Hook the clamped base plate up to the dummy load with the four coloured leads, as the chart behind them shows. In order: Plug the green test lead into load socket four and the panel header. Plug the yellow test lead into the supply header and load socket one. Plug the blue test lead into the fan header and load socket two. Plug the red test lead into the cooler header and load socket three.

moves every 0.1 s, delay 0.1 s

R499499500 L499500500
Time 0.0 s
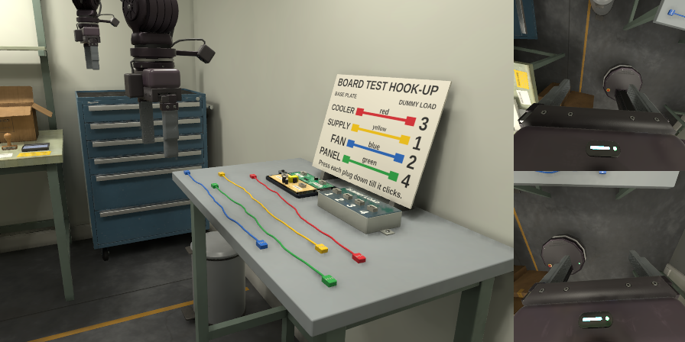C516 R458536415500600500551500414110e396447378 L361509598500600500551500414110e289432572

R498498500 L498498500
R498493500e501494501 L498493500e502494500
R498487500e502487501 L498487500e502487501
R499481499e502481501 L499482500e502481501
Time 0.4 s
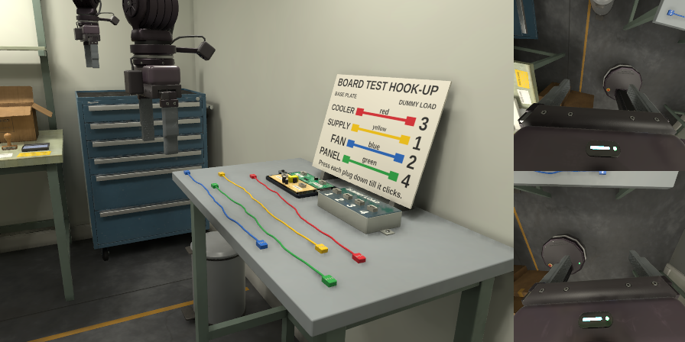C516 R458534415500600500551500414110e395446378 L361506598500600500551500414110e289431572

R498477499e502478502 L499478500e503479500
R498473500e500477503 L498474500e503477498
R499475500e501478502 L498476500e503478498
R499479500e502480502 L499479500e503480500
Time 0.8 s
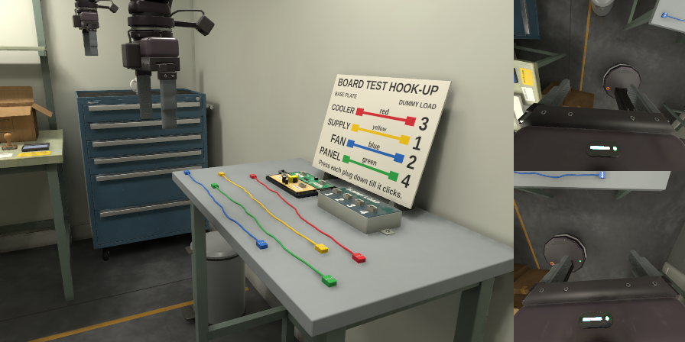C516 R458523415500600500551500414110e395437378 L361496598500600500551500414110e290421571

R499480500e502480502 L499480499e503480501
R499479500e502479502 L499479500e502480500
R499480500e502480501 L499480500e502480501
R498480500e502480501 L498481500e502480501
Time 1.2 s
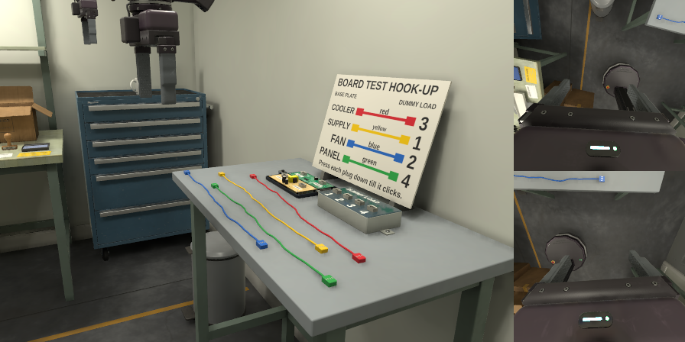C516 R458514415500600500551500414110e395428378 L361487598500600500551500414110e290412571

R498480500e502480501 L498481500e502480501
R498478499e501479502 L499478500e503479500
R499479499e502479502 L499479500e503480500
R499479500e502480502 L498480499e502480500
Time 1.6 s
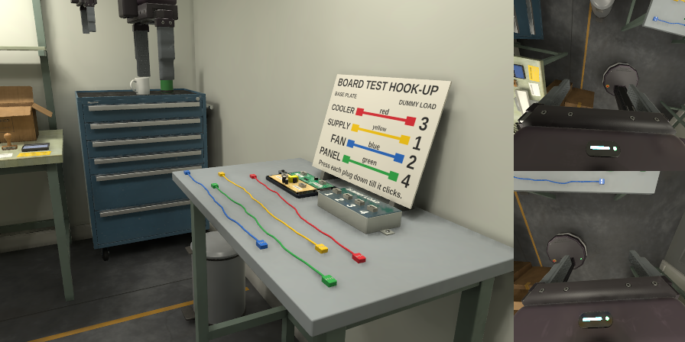C516 R458505415500600500551500414110e395419378 L361478598500600500551500414110e290403571

R498480500e502481501 L498481500e502480501
R498479500e502480501 L499479500e503479501
R498480500e502479502 L499480500e503480501
R499485500e503481502 L498485500e502482502
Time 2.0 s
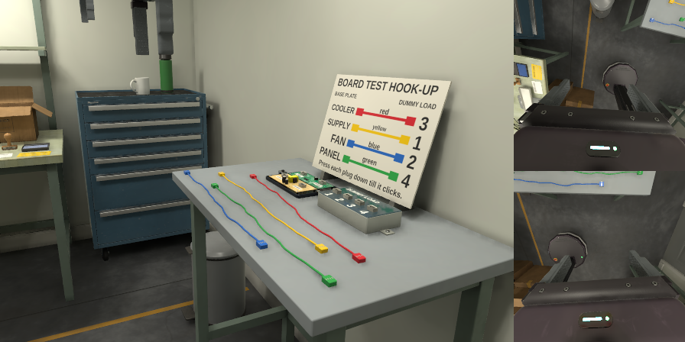C516 R458497415500600500551500414110e395410378 L361469598500600500551500414110e290394571

R499491500e504488501 L498492500e502488503
Re503495501
hold
hold
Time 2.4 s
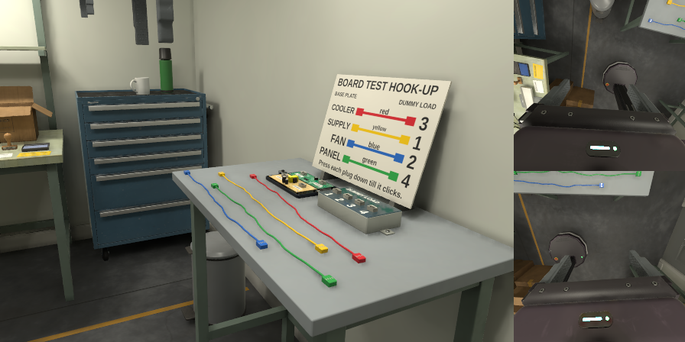C516 R459494415500600500551500414110e396405378 L361467598500600500551500414110e289389572

hold
hold
B501499500
B505495498
L499499500 B513488495
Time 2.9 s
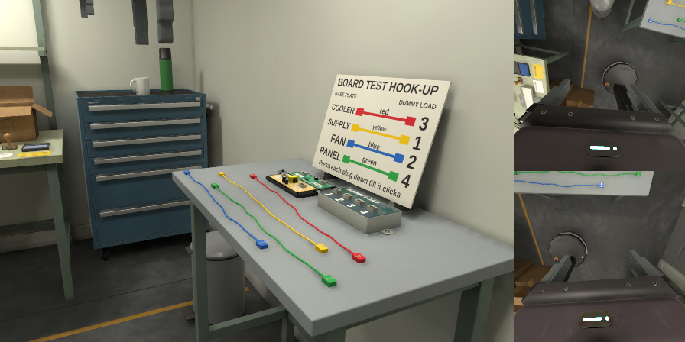C516 R458494415500600500551500414110e396405378 L361466598500600500551500414110e290389572

B521481492
B528474490
B535467487
B540462485
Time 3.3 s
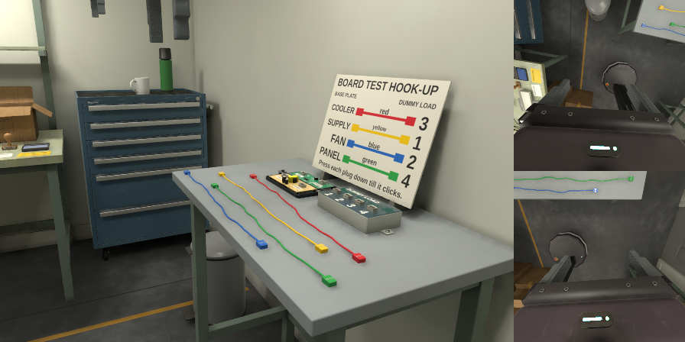C516 R468493410500600500549500413110e406405374 L374466596500600500549500413110e304389570

B543459484
B545457483
R496498499 B547455483
L497499499 B547455483
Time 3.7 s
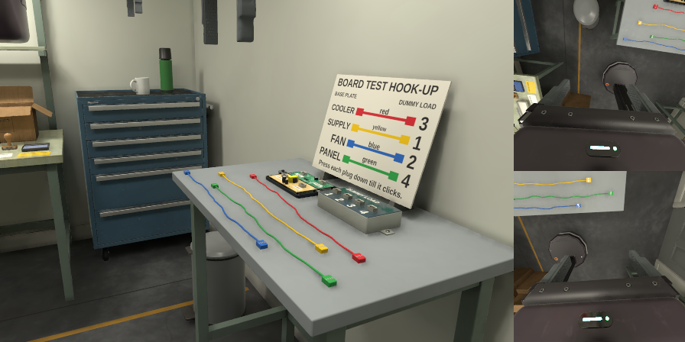C516 R491494396500600500545500411110e426405363 L407466586500600500545500411110e334389565

B546457483
B543460484
B538464486
B533469488
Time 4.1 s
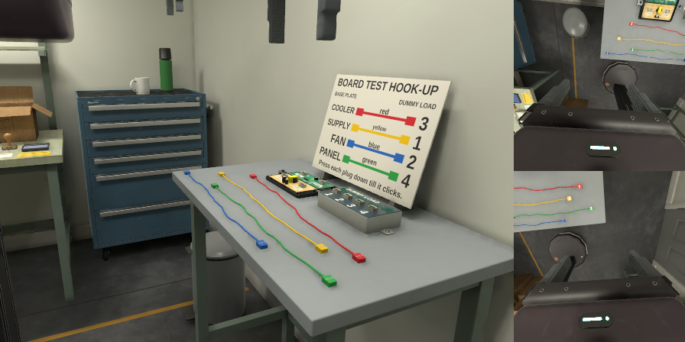C516 R515494380500600500540500409110e447405351 L441466574499600500540500408110e366389557

B527475490
B520482492
B512489495
hold
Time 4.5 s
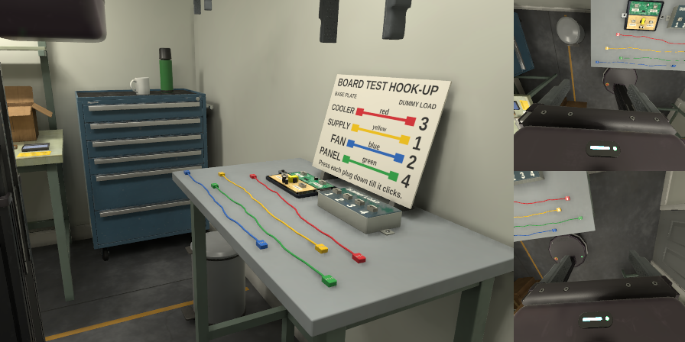C516 R528494370499600500538500407110e459405343 L461466566499600500537500407110e384389552

hold
hold
hold
hold
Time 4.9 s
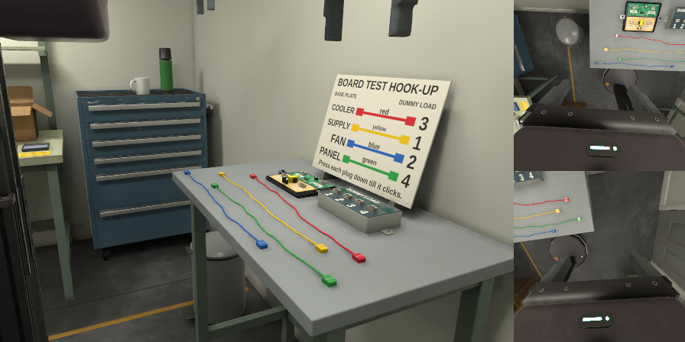C516 R528493370500600500537500407110e461405342 L461466566500600500537500407110e386389552

hold
hold
hold
hold
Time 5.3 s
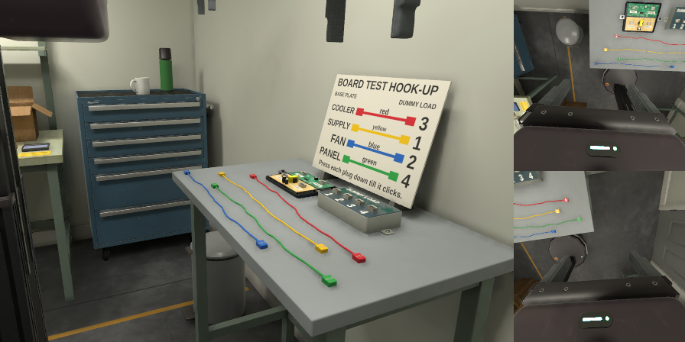C516 R529494370500600500537500407110e461405343 L462466566499600500537500407110e387389551

hold
R498503500500499499460 L496504497500501498460
R499509500500497499460 L495510492500502496460
R500517499500493498460 L490519487499503493460
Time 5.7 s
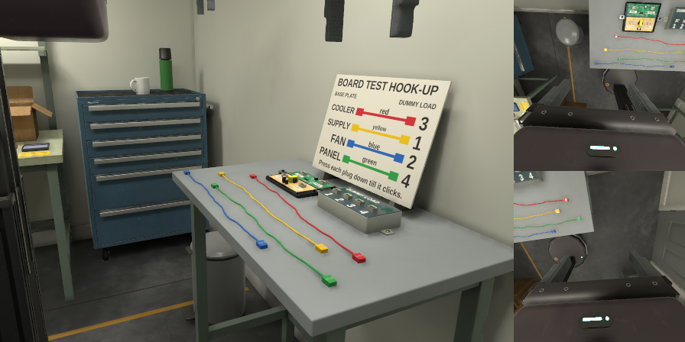C516 R529494370500600500538500407110e461405342 L461467565501600500536500407110e385390552

R500524498500490496500 L485529483500505489500
R499531499500487494460 L480537483501509487500
R498534501500484492460 L477542485502512487460
R500532503499485491460 L479540491504513490460e466552517
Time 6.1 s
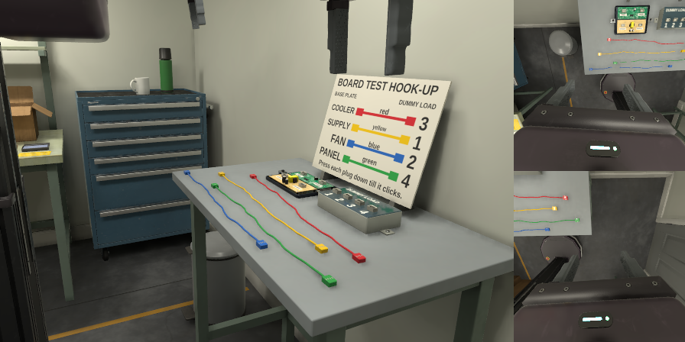C516 R530505369505600501551498414072e461410339 L456479559515599500528495404084e369404561

R501527504498486491467 L484535498506513493460e474531504
R502525503499487491500 L486533502507513494469e476504489
R503526504499486490500 L483535505508514494500e476486479
R503529505497483487500 L478539512511518494500e478481476
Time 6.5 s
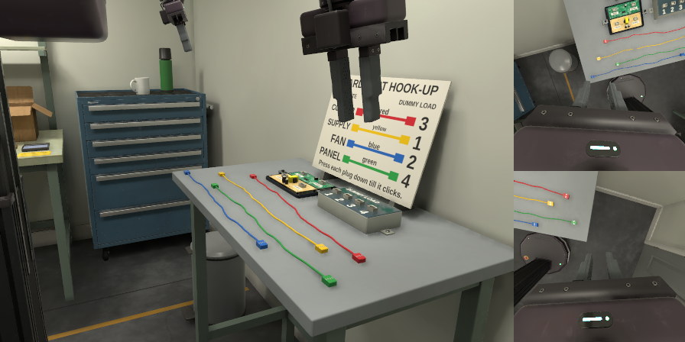C516 R530518371518598501568489427025e460415336 L449496557529596503508500400027e356418563

R503529507496481484500 L476542520515521494500
R504526510495481483500 L476540527518521494500
R505523511494481483500 L478537531520519495500
R506521511493482482500 L480534533522518495500
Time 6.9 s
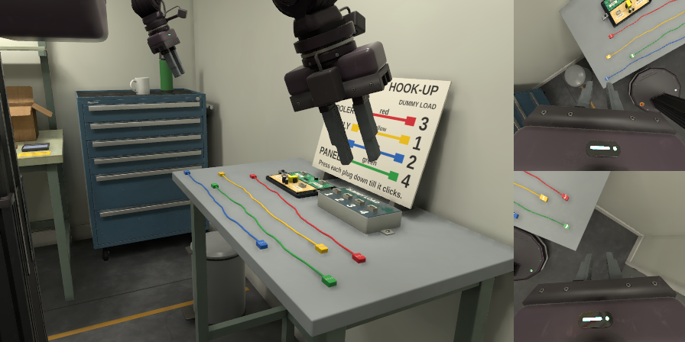C516 R532531374538592504580469449025e460419334 L440514564540591512479522405025e348412555

R508518511492482482500 L482531533523516496500
R508517510490483482500 L483528531525514497500
R508517510488484482500 L486528527526512498500
R507517512484486484500 L491529521527510500500
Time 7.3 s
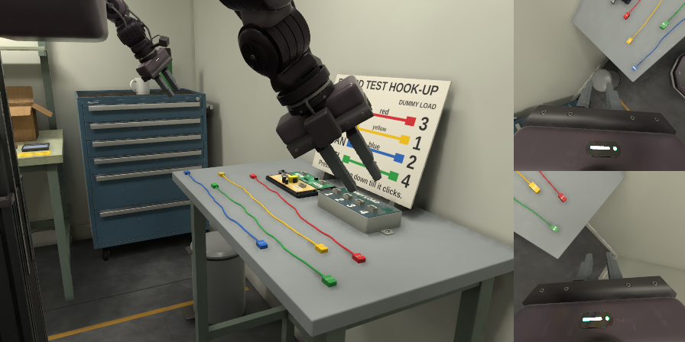C516 R536540379560580506579443477025e463427332 L433528578551581531460553425025e348413556

R506519513480489487500 L498531510527506503500
R505522514478492493500 L508533494524501509500
R502525514477496499500 L516534481519498514500
R499524514478499503500 L522533471513496517500
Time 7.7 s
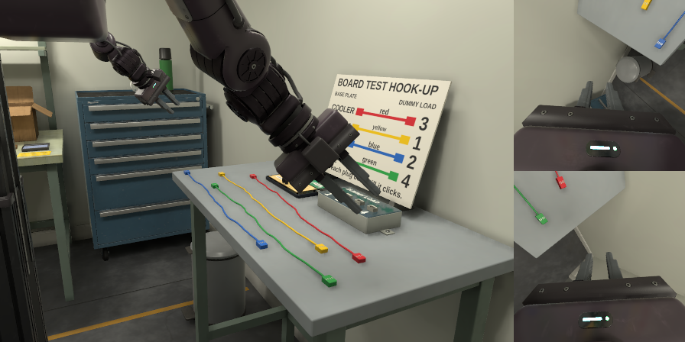C516 R539549384573569497569428510025e463450330 L433541582550567554450574455025e356433568

R495523513480501507500 L524531464509494519500
R493522512482503510500 L527530459505493520500
R492523512483504512500 L529530456502494522500
R492522511484504513500 L530528456501494522500
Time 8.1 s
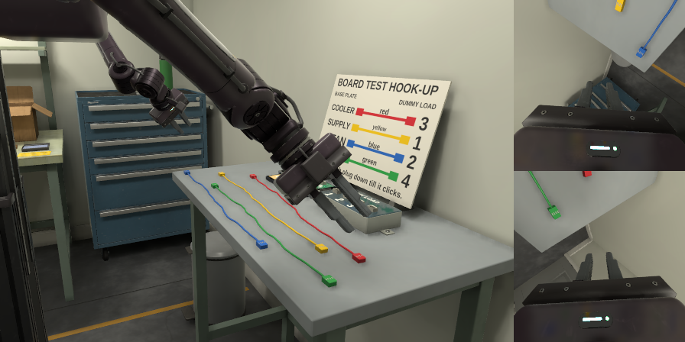C516 R538559390565571474576441530025e461477336 L443555567526570567434563460025e373467573

R491522511484504514500 L527528455499494523500
R489522511485504515500 L527527454497496523500
R488522511486504515500 L526527454496497523500
R488521510487502514500 L525525458496498522500
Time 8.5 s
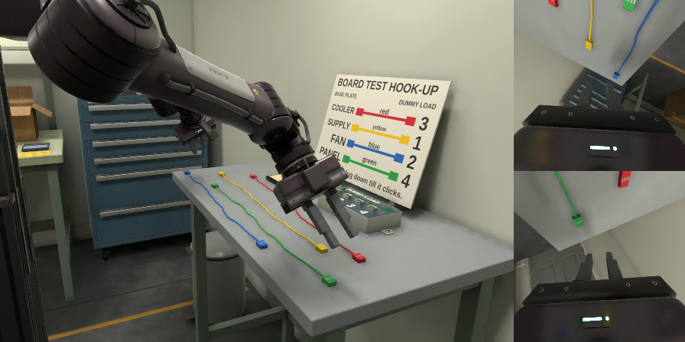C516 R534570396547575453587468536025e461497351 L457568547496574567419537454025e392496559

R490519510488500513500 L523524463496500520500
R492517508490499511500 L517520471496502516500
R494513505492497509500 L511516479497504512500
R495508502495496505500 L506511489499504508500
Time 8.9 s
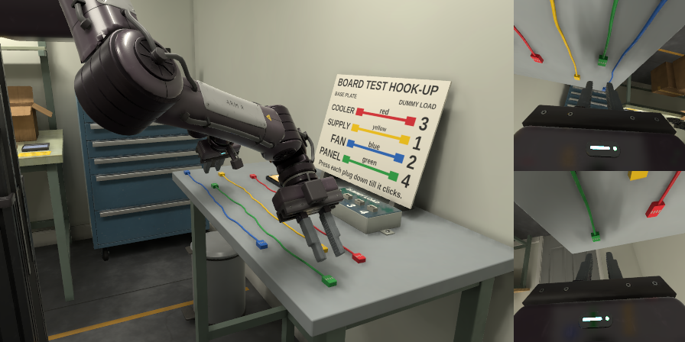C516 R530579400531573439592493539025e463506366 L467579531472573563412507452025e408510537

R496505502497497502500 L502506496500504504500
R499502501499498501500
R499500500500499500500 L499500500
hold
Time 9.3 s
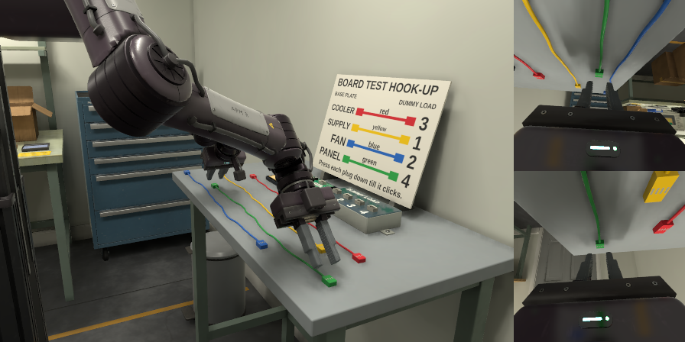C516 R529582401530571436590500543025e465507369 L469582528469571564410500457025e412512532

R499499500
hold
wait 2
R498498501 L498499501
hold
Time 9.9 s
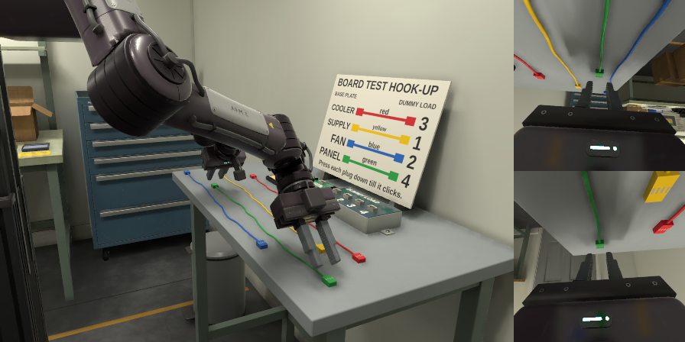C516 R529582400531571437590500544025e465507368 L469582528470571564410500457025e412512532

hold
hold
R500504500 L499504500
R500509500500499500500 L499509501500501500500
R500511501 L499512501
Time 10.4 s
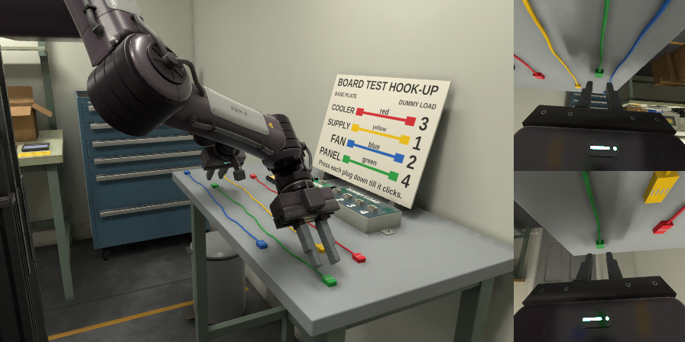C516 R529582401531571437590500544025e465507369 L469583528470571564410500457025e411512532

R500511501 L500512500
R499508501 L499508500
R499505501 L499505500
L499502500
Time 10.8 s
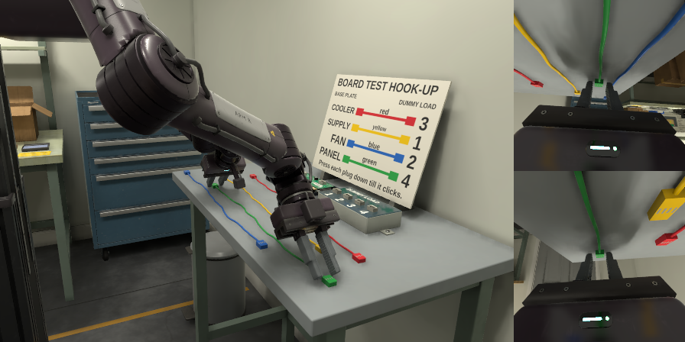C516 R530587401531571437590500544025e467507370 L469587529470571564409500458025e412513530

hold
R499499500500500500475 L499499501500500500475
hold
hold
hold
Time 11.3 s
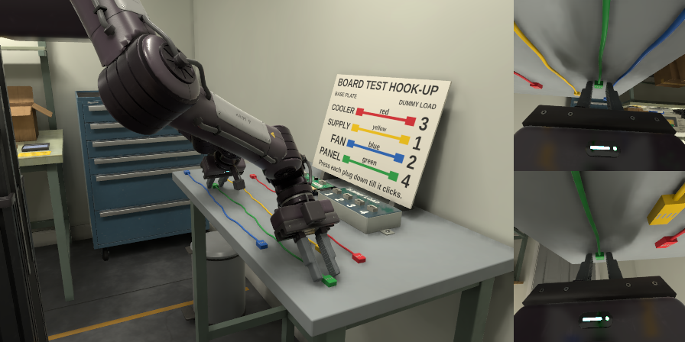C516 R530588401531571437590500544023e467507371 L469588529470571564409500458025e412513529

hold
hold
hold
hold
R498494501502502499500 L500495499499499497500
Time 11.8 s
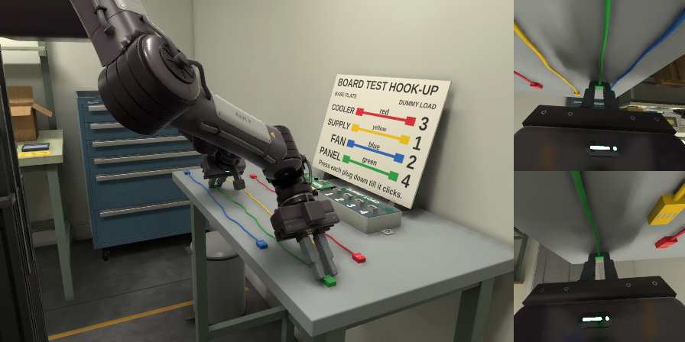C516 R530588401531571437590500544015e467507371 L469588529470571564409500458015e412513529

R498488502504504498500 L501488498498497494500
R498480505508506497500 L504480497496495490500
R498473509512508496500 L509475496495494486500
R498469512514511495500 L516472495494494481500
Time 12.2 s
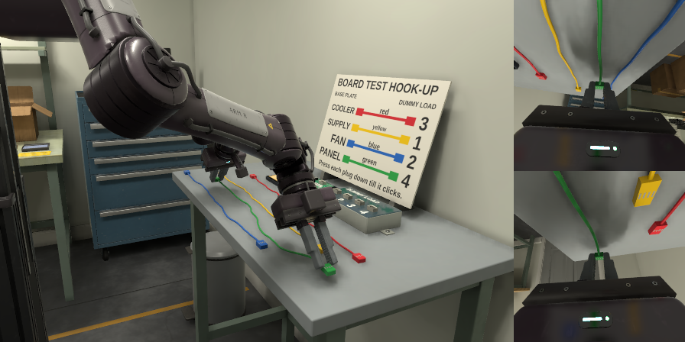C516 R529582403529576442592493538015e464507368 L471582527475577559412508453015e409512533

R500469514515512494500 L522471494493494476500
R502472516515512494500 L528473495493494474500
R503476518516512494500 L531475496493495474500
R505479520516513494500 L534477497494495474500
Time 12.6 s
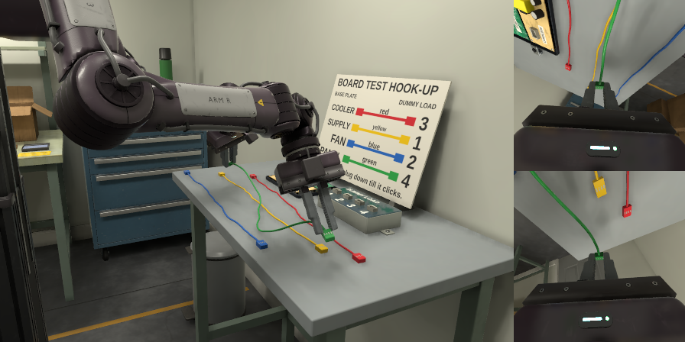C516 R530569409527586456596479517015e454511368 L482570525500587549424532443015e405510538

R506481521516513495500 L535479497496494474500
R507484524516512494500 L536480498498492474500
R508487525517512494500 L536480499499490474500e516496500
R510490526517513494500 L537483500499489475500e521496496
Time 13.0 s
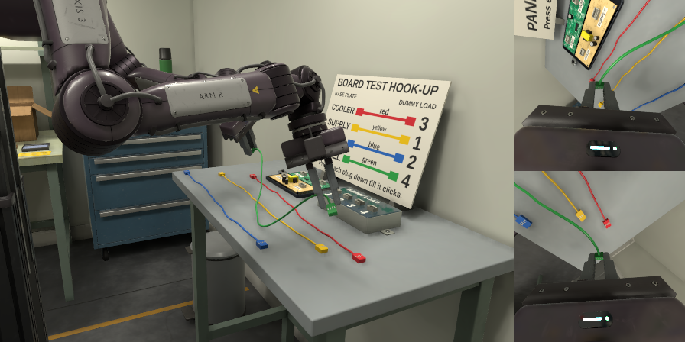C516 R533561419528592473595469491015e449516376 L498561524530584546449555434015e405509540

R512493528518514493500 L537486500500488476500e524496494
R514495530519515493500 L538489501499486477500
R516498532520515493500 L539493500497485478500
R518501533520515492500 L537500500494486480500
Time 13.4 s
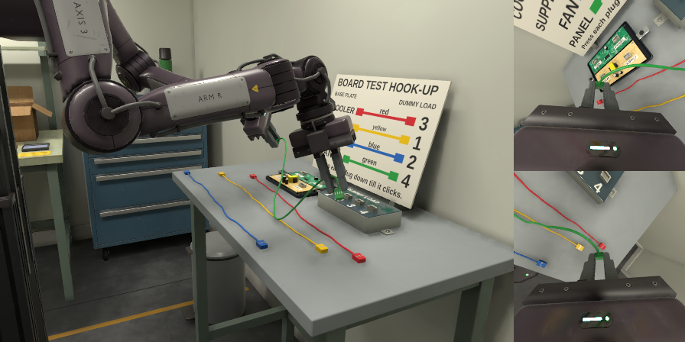C516 R539559432533594493586467462015e446519385 L515555524547570553486565426015e415508537

R519504532521515492500 L535507500490487483500
R519506530521515492500 L532516499484488486500
R520509529520515492500e495502526 L529522499480490487500
R521511526519515492500e496501527 L524527500477491489500
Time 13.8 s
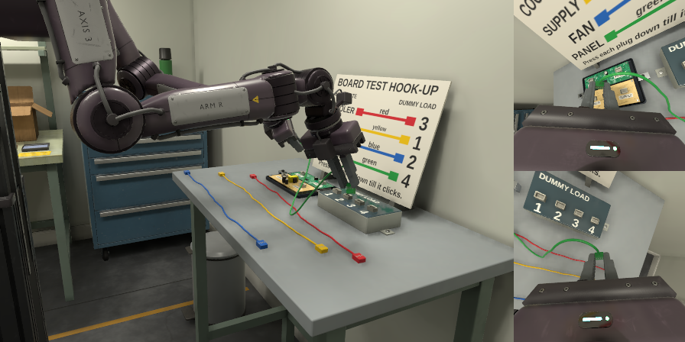C516 R549561445544589513570475433015e444520394 L532560524554567551517550415015e420512523

R520512524519514493500e497500525 L521529501476492491500
R519512519517513493500e499499522 L518528502477493491500
R517512515515511494500e501498520 L516524502481494491500
R514510512513509495500 L513519502486494491500
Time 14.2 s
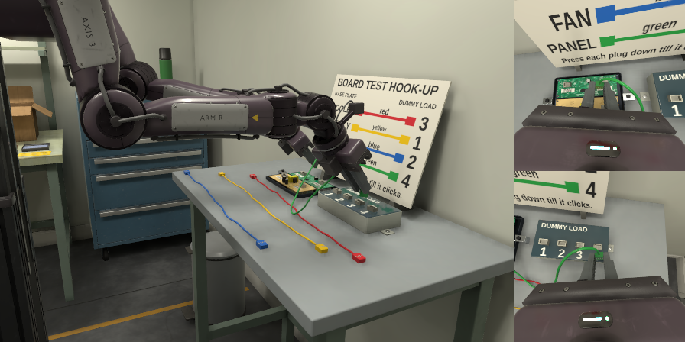C516 R558567455557578525552489416015e443520405 L542572525559573534534517407015e421514511

R512508509511508496500 L510513503490494492500
R508506505507506497500 L506508503494496494500
R504503502504503498500 L503504502497498496500
hold
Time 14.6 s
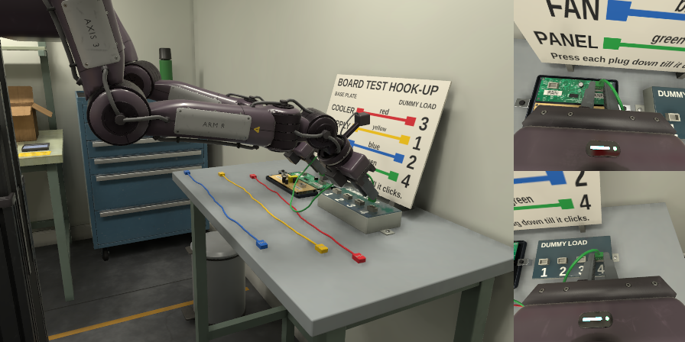C516 R563571458564571530543499410015e443519411 L547577526564571530542501409015e425513507

R499499500
hold
L499500500
hold
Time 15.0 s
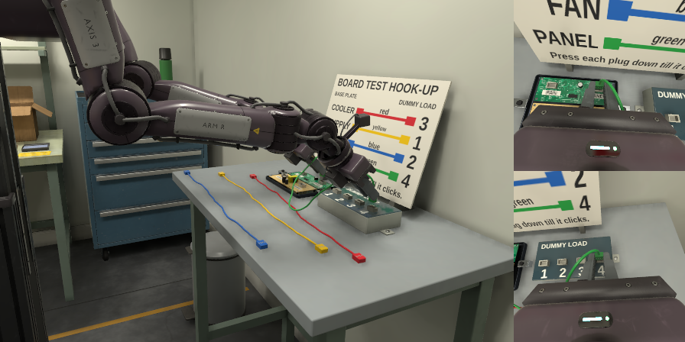C516 R563571459564571530543500409015e443519411 L547577526564571530542500409015e425513507

hold
L498499500
hold
L498499500500499500500
hold
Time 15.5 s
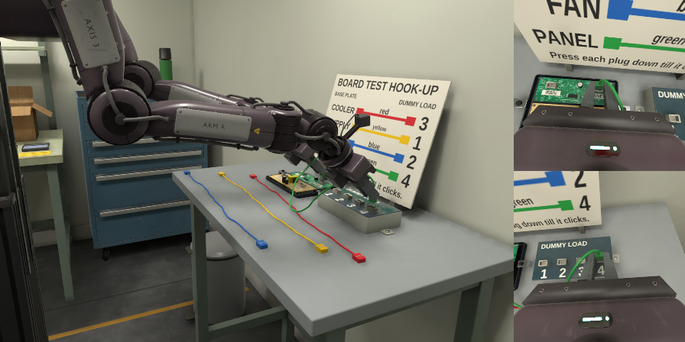C516 R563571459564571530543500410015e443519411 L547577526564571530542500409015e425512507

R499502500 L499503500
R499505500 L499507501
R499506500 L499507500
R499505500 L499505500
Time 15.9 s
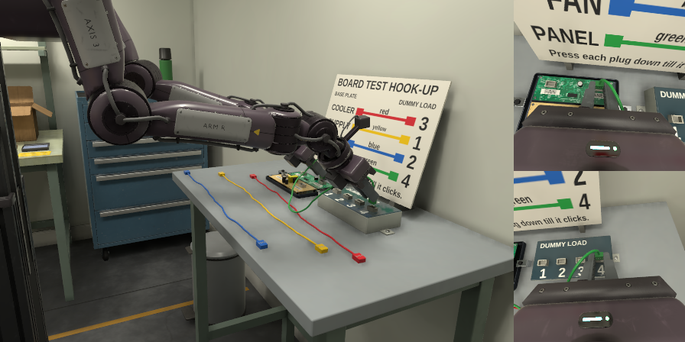C516 R563572459564571530543500410015e444519411 L547579527564571530543500409015e426512506

R499505500 L498505500
R498507500 L498506500
L497506500
hold
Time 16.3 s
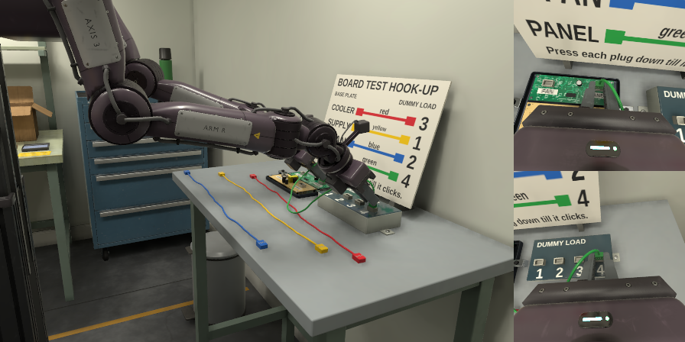C516 R564574458565570530542500409015e444519411 L547581527565570530543500410015e427511506

hold
R497511500 L496510499
R496516499 L496515499
R496515499 L496515499
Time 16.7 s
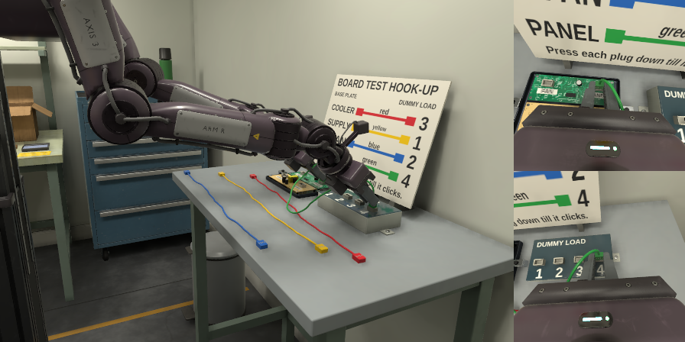C516 R563575458565569530542500409015e444519411 L547582527565569531543500410015e428511506

R497513499
R499503500 L497504500
R500498501 L498498500
R500496501 L498496500
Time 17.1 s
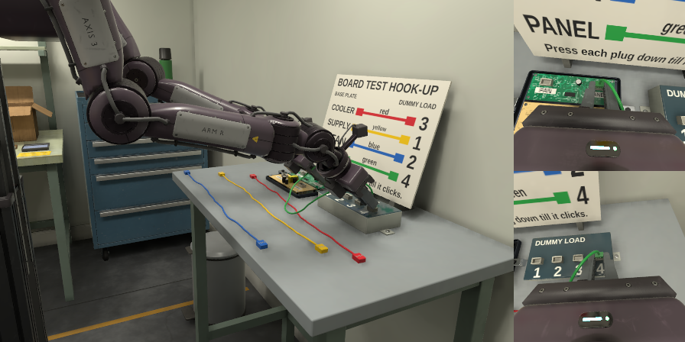C516 R563576458565570530543500410015e444519411 L547583527565569531543500409015e428511506

hold
hold
R499496500501500499510 L498496500500500499510
hold
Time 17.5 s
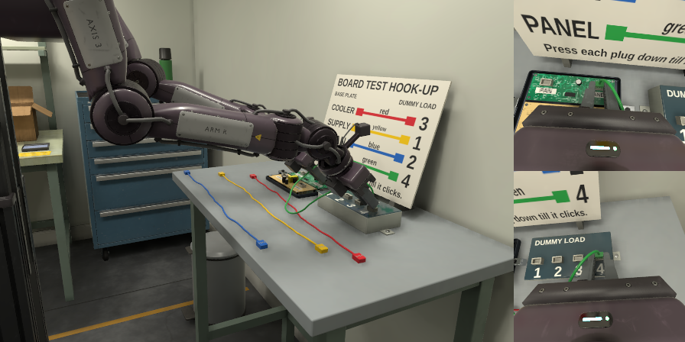C516 R563576458563571530543500410015e444519411 L547583527564571530542500409015e427511506

hold
hold
hold
hold
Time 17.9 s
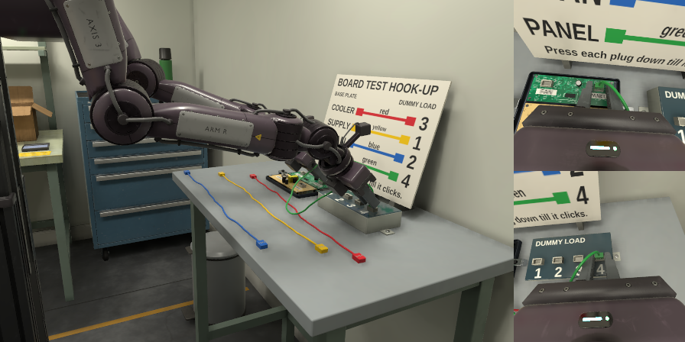C516 R564575458564571530543500410025e444519411 L547582527564570530542500409025e427511506

R498501500499500500500 L499500500500500501500
R497498499498499501500 L497497499501502502500
R493493497496497501500 L492493498502504504500
R486488494491494503500 L484487497503506509500
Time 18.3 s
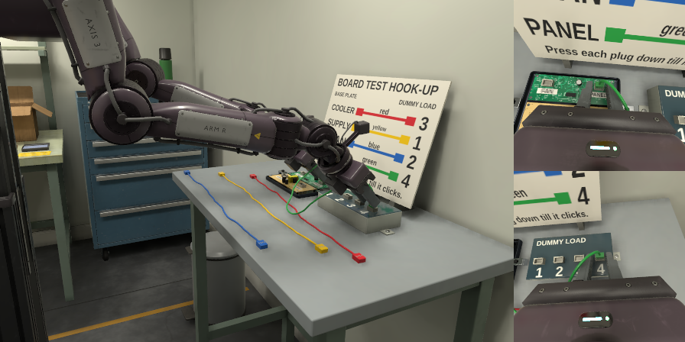C516 R563574458563571530543499410025e444519411 L547582526564571530541501409025e427511506

R481483490487491505500 L477481496505509512500
R478481487484488506500 L469479499506513516500
R476482486481486507500 L463479502507515519500
R475485484480485508500 L460480507508515520500
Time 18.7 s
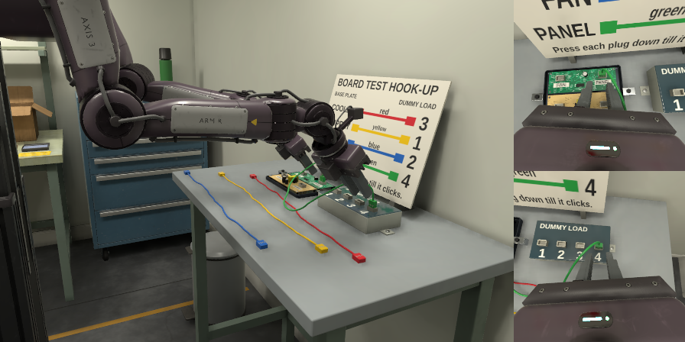C516 R556568454555580524555487418025e442520405 L537575525554580527527513405025e419515511

R477489483480484508500 L458484511508515521500
R479493483479484508500 L457487515508515521500
R480496484479485508500 L456490518508516521500
R481499483479485508500 L454494521508516521500
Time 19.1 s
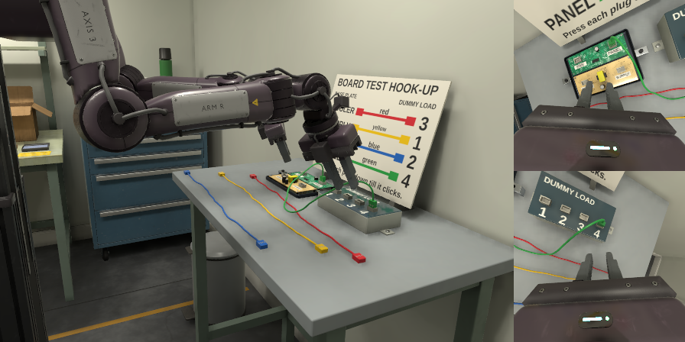C516 R546563447541591509575472440025e446520394 L519567529534590527498529404025e410516520

R483502483480485508500 L455496523507515521500
R485505484480485508500 L456499524507515521500
R486508485479485508500 L457502525508515521500
R488510486480485507500 L459505525508515521500
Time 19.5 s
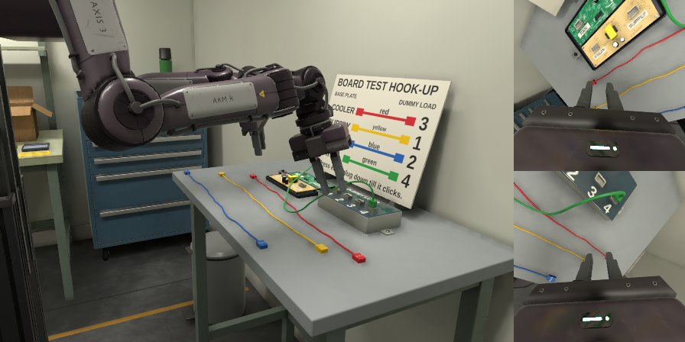C516 R539564440531594488589467468025e453517387 L500565539512594532466534412025e403516526

R488512487480485507500 L461507525508516521500
R489514488480485508500 L465510524508516521500
R492515489480485508500 L468513521508515521500
R493516491480485508500 L473515519508515520500
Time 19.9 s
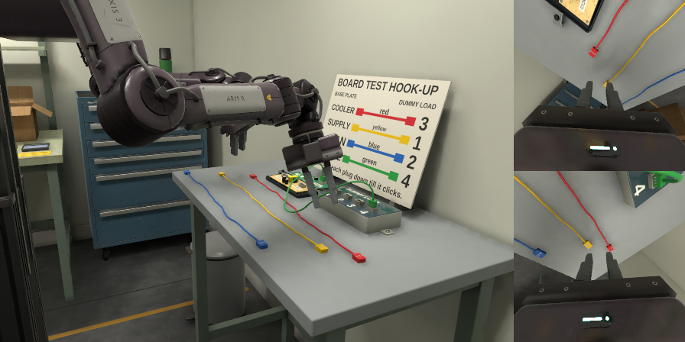C516 R534569435526590465596473500025e461514385 L484569550492590543436528429025e398514533

R494516492481486507500 L477516516507515520500
R496516494482487506500 L482516512507513518500
R497514496484488506500 L488516508506512516500
R498511498487490505500 L493514505505510513500
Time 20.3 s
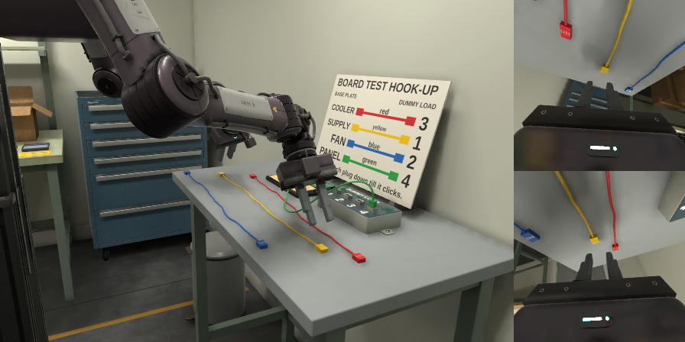C516 R532577431526579445595488527025e468511389 L474576557477579556416513448025e399512539

R498509498491493504500 L496511502504507510500
R498505499494495503500 L497507500502505507500
R498503500496497501500 L499504499501503504500
R499501500
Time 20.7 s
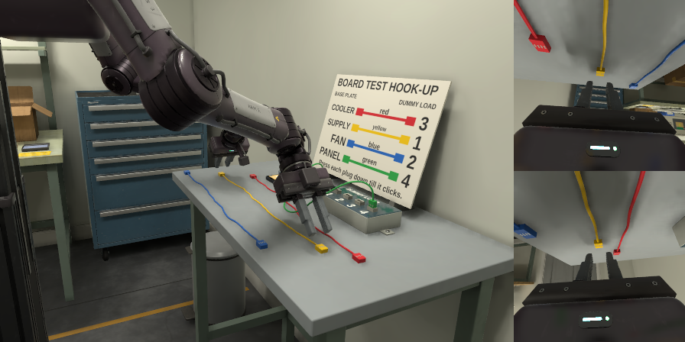C516 R531581431528572436592499540025e472510393 L472581559472572564409501459025e404510539

L499500499
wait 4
L499499499
R499500498 L499499498
hold
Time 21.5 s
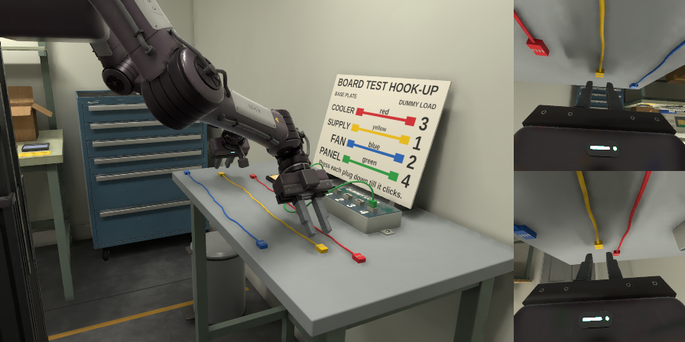C516 R531582431529571435591500540025e472509394 L472582559472571564408500460025e405510539

R499499499
hold
hold
R499504499500499501500 L500504499500499500500
R500509498500498501500 L500508499501497500500
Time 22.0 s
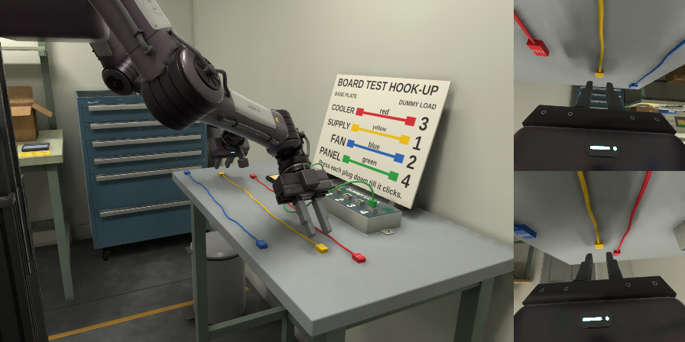C516 R531582430529571435591500540025e472509394 L472582558472571564408500460025e405510539

R500511499 L500510499501497500500
R500511499 L500511499
R499508500 L499509499
R499505500 L499505500
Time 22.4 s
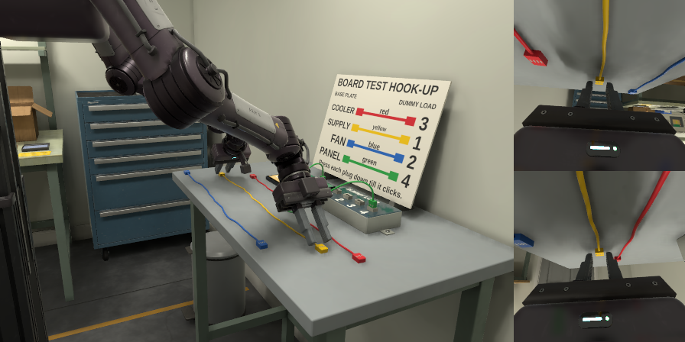C516 R531587430529571436591501542025e473509396 L472587558469570564410500457025e408510537

hold
L499500499
R499499499500500500475 L499499499500500500475
hold
hold
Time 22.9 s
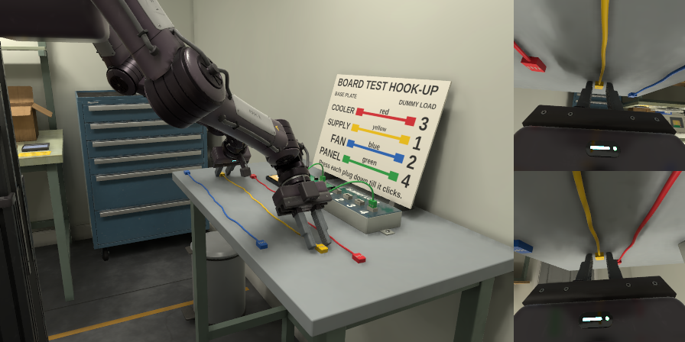C516 R531588430529571436591501542025e473509396 L472588558469570564410500457025e409510537

hold
hold
hold
hold
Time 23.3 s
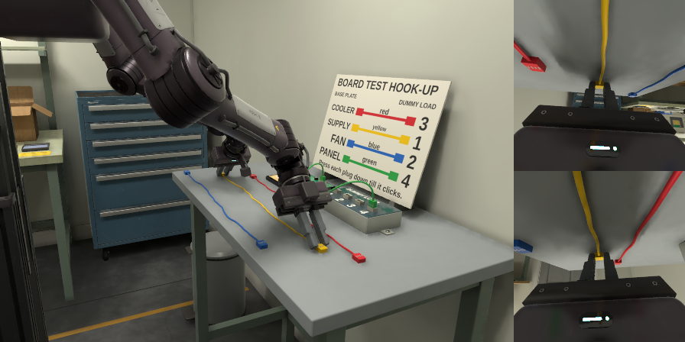C516 R531588430529571436591501542015e473509396 L472588558469570564410500457015e409510537

hold
R499494501502501499500 L500495499499498497500
R498488502505503498500 L500489497498496494500
R498479504509507497500 L501479494496493491500
R497472507512510495500 L504472491495490487500
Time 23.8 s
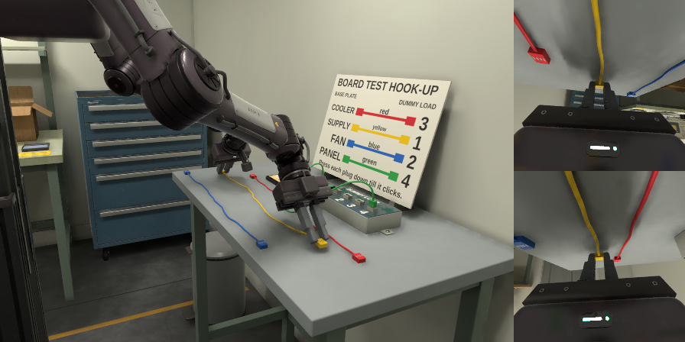C516 R531585431528574439592497539015e472510394 L472585557471574561412504453015e406511538

R498467513516512494500 L508468488494486482500
R500465516518514493500 L511467485493484479500
R502468519519515493500 L515470482493484478500
R503473523520515493500 L518475479493483478500
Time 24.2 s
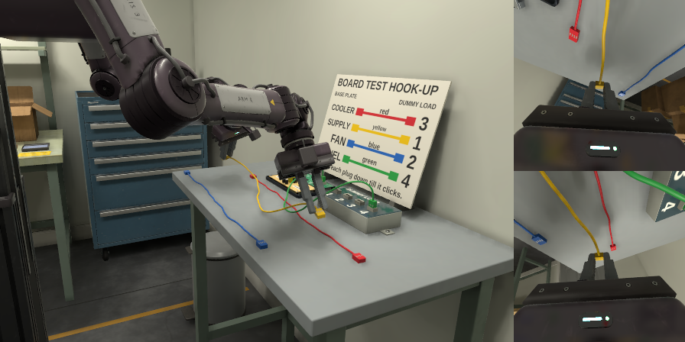C516 R531570437526585454597480517015e466512389 L477571551483586547428522434015e398513535

R505477525520515492500 L521480477492483478500
R506481527520515492500 L523485476492484478500
R507486528520515493500 L525490476492484478500
R507490530520515493500 L526494476492483477500
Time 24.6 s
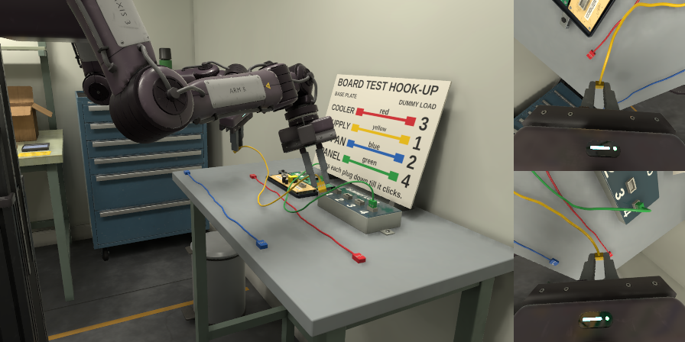C516 R534561449527593475594469487015e462515391 L487563541503594534456532416015e395516529

R508494531520515492500 L528498476492483477500
R509497531520515492500 L529501476493484478500
R510500531520514492500 L530504476493484478500e504503488
R510503530520514492500 L531506478492484477500e504504485
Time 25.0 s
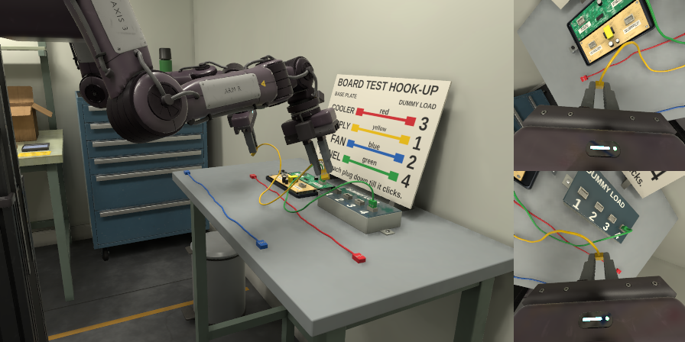C516 R538559463535594497584468456015e459516396 L499563531527592527491530405015e395518524

R510506530520515493500 L532510480492484477500e505504484
R511508529520515493500 L532512482492484477500e507503481
R511511528520515492500 L532514484492484477500
R511513526520515492500 L531515486493484478500
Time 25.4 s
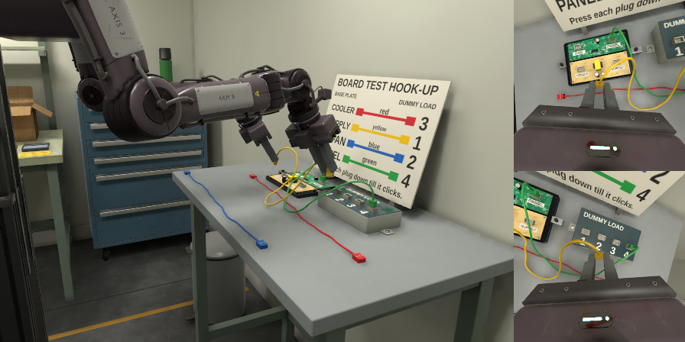C516 R543562476546587515567477429015e456517402 L514568523551582526524515404015e397519517

R510514523519513493500 L529516489495487483500
R509513519517512493500 L526515493496492488500
R507512514514510494500 L521512496498496493500
R505509510511508495500 L516510499
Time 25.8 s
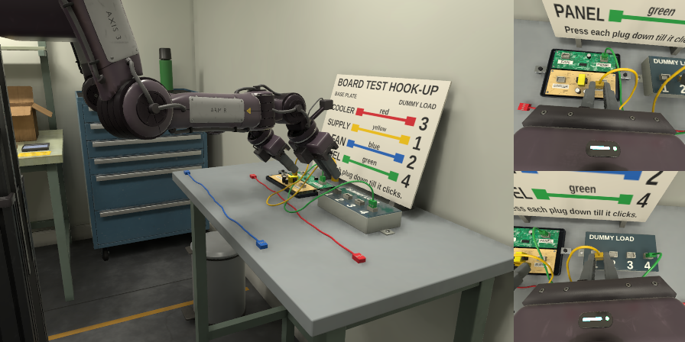C516 R548568486559576527549493413015e451518408 L527575519563571530542501409015e403520508

R502506507507506497500 L511506500
R500504504504503498500 L506504500
R500501502502501499500
R499500499 L499500499
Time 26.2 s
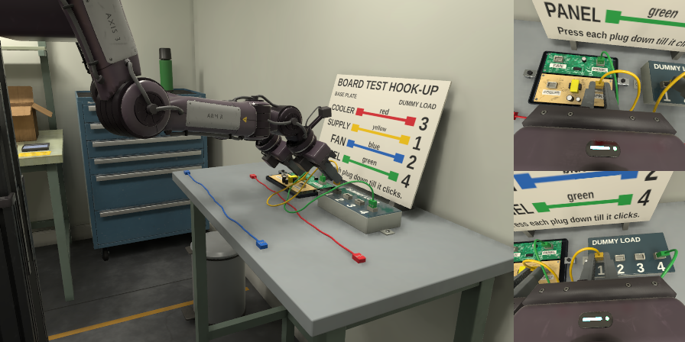C516 R550571488564571530543499410015e449518411 L531577519564571530542500409015e409519507

R499499499
hold
hold
R499503500 L499502500
R499506500 L499505500
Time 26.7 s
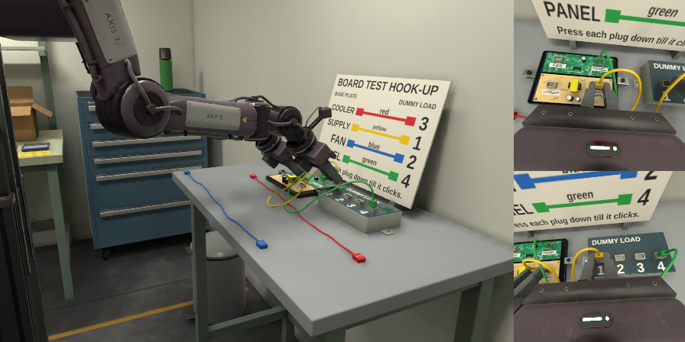C516 R550571488564571530542500409015e449518411 L531577519564571530542500409015e409519507

R499506499 L499506500
R499505499 L499505500
R498507499 L499506500
R499506500 L498506499499500500500
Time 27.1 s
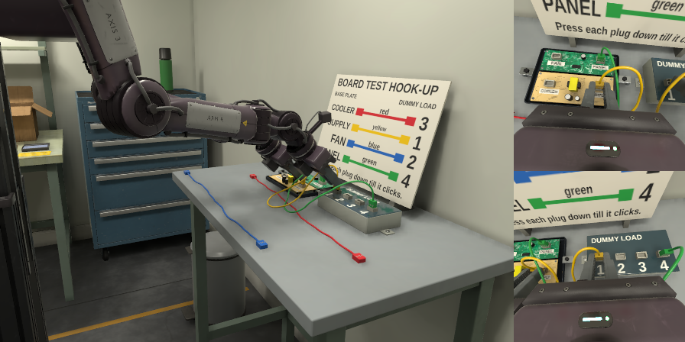C516 R550574488564571530542500409015e449518412 L531580519564571530542500409015e410518506

R498507500 L499506499
hold
hold
R499503500
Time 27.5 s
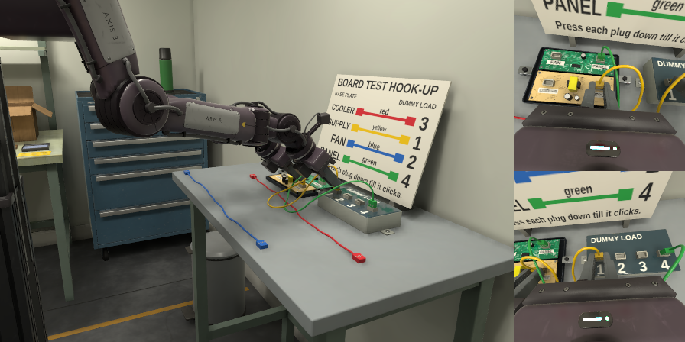C516 R550574488565569530542500409015e449518412 L531581519565570530543500410015e410518506

R500500500
R501496501
R501494501 L498505499
L497510499
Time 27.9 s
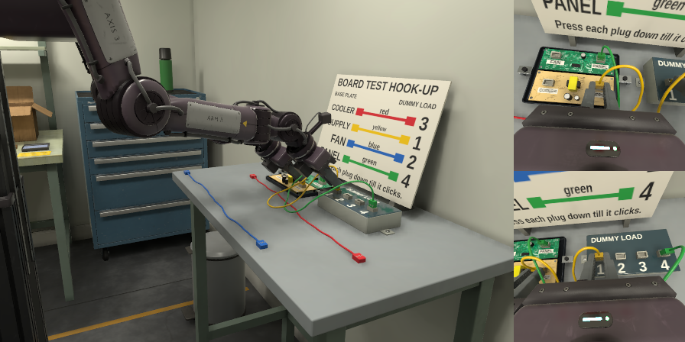C516 R550574488564571530542499409015e450518412 L531581519565570530543500410015e410518506

L496514499
R500502500 L496514499
R500505500 L497509499
R500507500 L498504499
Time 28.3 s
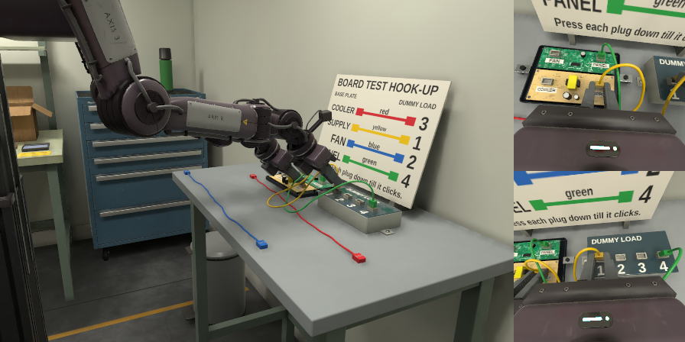C516 R550573488564571530542499409015e450518412 L531582519566569530543499410015e410518506

R499507500 L499498500
R499506500 L500497500
hold
R500505499500500501500
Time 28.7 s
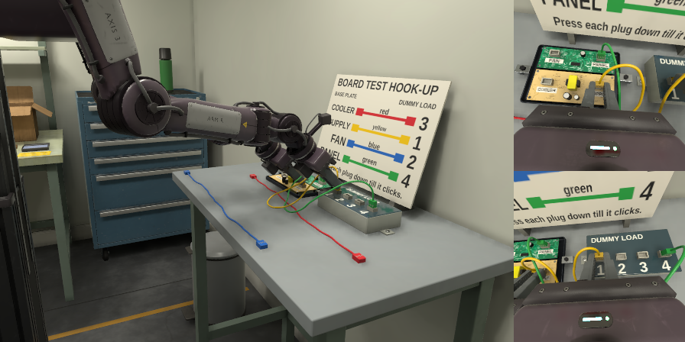C516 R550575488565570530542500409015e450518412 L531582519564571530542500409015e410518506

hold
hold
R498511499
R496515498
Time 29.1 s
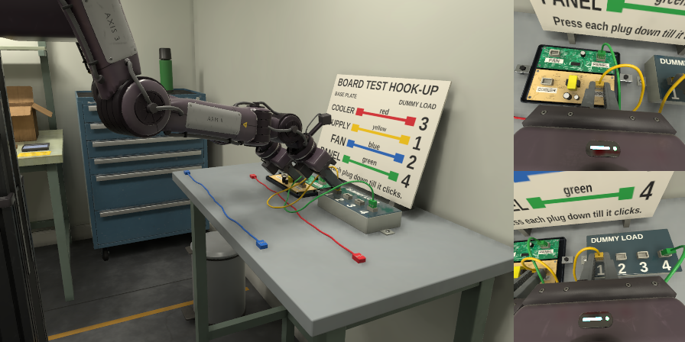C516 R550575488565570530542500409015e450518412 L531582519564571530542500409015e410518506

R496515498
R496510498
R497504498
R498499499
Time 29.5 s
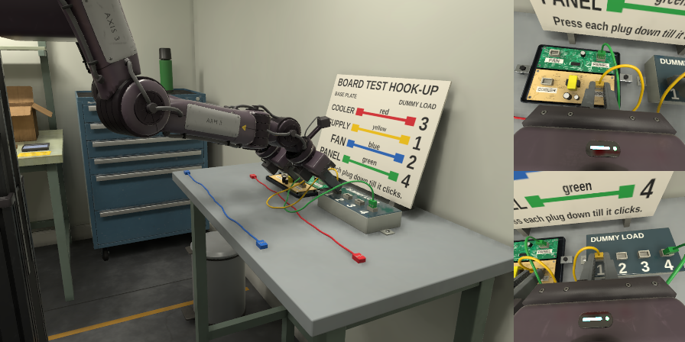C516 R550576489566569531542500409015e449518412 L531582519564571529542500409015e410518506

R499498499
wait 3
L499499499500500500500
hold
hold
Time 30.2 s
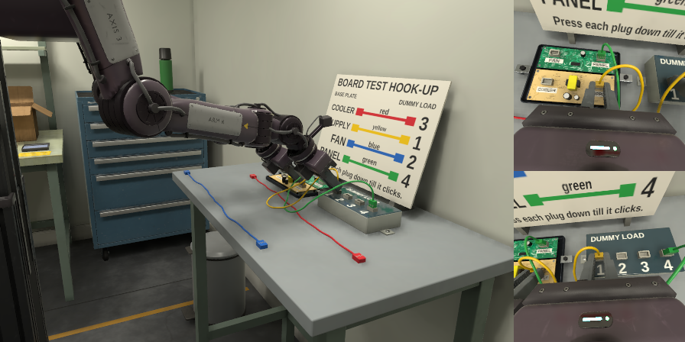C516 R550576489564571530542500409015e450518412 L531582519563572529542500409015e410518506

hold
hold
hold
hold
hold
R498498499500500500510 L499499499500500500510
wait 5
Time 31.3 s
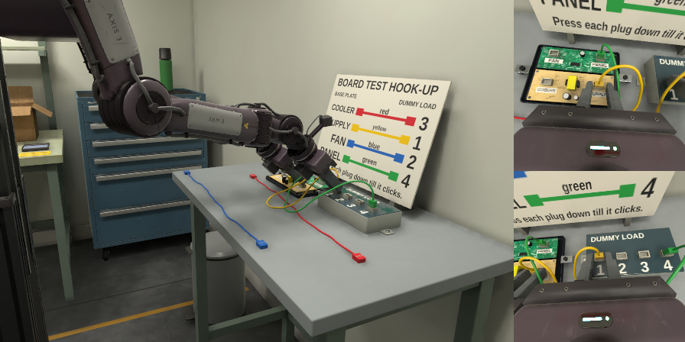C516 R550576488564571530542500409025e450518412 L531582519563572529542500409025e410518506

hold
R498497499499499500500 L497497500501501501500
R495493497497498501500 L494493499502503502500
R487487494492495501500 L487487498503506506500
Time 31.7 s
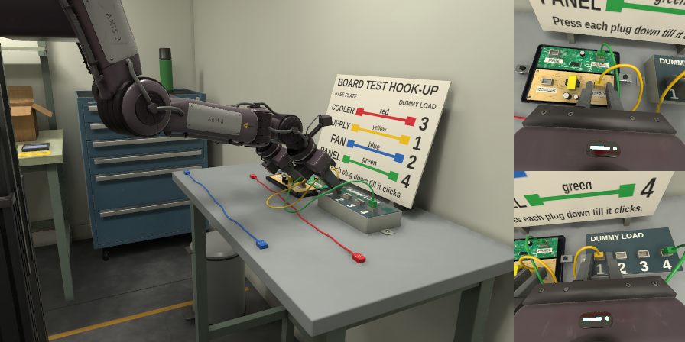C516 R550575488564571530543500410025e449518412 L531582519563572529542501409025e410518506

R479480492488492500500 L478482497505509511500
R472473489484489498500 L467479499507512516500
R466468487481487496500 L458477505508515520500
R464470486480486496500 L452479511508517522500
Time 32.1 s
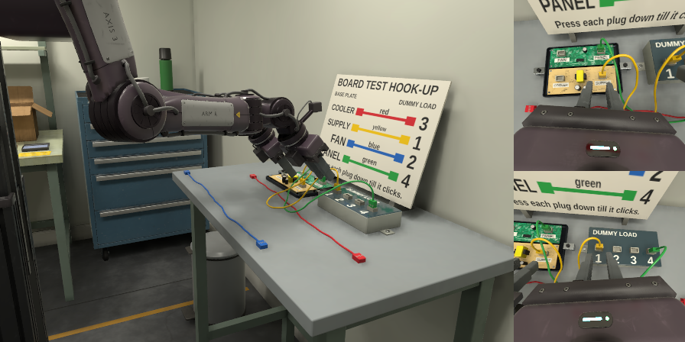C516 R541567485561576524553484417025e449519404 L522575518555579527529513405025e403519511

R465475486480486496500 L448483517508517523500
R468483484480485498500 L445487523508517523500
R473491481481484500500 L444490528509517523500
R477498479482482503500 L443494531509517523500
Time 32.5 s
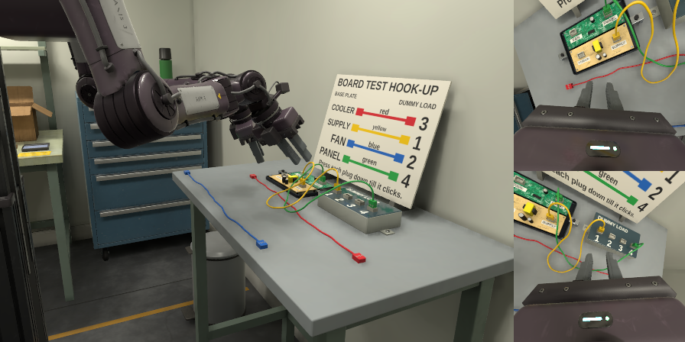C516 R526556479560578515568459439025e458516390 L500567525533591526496529404025e392518522

R481504477481481505500 L442497533509516523500
R484509473480482507500 L444501534508516523500
R486513470479483509500 L448504534508516522500
R486518468477485510500 L452507532508515521500
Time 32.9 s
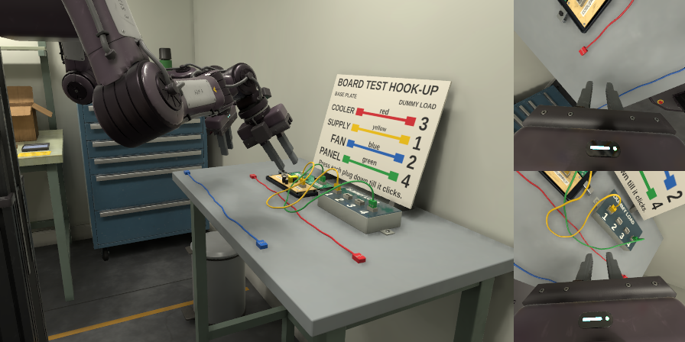C516 R518558468552585507583452473025e460514381 L475565539509594533462534414025e380516529

R486519466476487509500 L457509529508514520500
R486519464475489509500 L462510526507514519500
R485519464474492509500 L467511523507513518500
R484519465473493509500 L472513520507513517500
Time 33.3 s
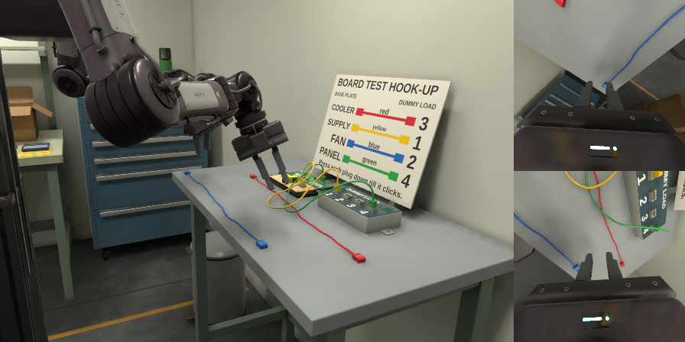C516 R511566454539591484592462508025e460513378 L456569552490589544434527430025e372511536

R484519466474494510500 L476514518506513517500
R485519471475494509500 L481515514506512516500
R486518477477494508500 L486515510506511515500
R490515483482494506500 L491513506505509513500
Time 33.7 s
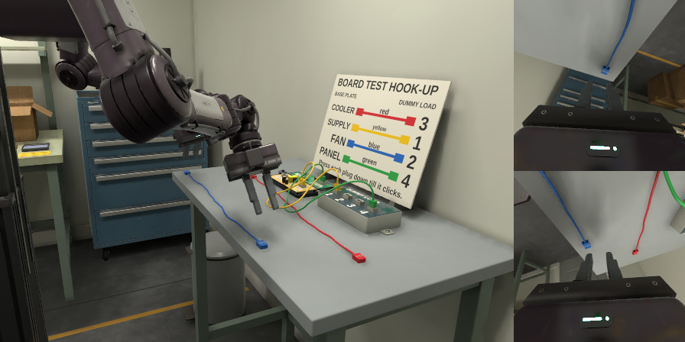C516 R505575439530582452594483529025e464512381 L446576560478580555416514447025e372507543

R493513489486495505500 L494511503504508511500
R497509494490496504500 L496509501503506508500
R498506498494497503500 L498506500502504505500
R498503498498498501500
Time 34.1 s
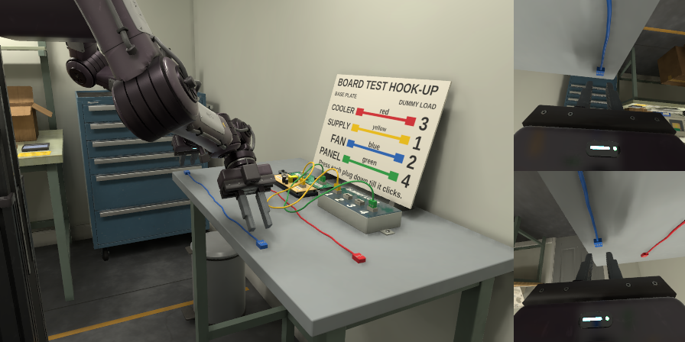C516 R502581434529572436592498539025e465512386 L443581563472572564409502458025e378506547

R499501499500499500500
L500499498500500500500
L500500499
hold
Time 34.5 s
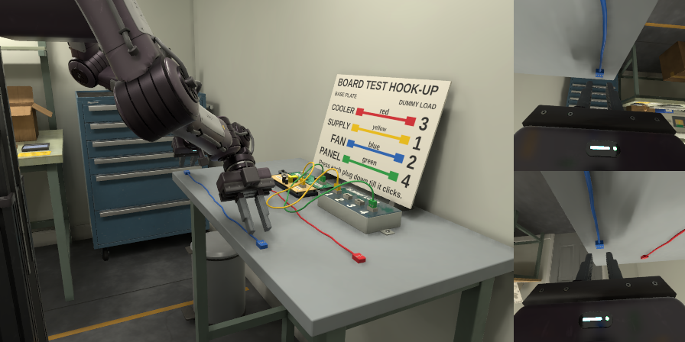C516 R502582434529571435591500541025e465512387 L443582563472571565408500460025e379506547

hold
R500502499 L500502499
R500507499500499500500 L499507499
R500511499 L499510499
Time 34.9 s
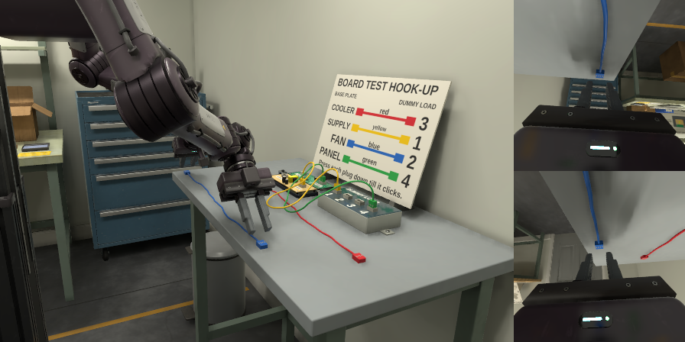C516 R502582434529571436591500541025e465512387 L443583563471571565408500460025e379506547

R499512499500499500500 L500511499
R499510499 L500509499
R499506499 L499506499
R499503499
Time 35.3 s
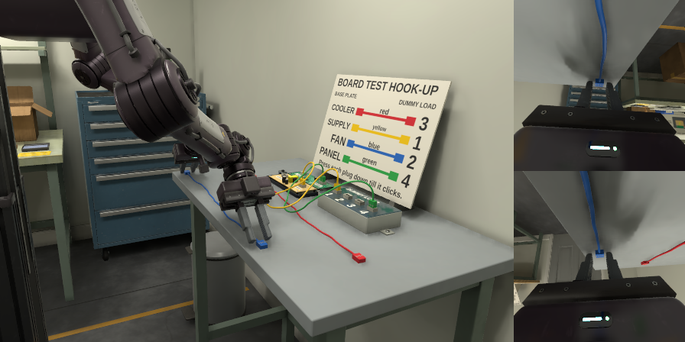C516 R502587434530571436591500542025e464513389 L443587563471571565408500460025e382506547

R499501499 L499500499
hold
R500499499500500500475 L500499499500500500475
hold
hold
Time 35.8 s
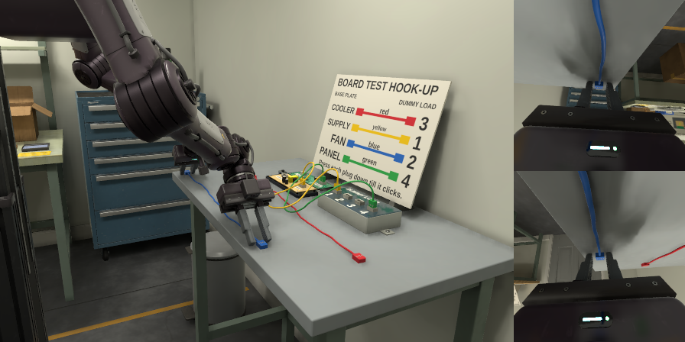C516 R502588434530571436591500542025e464513389 L443588563472571565408500460025e382506547

hold
hold
hold
hold
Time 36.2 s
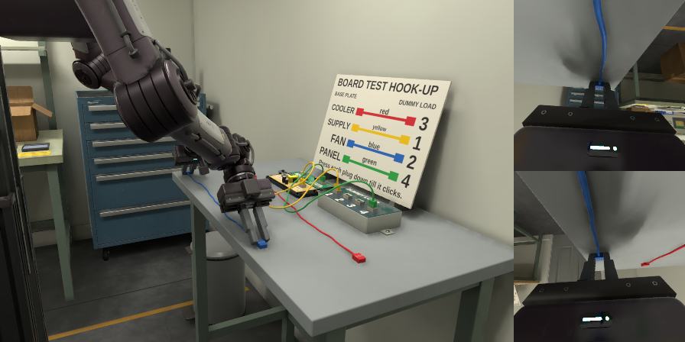C516 R502588434530571436591500542015e464513389 L443588563472571565408500460015e382506546

hold
R499495500502501499500 L500495498499498498500
R500488502505503498500 L501489497498496495500
R502480506510505496500 L503480495497494492500
R506474509515507494500 L506474494497492489500
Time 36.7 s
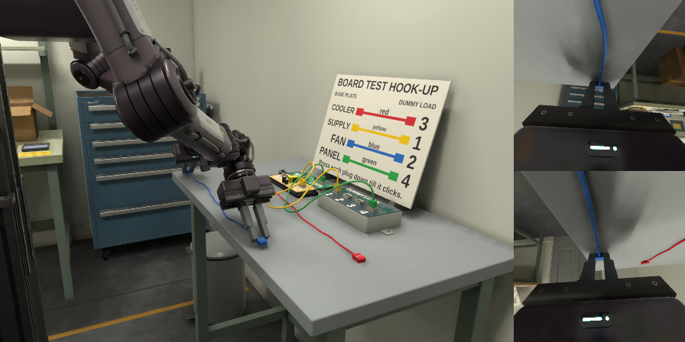C516 R502586435529572438591498540015e464513387 L444586562472573563410502457015e380507546

R513470515519507492500 L511472492496490487500
R518469520522507491500 L515472491495489485500
R521470522524507490500 L519474491494488485500
R523473523524507490500 L522478491495488485500
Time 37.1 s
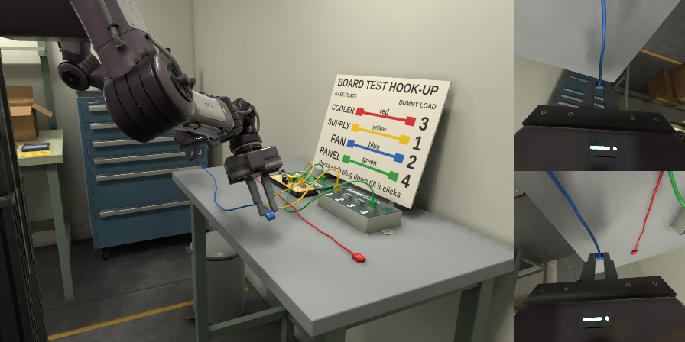C516 R507573442533584457594478527015e464511380 L448574559479582554419516444015e373508542

R523474525524507489500 L526481491495488485500
R521476525523508489500 L529484491495489485500
R520477525523509489500 L532486490494489484500
R517479525522510489500 L535489490494488483500
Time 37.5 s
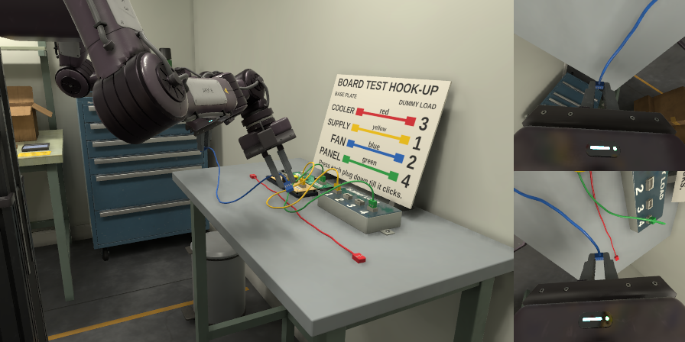C516 R517562453543589484590457504015e462511377 L460566555490590543436527428015e375512534

R514480523521512488500 L539492490494487483500
R512482522521513488500 L544494490494486482500
R511486520520514490500e509497507 L548498490493486481500
R509491518519515491500e507499511 L551501491493486480500
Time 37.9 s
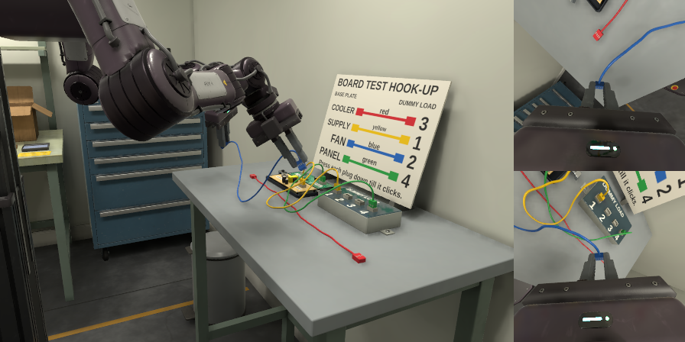C516 R524553463557582503579446472015e465510377 L478562551506594534460533415015e384517527

R509497516519515493500e501503512 L553504492493485479500
R512502514518514496500 L553506493492484478500
R517509512517513500500 L553509494492484478500
R522516509518511504500 L551512496493485479500
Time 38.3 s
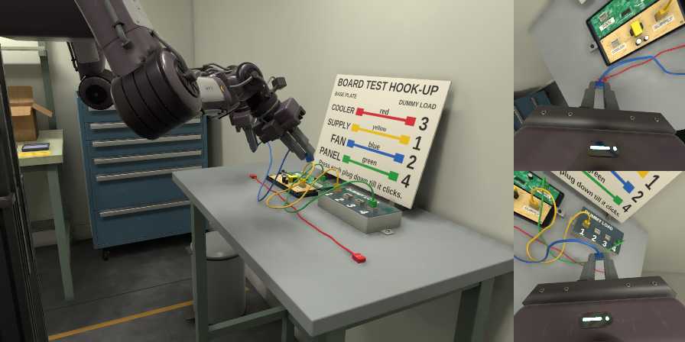C516 R530552471567573512564451440015e465511382 L501564548528592527491530405015e396519519

R528523508519510506500 L548514498493485479500e529499475
R531527507519510508500 L545515500493485479500
R531527507518510507500 L538516502494486480500
R528525506516509505500 L531515504494487483500
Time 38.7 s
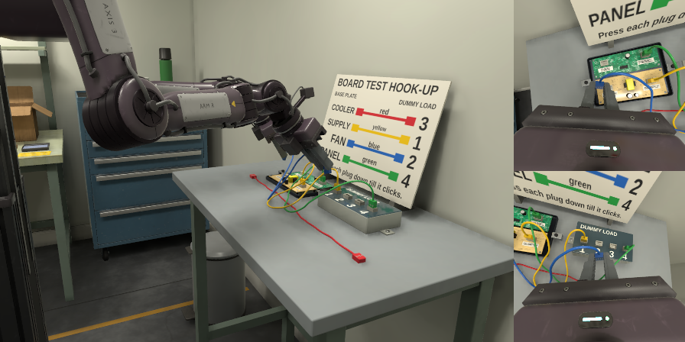C516 R542561475563575521555476420015e451519394 L523571547549583526522517404015e409518509

R520518506514507503500 L522512504495490486500
R514512505511506501500 L515508504496492489500
R509507503507505499500 L508506503498495492500
R505503502504503499500 L504503501499497495500
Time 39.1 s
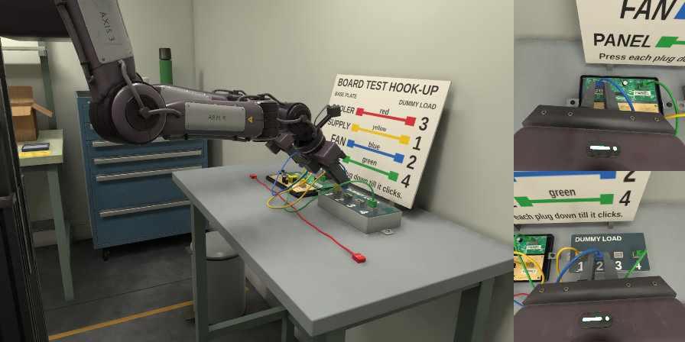C516 R553570478562573529545497411015e449519404 L534576549562573529540503408015e416516505

L500501501
R500499500501500500500
L499500500
R499500499
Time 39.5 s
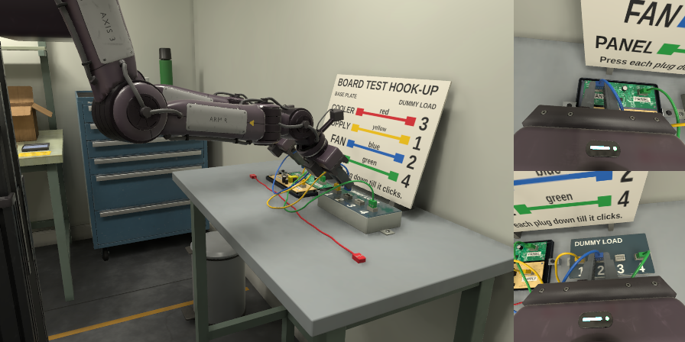C516 R554571478564571530542500409015e449519405 L536577550564571530542500409015e417516505

hold
hold
R499502500 L499502500
R499506500 L499506500
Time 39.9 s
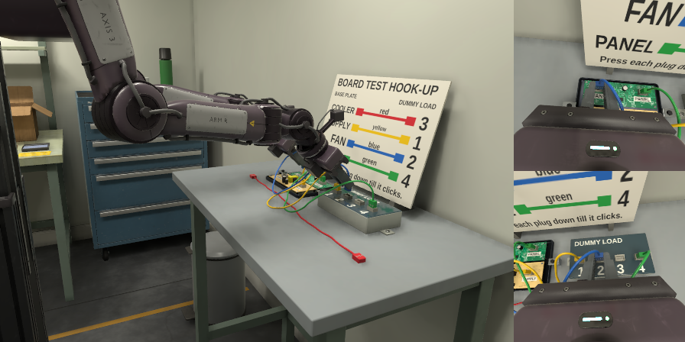C516 R554571478564571530542500409015e449519405 L536578550564571530542500409015e417516505

R500506500 L499506500
R500505500 L499505500
R499506499 L498506500
R498507499 L498507499
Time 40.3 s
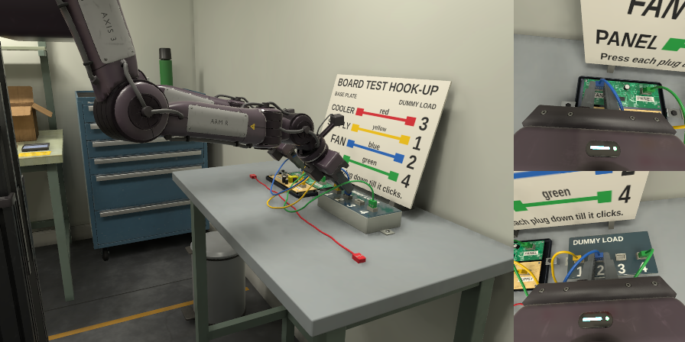C516 R555574479564571530542500409015e450519406 L536580550564571530542500409015e418516505

R498506499 L498506499
R498506499499500501500
hold
hold
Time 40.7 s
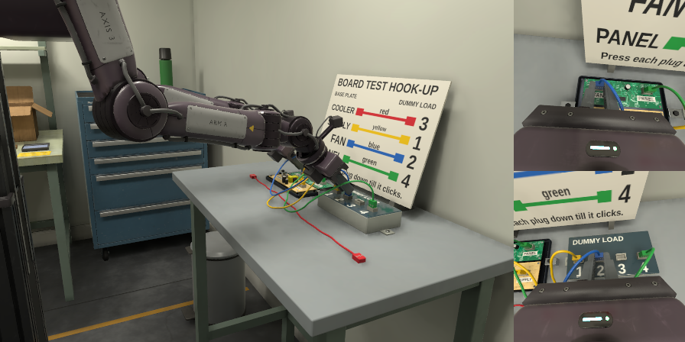C516 R555575479565570530542500409015e450518406 L536581550565570530542500409015e419515506

R497511499 L497512499
R496516498 L497517498
R496516498 L496516498
R497512498 L497511499
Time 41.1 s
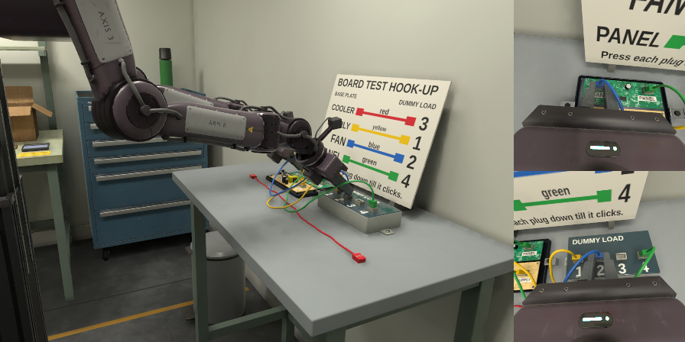C516 R554576478566568531542500409015e450518406 L536582550566569531542500409015e419515506

R498505499 L498505499
R499499499 L499499500
R499498499 L499497500
R499498499
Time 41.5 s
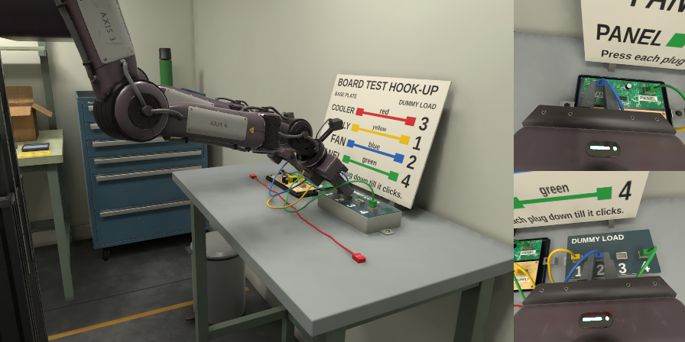C516 R555576479564570530542500409015e450519406 L536582550564570530542500409015e419515506

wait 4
R499497499
hold
hold
R499499499 L498498499500500500500
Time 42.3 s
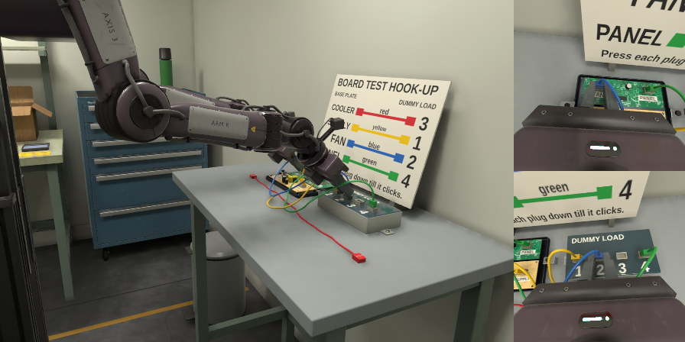C516 R555576479564571530542500409015e450519406 L536582550564571530542500409015e419515506

hold
hold
hold
R499499499500500500510 L498498499500500500510
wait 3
L498499499
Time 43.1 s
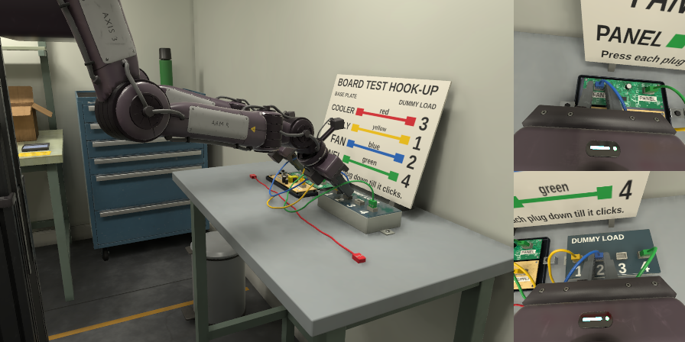C516 R555576479564571530542500409016e450519406 L536582550564571529542500409025e419515506

hold
R498498500499499500500 L499499499
R496494498498498501500 L496496498501502502500
R492489495495496502500 L491490497503505505500
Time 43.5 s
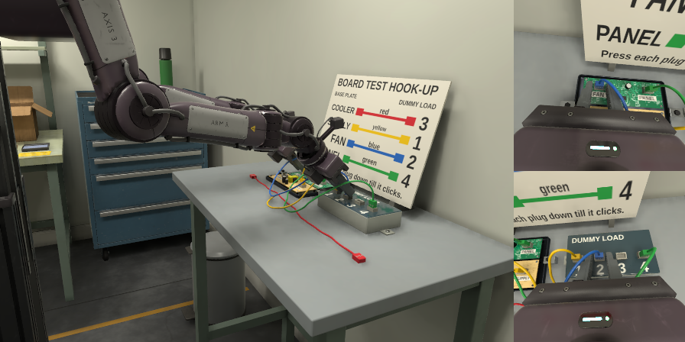C516 R554575478563571530543499410025e450518406 L536582550563572529542500409025e419515506

R486485491490493503500 L485484495505508509500
R482482486486490505500 L479481493506510513500
R482480480483488507500 L476480493507513517500
R484481476481486508500 L474481494508515520500
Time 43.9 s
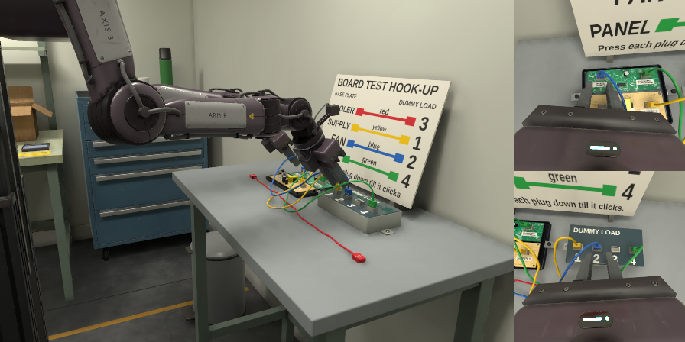C516 R548569473555580524554488417025e450519401 L528575548555579527528513405025e413517507

R487484472480486508500 L474484496508516521500
R490487469480486508500 L474488498508516521500
R493491468480485509500 L475491501508516521500
R495495467480485509500 L476494502508516520500
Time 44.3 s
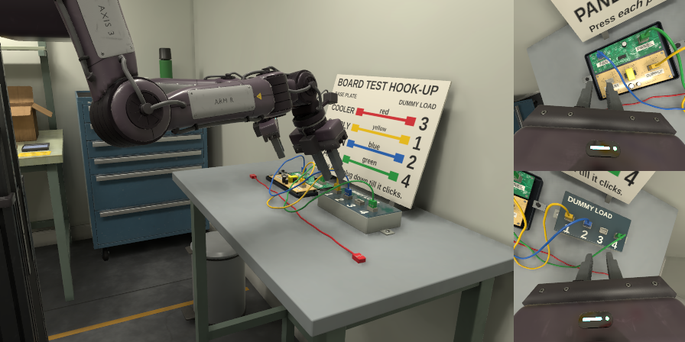C516 R543562461541591509573473437025e453518395 L517569546535590527498529404025e409518515

R497498465480486508500 L478496503508516520500
R499501465480486508500 L479499504508516521500
R502504464480486509500 L481502505508516521500
R503507466480486509500 L482505506508516520500
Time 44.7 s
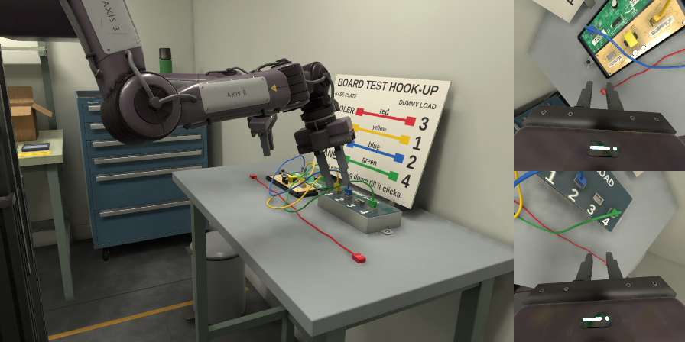C516 R542562446530595489588468464025e457517393 L508568547514594532465535413025e410515524

R503509468480485508500 L484507506508516520500
R504512469480485508500 L485509506508516520500
R504514471480486508500 L487510505509516520500
R504516475480486507500 L488511505509516520500
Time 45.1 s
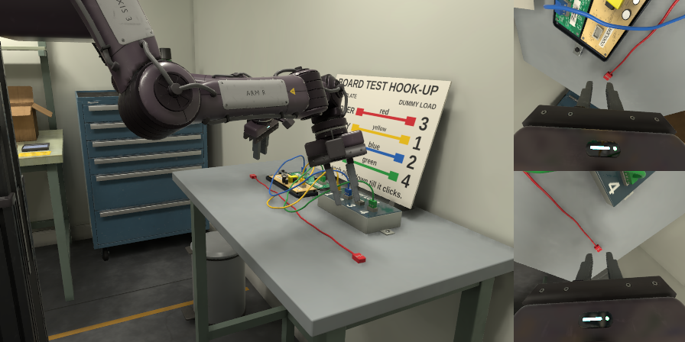C516 R545567432523591466596474494025e465513390 L502572550494590543435530430025e414512530

R504518478480486508500 L490512505508515520500
R504518482481486508500 L492513505507515519500
R503517487483487507500 L494513503507514517500
R501516491486489506500 L495511502506512515500
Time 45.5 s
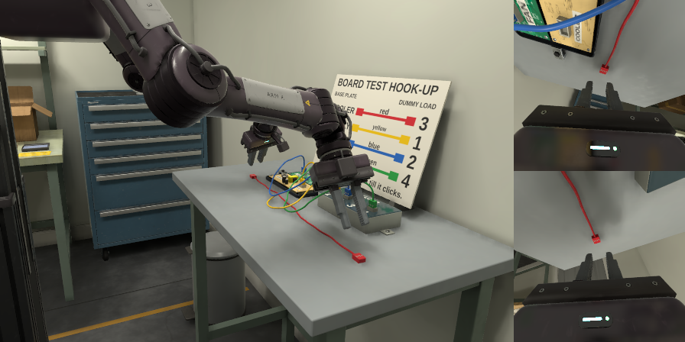C516 R547576423522580444597488522025e474508391 L498578552481580557414514451025e421508532

R499513495489492504500 L497509501505509512500
R499509498492494503500 L498506500504507509500
R499506499494496502500 L498503499502505506500
R499503500497497501500 L499501500501502503500
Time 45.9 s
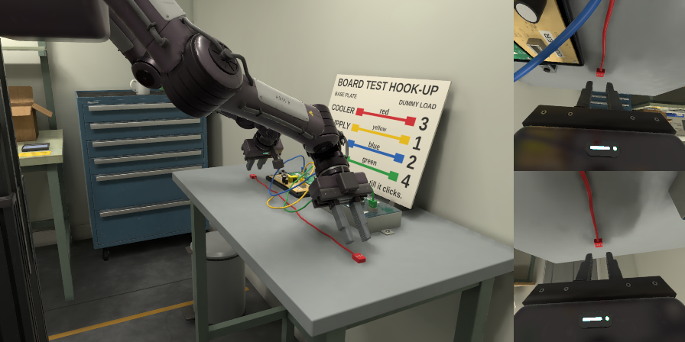C516 R547581421524572435594499534025e479505396 L497582553476571566407501464025e428505529

L499500500
R499499500500500500500
R498499499
hold
hold
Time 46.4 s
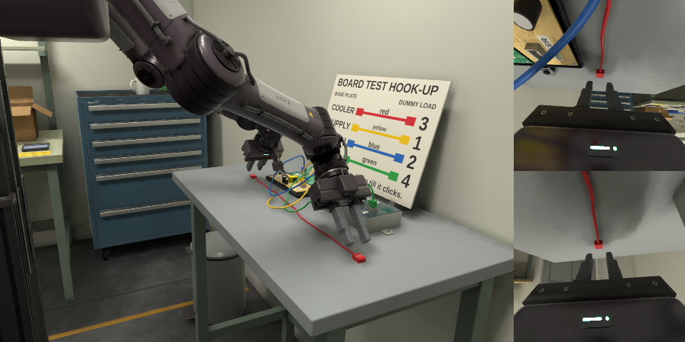C516 R547582421525571434594500535025e479504397 L497582553475571566406500465025e430504528

hold
hold
R498500501 L498499500
hold
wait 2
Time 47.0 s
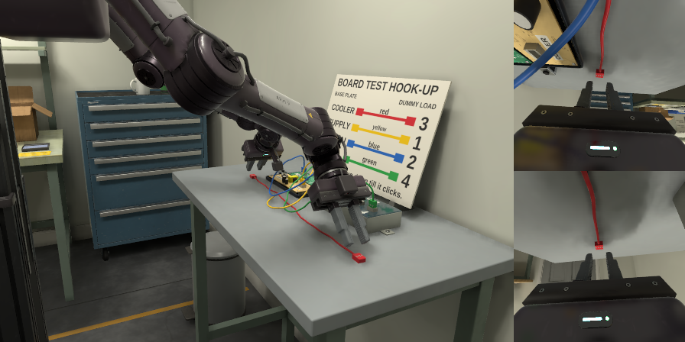C516 R547582421525571434594500535025e479504397 L497582553475571566406500465025e430504528

R499504499 L498504500500501500500
R499509499 L498509501
R499511500 L499511501
R499510500 L499511500
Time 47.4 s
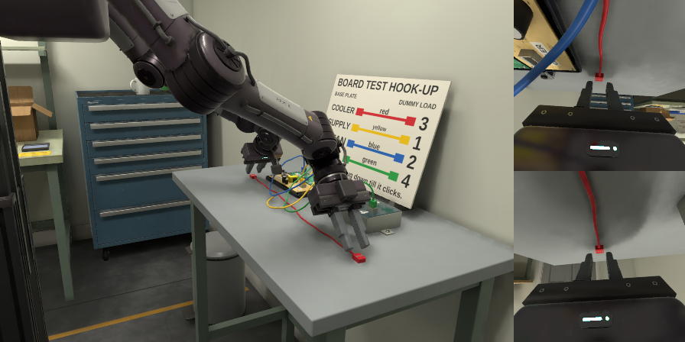C516 R547585421525571434594500535025e480504399 L497585553475570567406500466025e430504528

R499507500 L499508499
R499504500 L499504500
hold
L498499499
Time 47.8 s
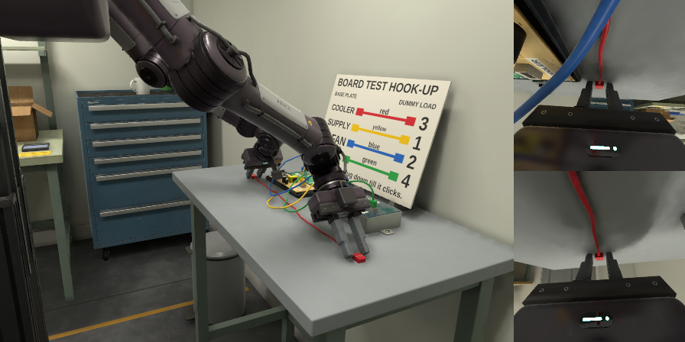C516 R547588421525571434594500535025e480504401 L497588553475570567406500466025e432504525

R498499499500500500475 L498499499500500500475
L498499500
hold
hold
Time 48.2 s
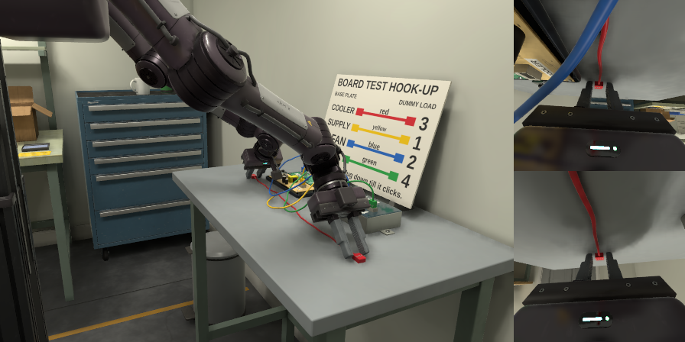C516 R547588421525571434594500535025e480504401 L497588553475570567406500466019e432504525

hold
hold
hold
hold
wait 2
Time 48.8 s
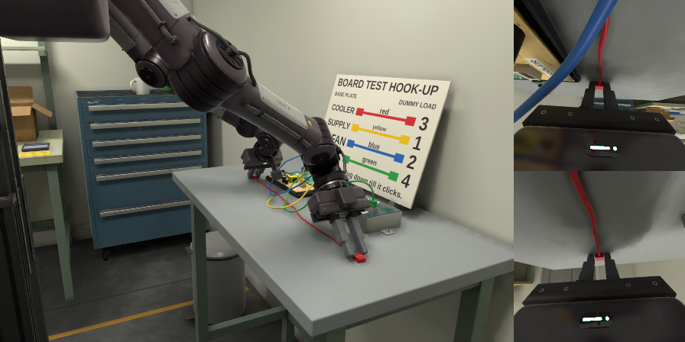C516 R547588421525571434594500535015e480504401 L497588553475570567406500466015e432504525

hold
hold
R498495501502501499500 L499494499499499498500
R498488503505503498500 L500488497498497495500
R497478505508506497500 L500479495496493491500
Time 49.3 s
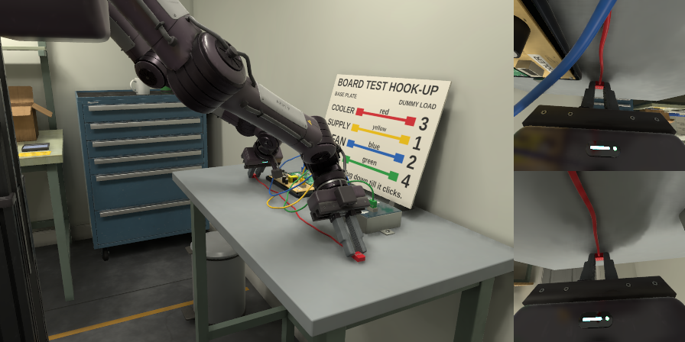C516 R547587422525572435594498534015e480504400 L497587553476572565407501465015e431504526

R497471507512509495500 L500472494495490487500
R497466511516512493500 L500467493494487484500
R498464514518514493500 L501467490492485482500
R499467516519515493500 L502470490492484480500
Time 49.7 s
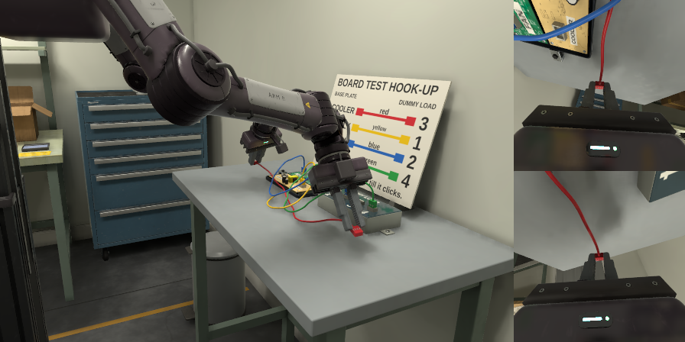C516 R546574426522582448597485518015e475508392 L498574550483581555416517449015e421508532

R500472519520515492500 L503475490492483480500
R501478521519514492500 L503481490492483480500
R502482522519514492500 L504486489492484480500
R503486522520515492500 L504490490492484480500
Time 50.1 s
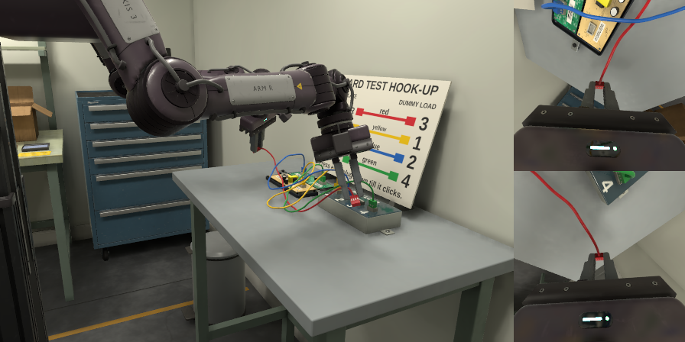C516 R547563434523592469596472490015e467512392 L500564545497591542439532427015e412512531

R503490523520515491500 L505493491492484480500
R504494524520514491500 L506498492492485480500
R505497525520514492500 L507502493492485480500
R506501525520514492500 L509505494492484480500
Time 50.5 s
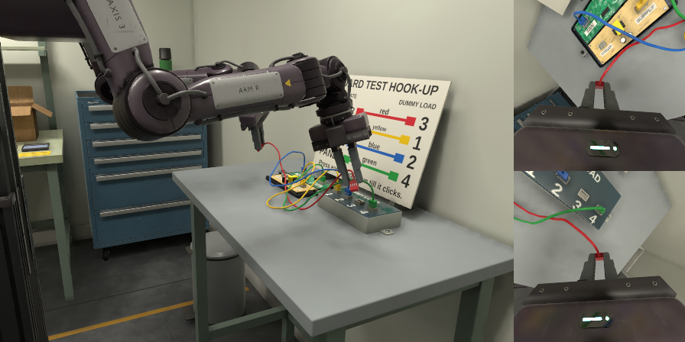C516 R549559445531595492586469459015e461515394 L502563541517593531470535411015e404516526

R506503525520515491500 L511508495492484480500
R507506524520515491500 L512510496492484479500
R507509524520514492500 L513512498492484479500e493507468
R507512523519514492500 L514514500492484480500e497505466
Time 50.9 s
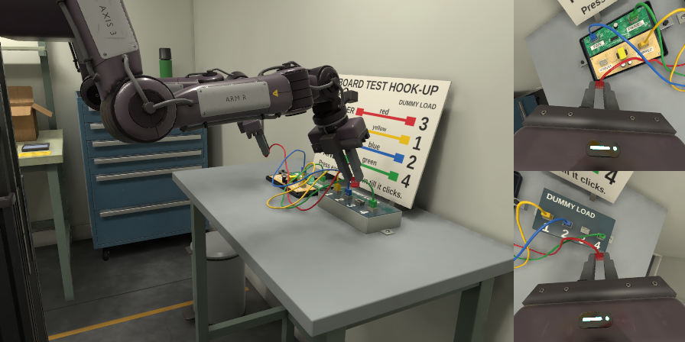C516 R553561456543590512570476433015e455517397 L508567540538589526503527404015e397519518

R508513521519514492500 L516515501492485480500e501503470
R508514519518513492500 L517515503493486481500
R507513516516511493500 L516515504494488484500
R506510513513509494500 L514512505495490487500
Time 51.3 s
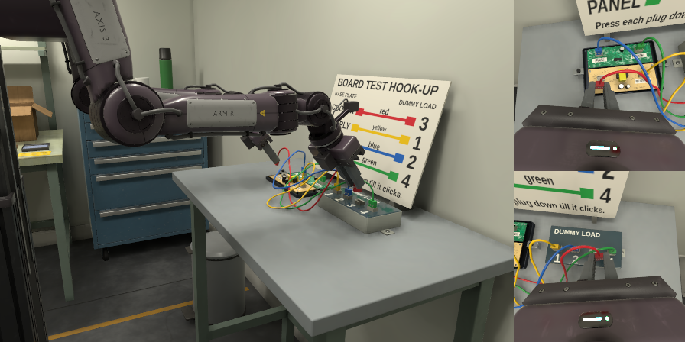C516 R557567465556579525552490415015e450519401 L515573541556578528531511406015e397521504

R504509509510507495500 L512508504496492489500
R502506505507505497500 L508505502497495493500
R501503503504503498500 L504503501498497496500
L501501501
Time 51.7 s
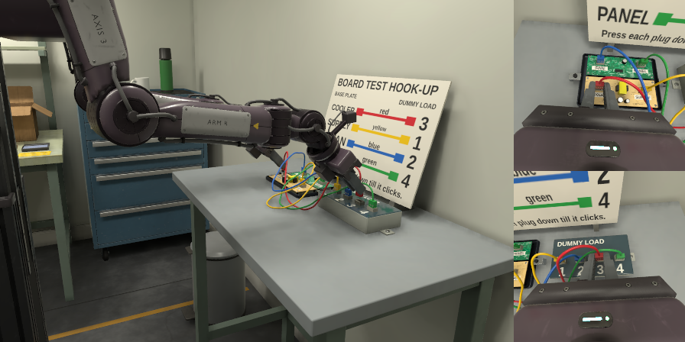C516 R559571468564571530543499410015e447519404 L520577543563571530541501409015e400521500

R499500501
hold
hold
R499501500 L500503500500500499500
R500504500 L500507500
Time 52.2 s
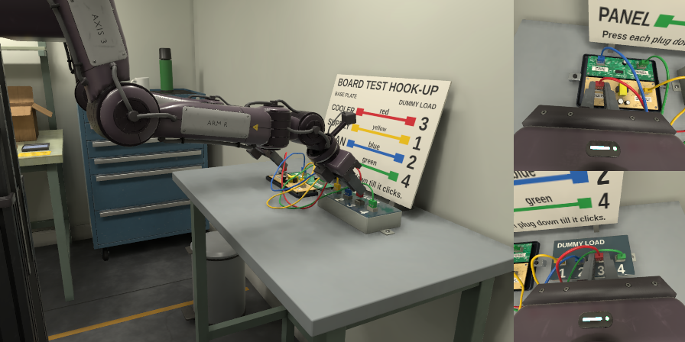C516 R559571469564571530542500409015e447519405 L520578543564571530542500409015e400520500

R500506501 L500507500
R499505500 L499506500
R498506499 L499506499
R498507500 L498507500
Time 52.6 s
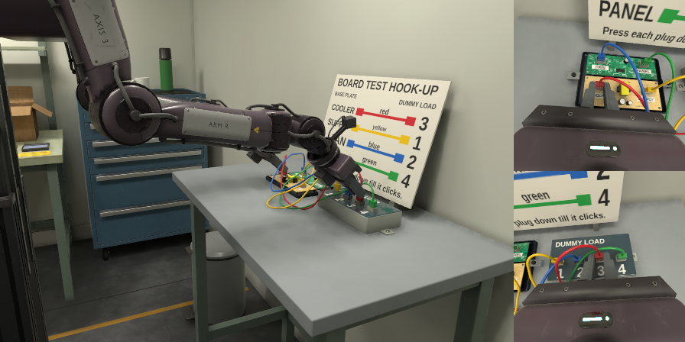C516 R559574469565570529542499409015e447519405 L521581543564570530542500409015e401520500

R498507500
hold
hold
R497511499 L497511499
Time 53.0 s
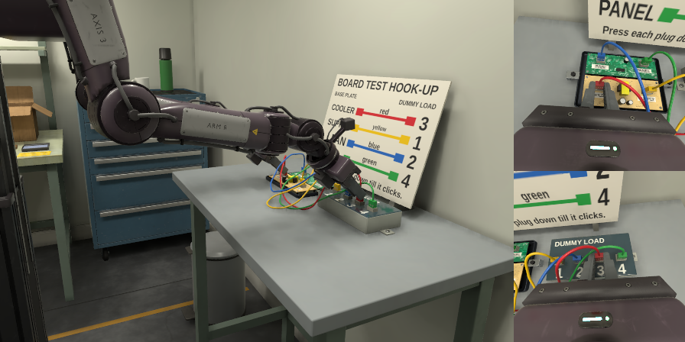C516 R559574469565569530542500409015e448519405 L520581543565569530542500409015e402520500

R496516499 L496516499
R496516499 L496515499
R497512499 L496512499
R498505500 L497504499
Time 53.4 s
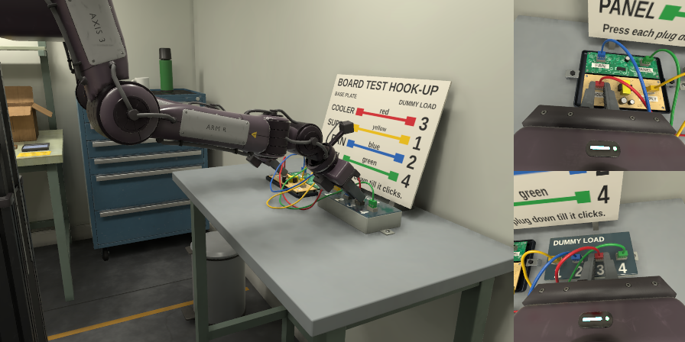C516 R559576469566568530542500409015e448519406 L520583543566568531542500409015e402520500

R499499500 L499499500
R499498500 L499498500
hold
hold
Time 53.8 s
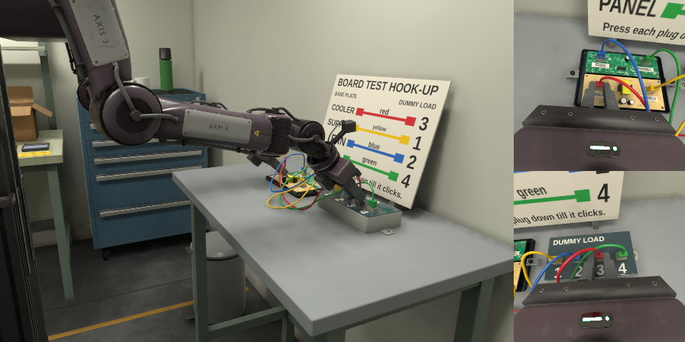C516 R559576469564571530542500409015e448519406 L521583543564571530542500409015e402520500

R499498500500500500510 L499498500500500500510
hold
hold
hold
hold
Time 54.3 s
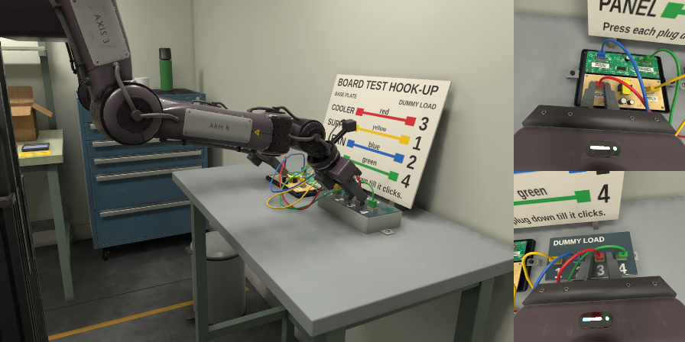C516 R559575469564571530542500409025e448519406 L521582543564571530542500409023e402520500

hold
R497497499 L496498499
R494493497 L493494497
R488487493500500501500 L487486495500500501500
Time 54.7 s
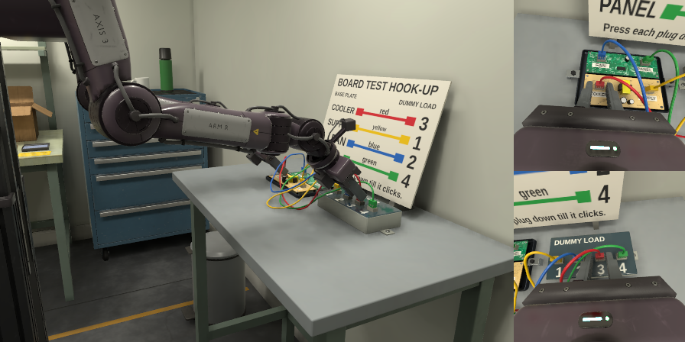C516 R559575469564571530542500409025e447519405 L520582543564571530542500409025e401520500

R480479489499500503500 L479478492499500502500
R475470483498500504500 L471471491498500504500
R471464478497500505500 L464465492498500506500
R471464474497500506500 L462464495497500506500
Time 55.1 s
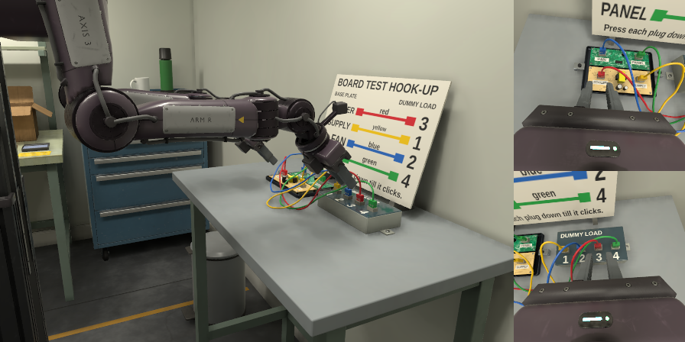C516 R550564463561574528542500409025e440521400 L510571540561574528542500409025e392521497

R475467474497500506500 L465467498497500506500
R482473475498500505500 L470473502498500505500
R487479479498500505500 L475479504498500504500
R491485484 L481485504498500504500
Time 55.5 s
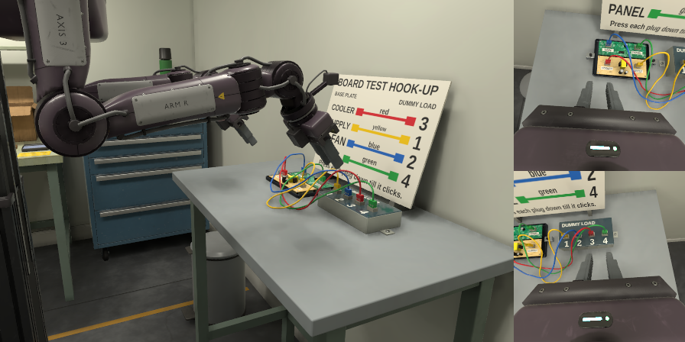C516 R540551452554580526542500409025e432521395 L495558539555580525542500409025e381520496

R494490489499500502500 L488491503
R497495493 L494495502
L497498500
R499499499
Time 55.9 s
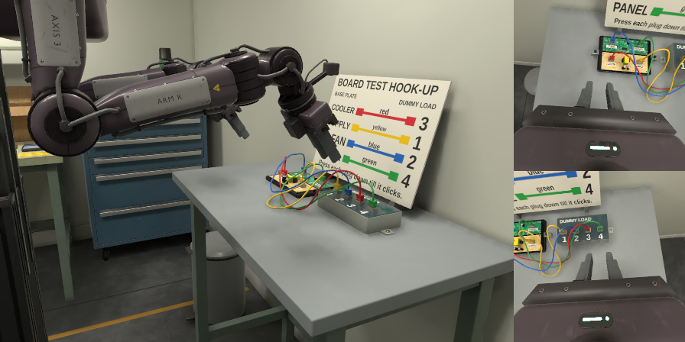C516 R538547448552582524542500409025e429521396 L491554540552582524542500409025e378520495

hold
R499499500
hold
hold
R500499500 L500499500
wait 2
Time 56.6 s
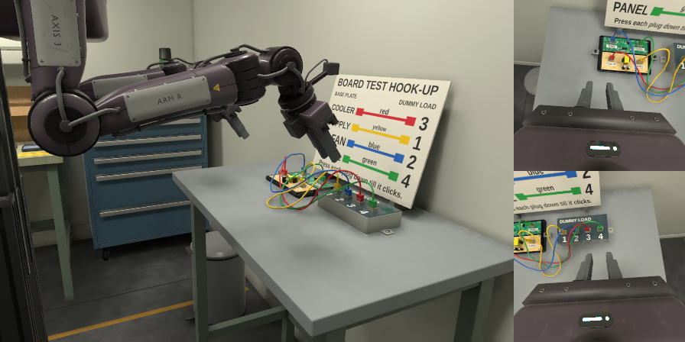C516 R538547448552582524542500409025e429521396 L491554540552582524542500409025e378520495

hold
hold
hold
hold
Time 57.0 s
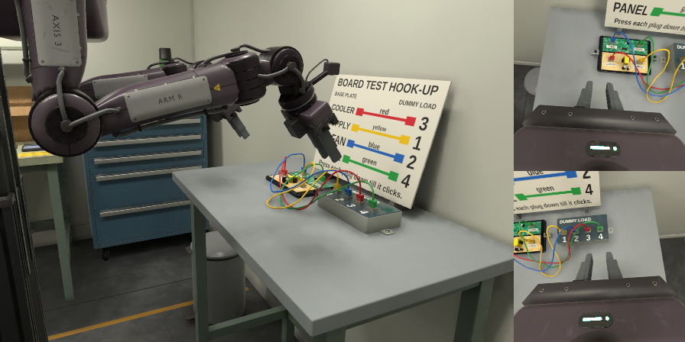C516 R538547448552582524542500409025e429521396 L491554540552582524542500409025e378520496

hold
hold
hold
hold
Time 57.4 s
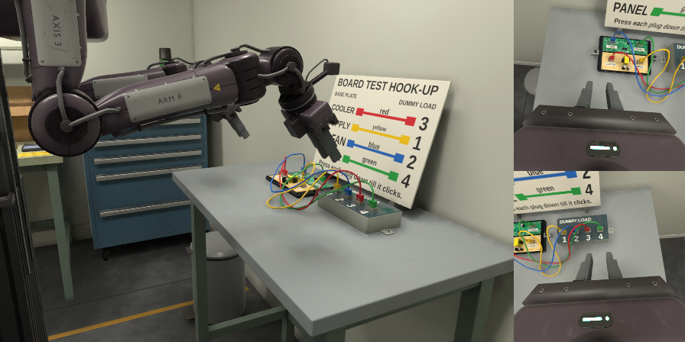C516 R538547448552582524542500409025e429521396 L491554540552582524542500409025e378520496

done
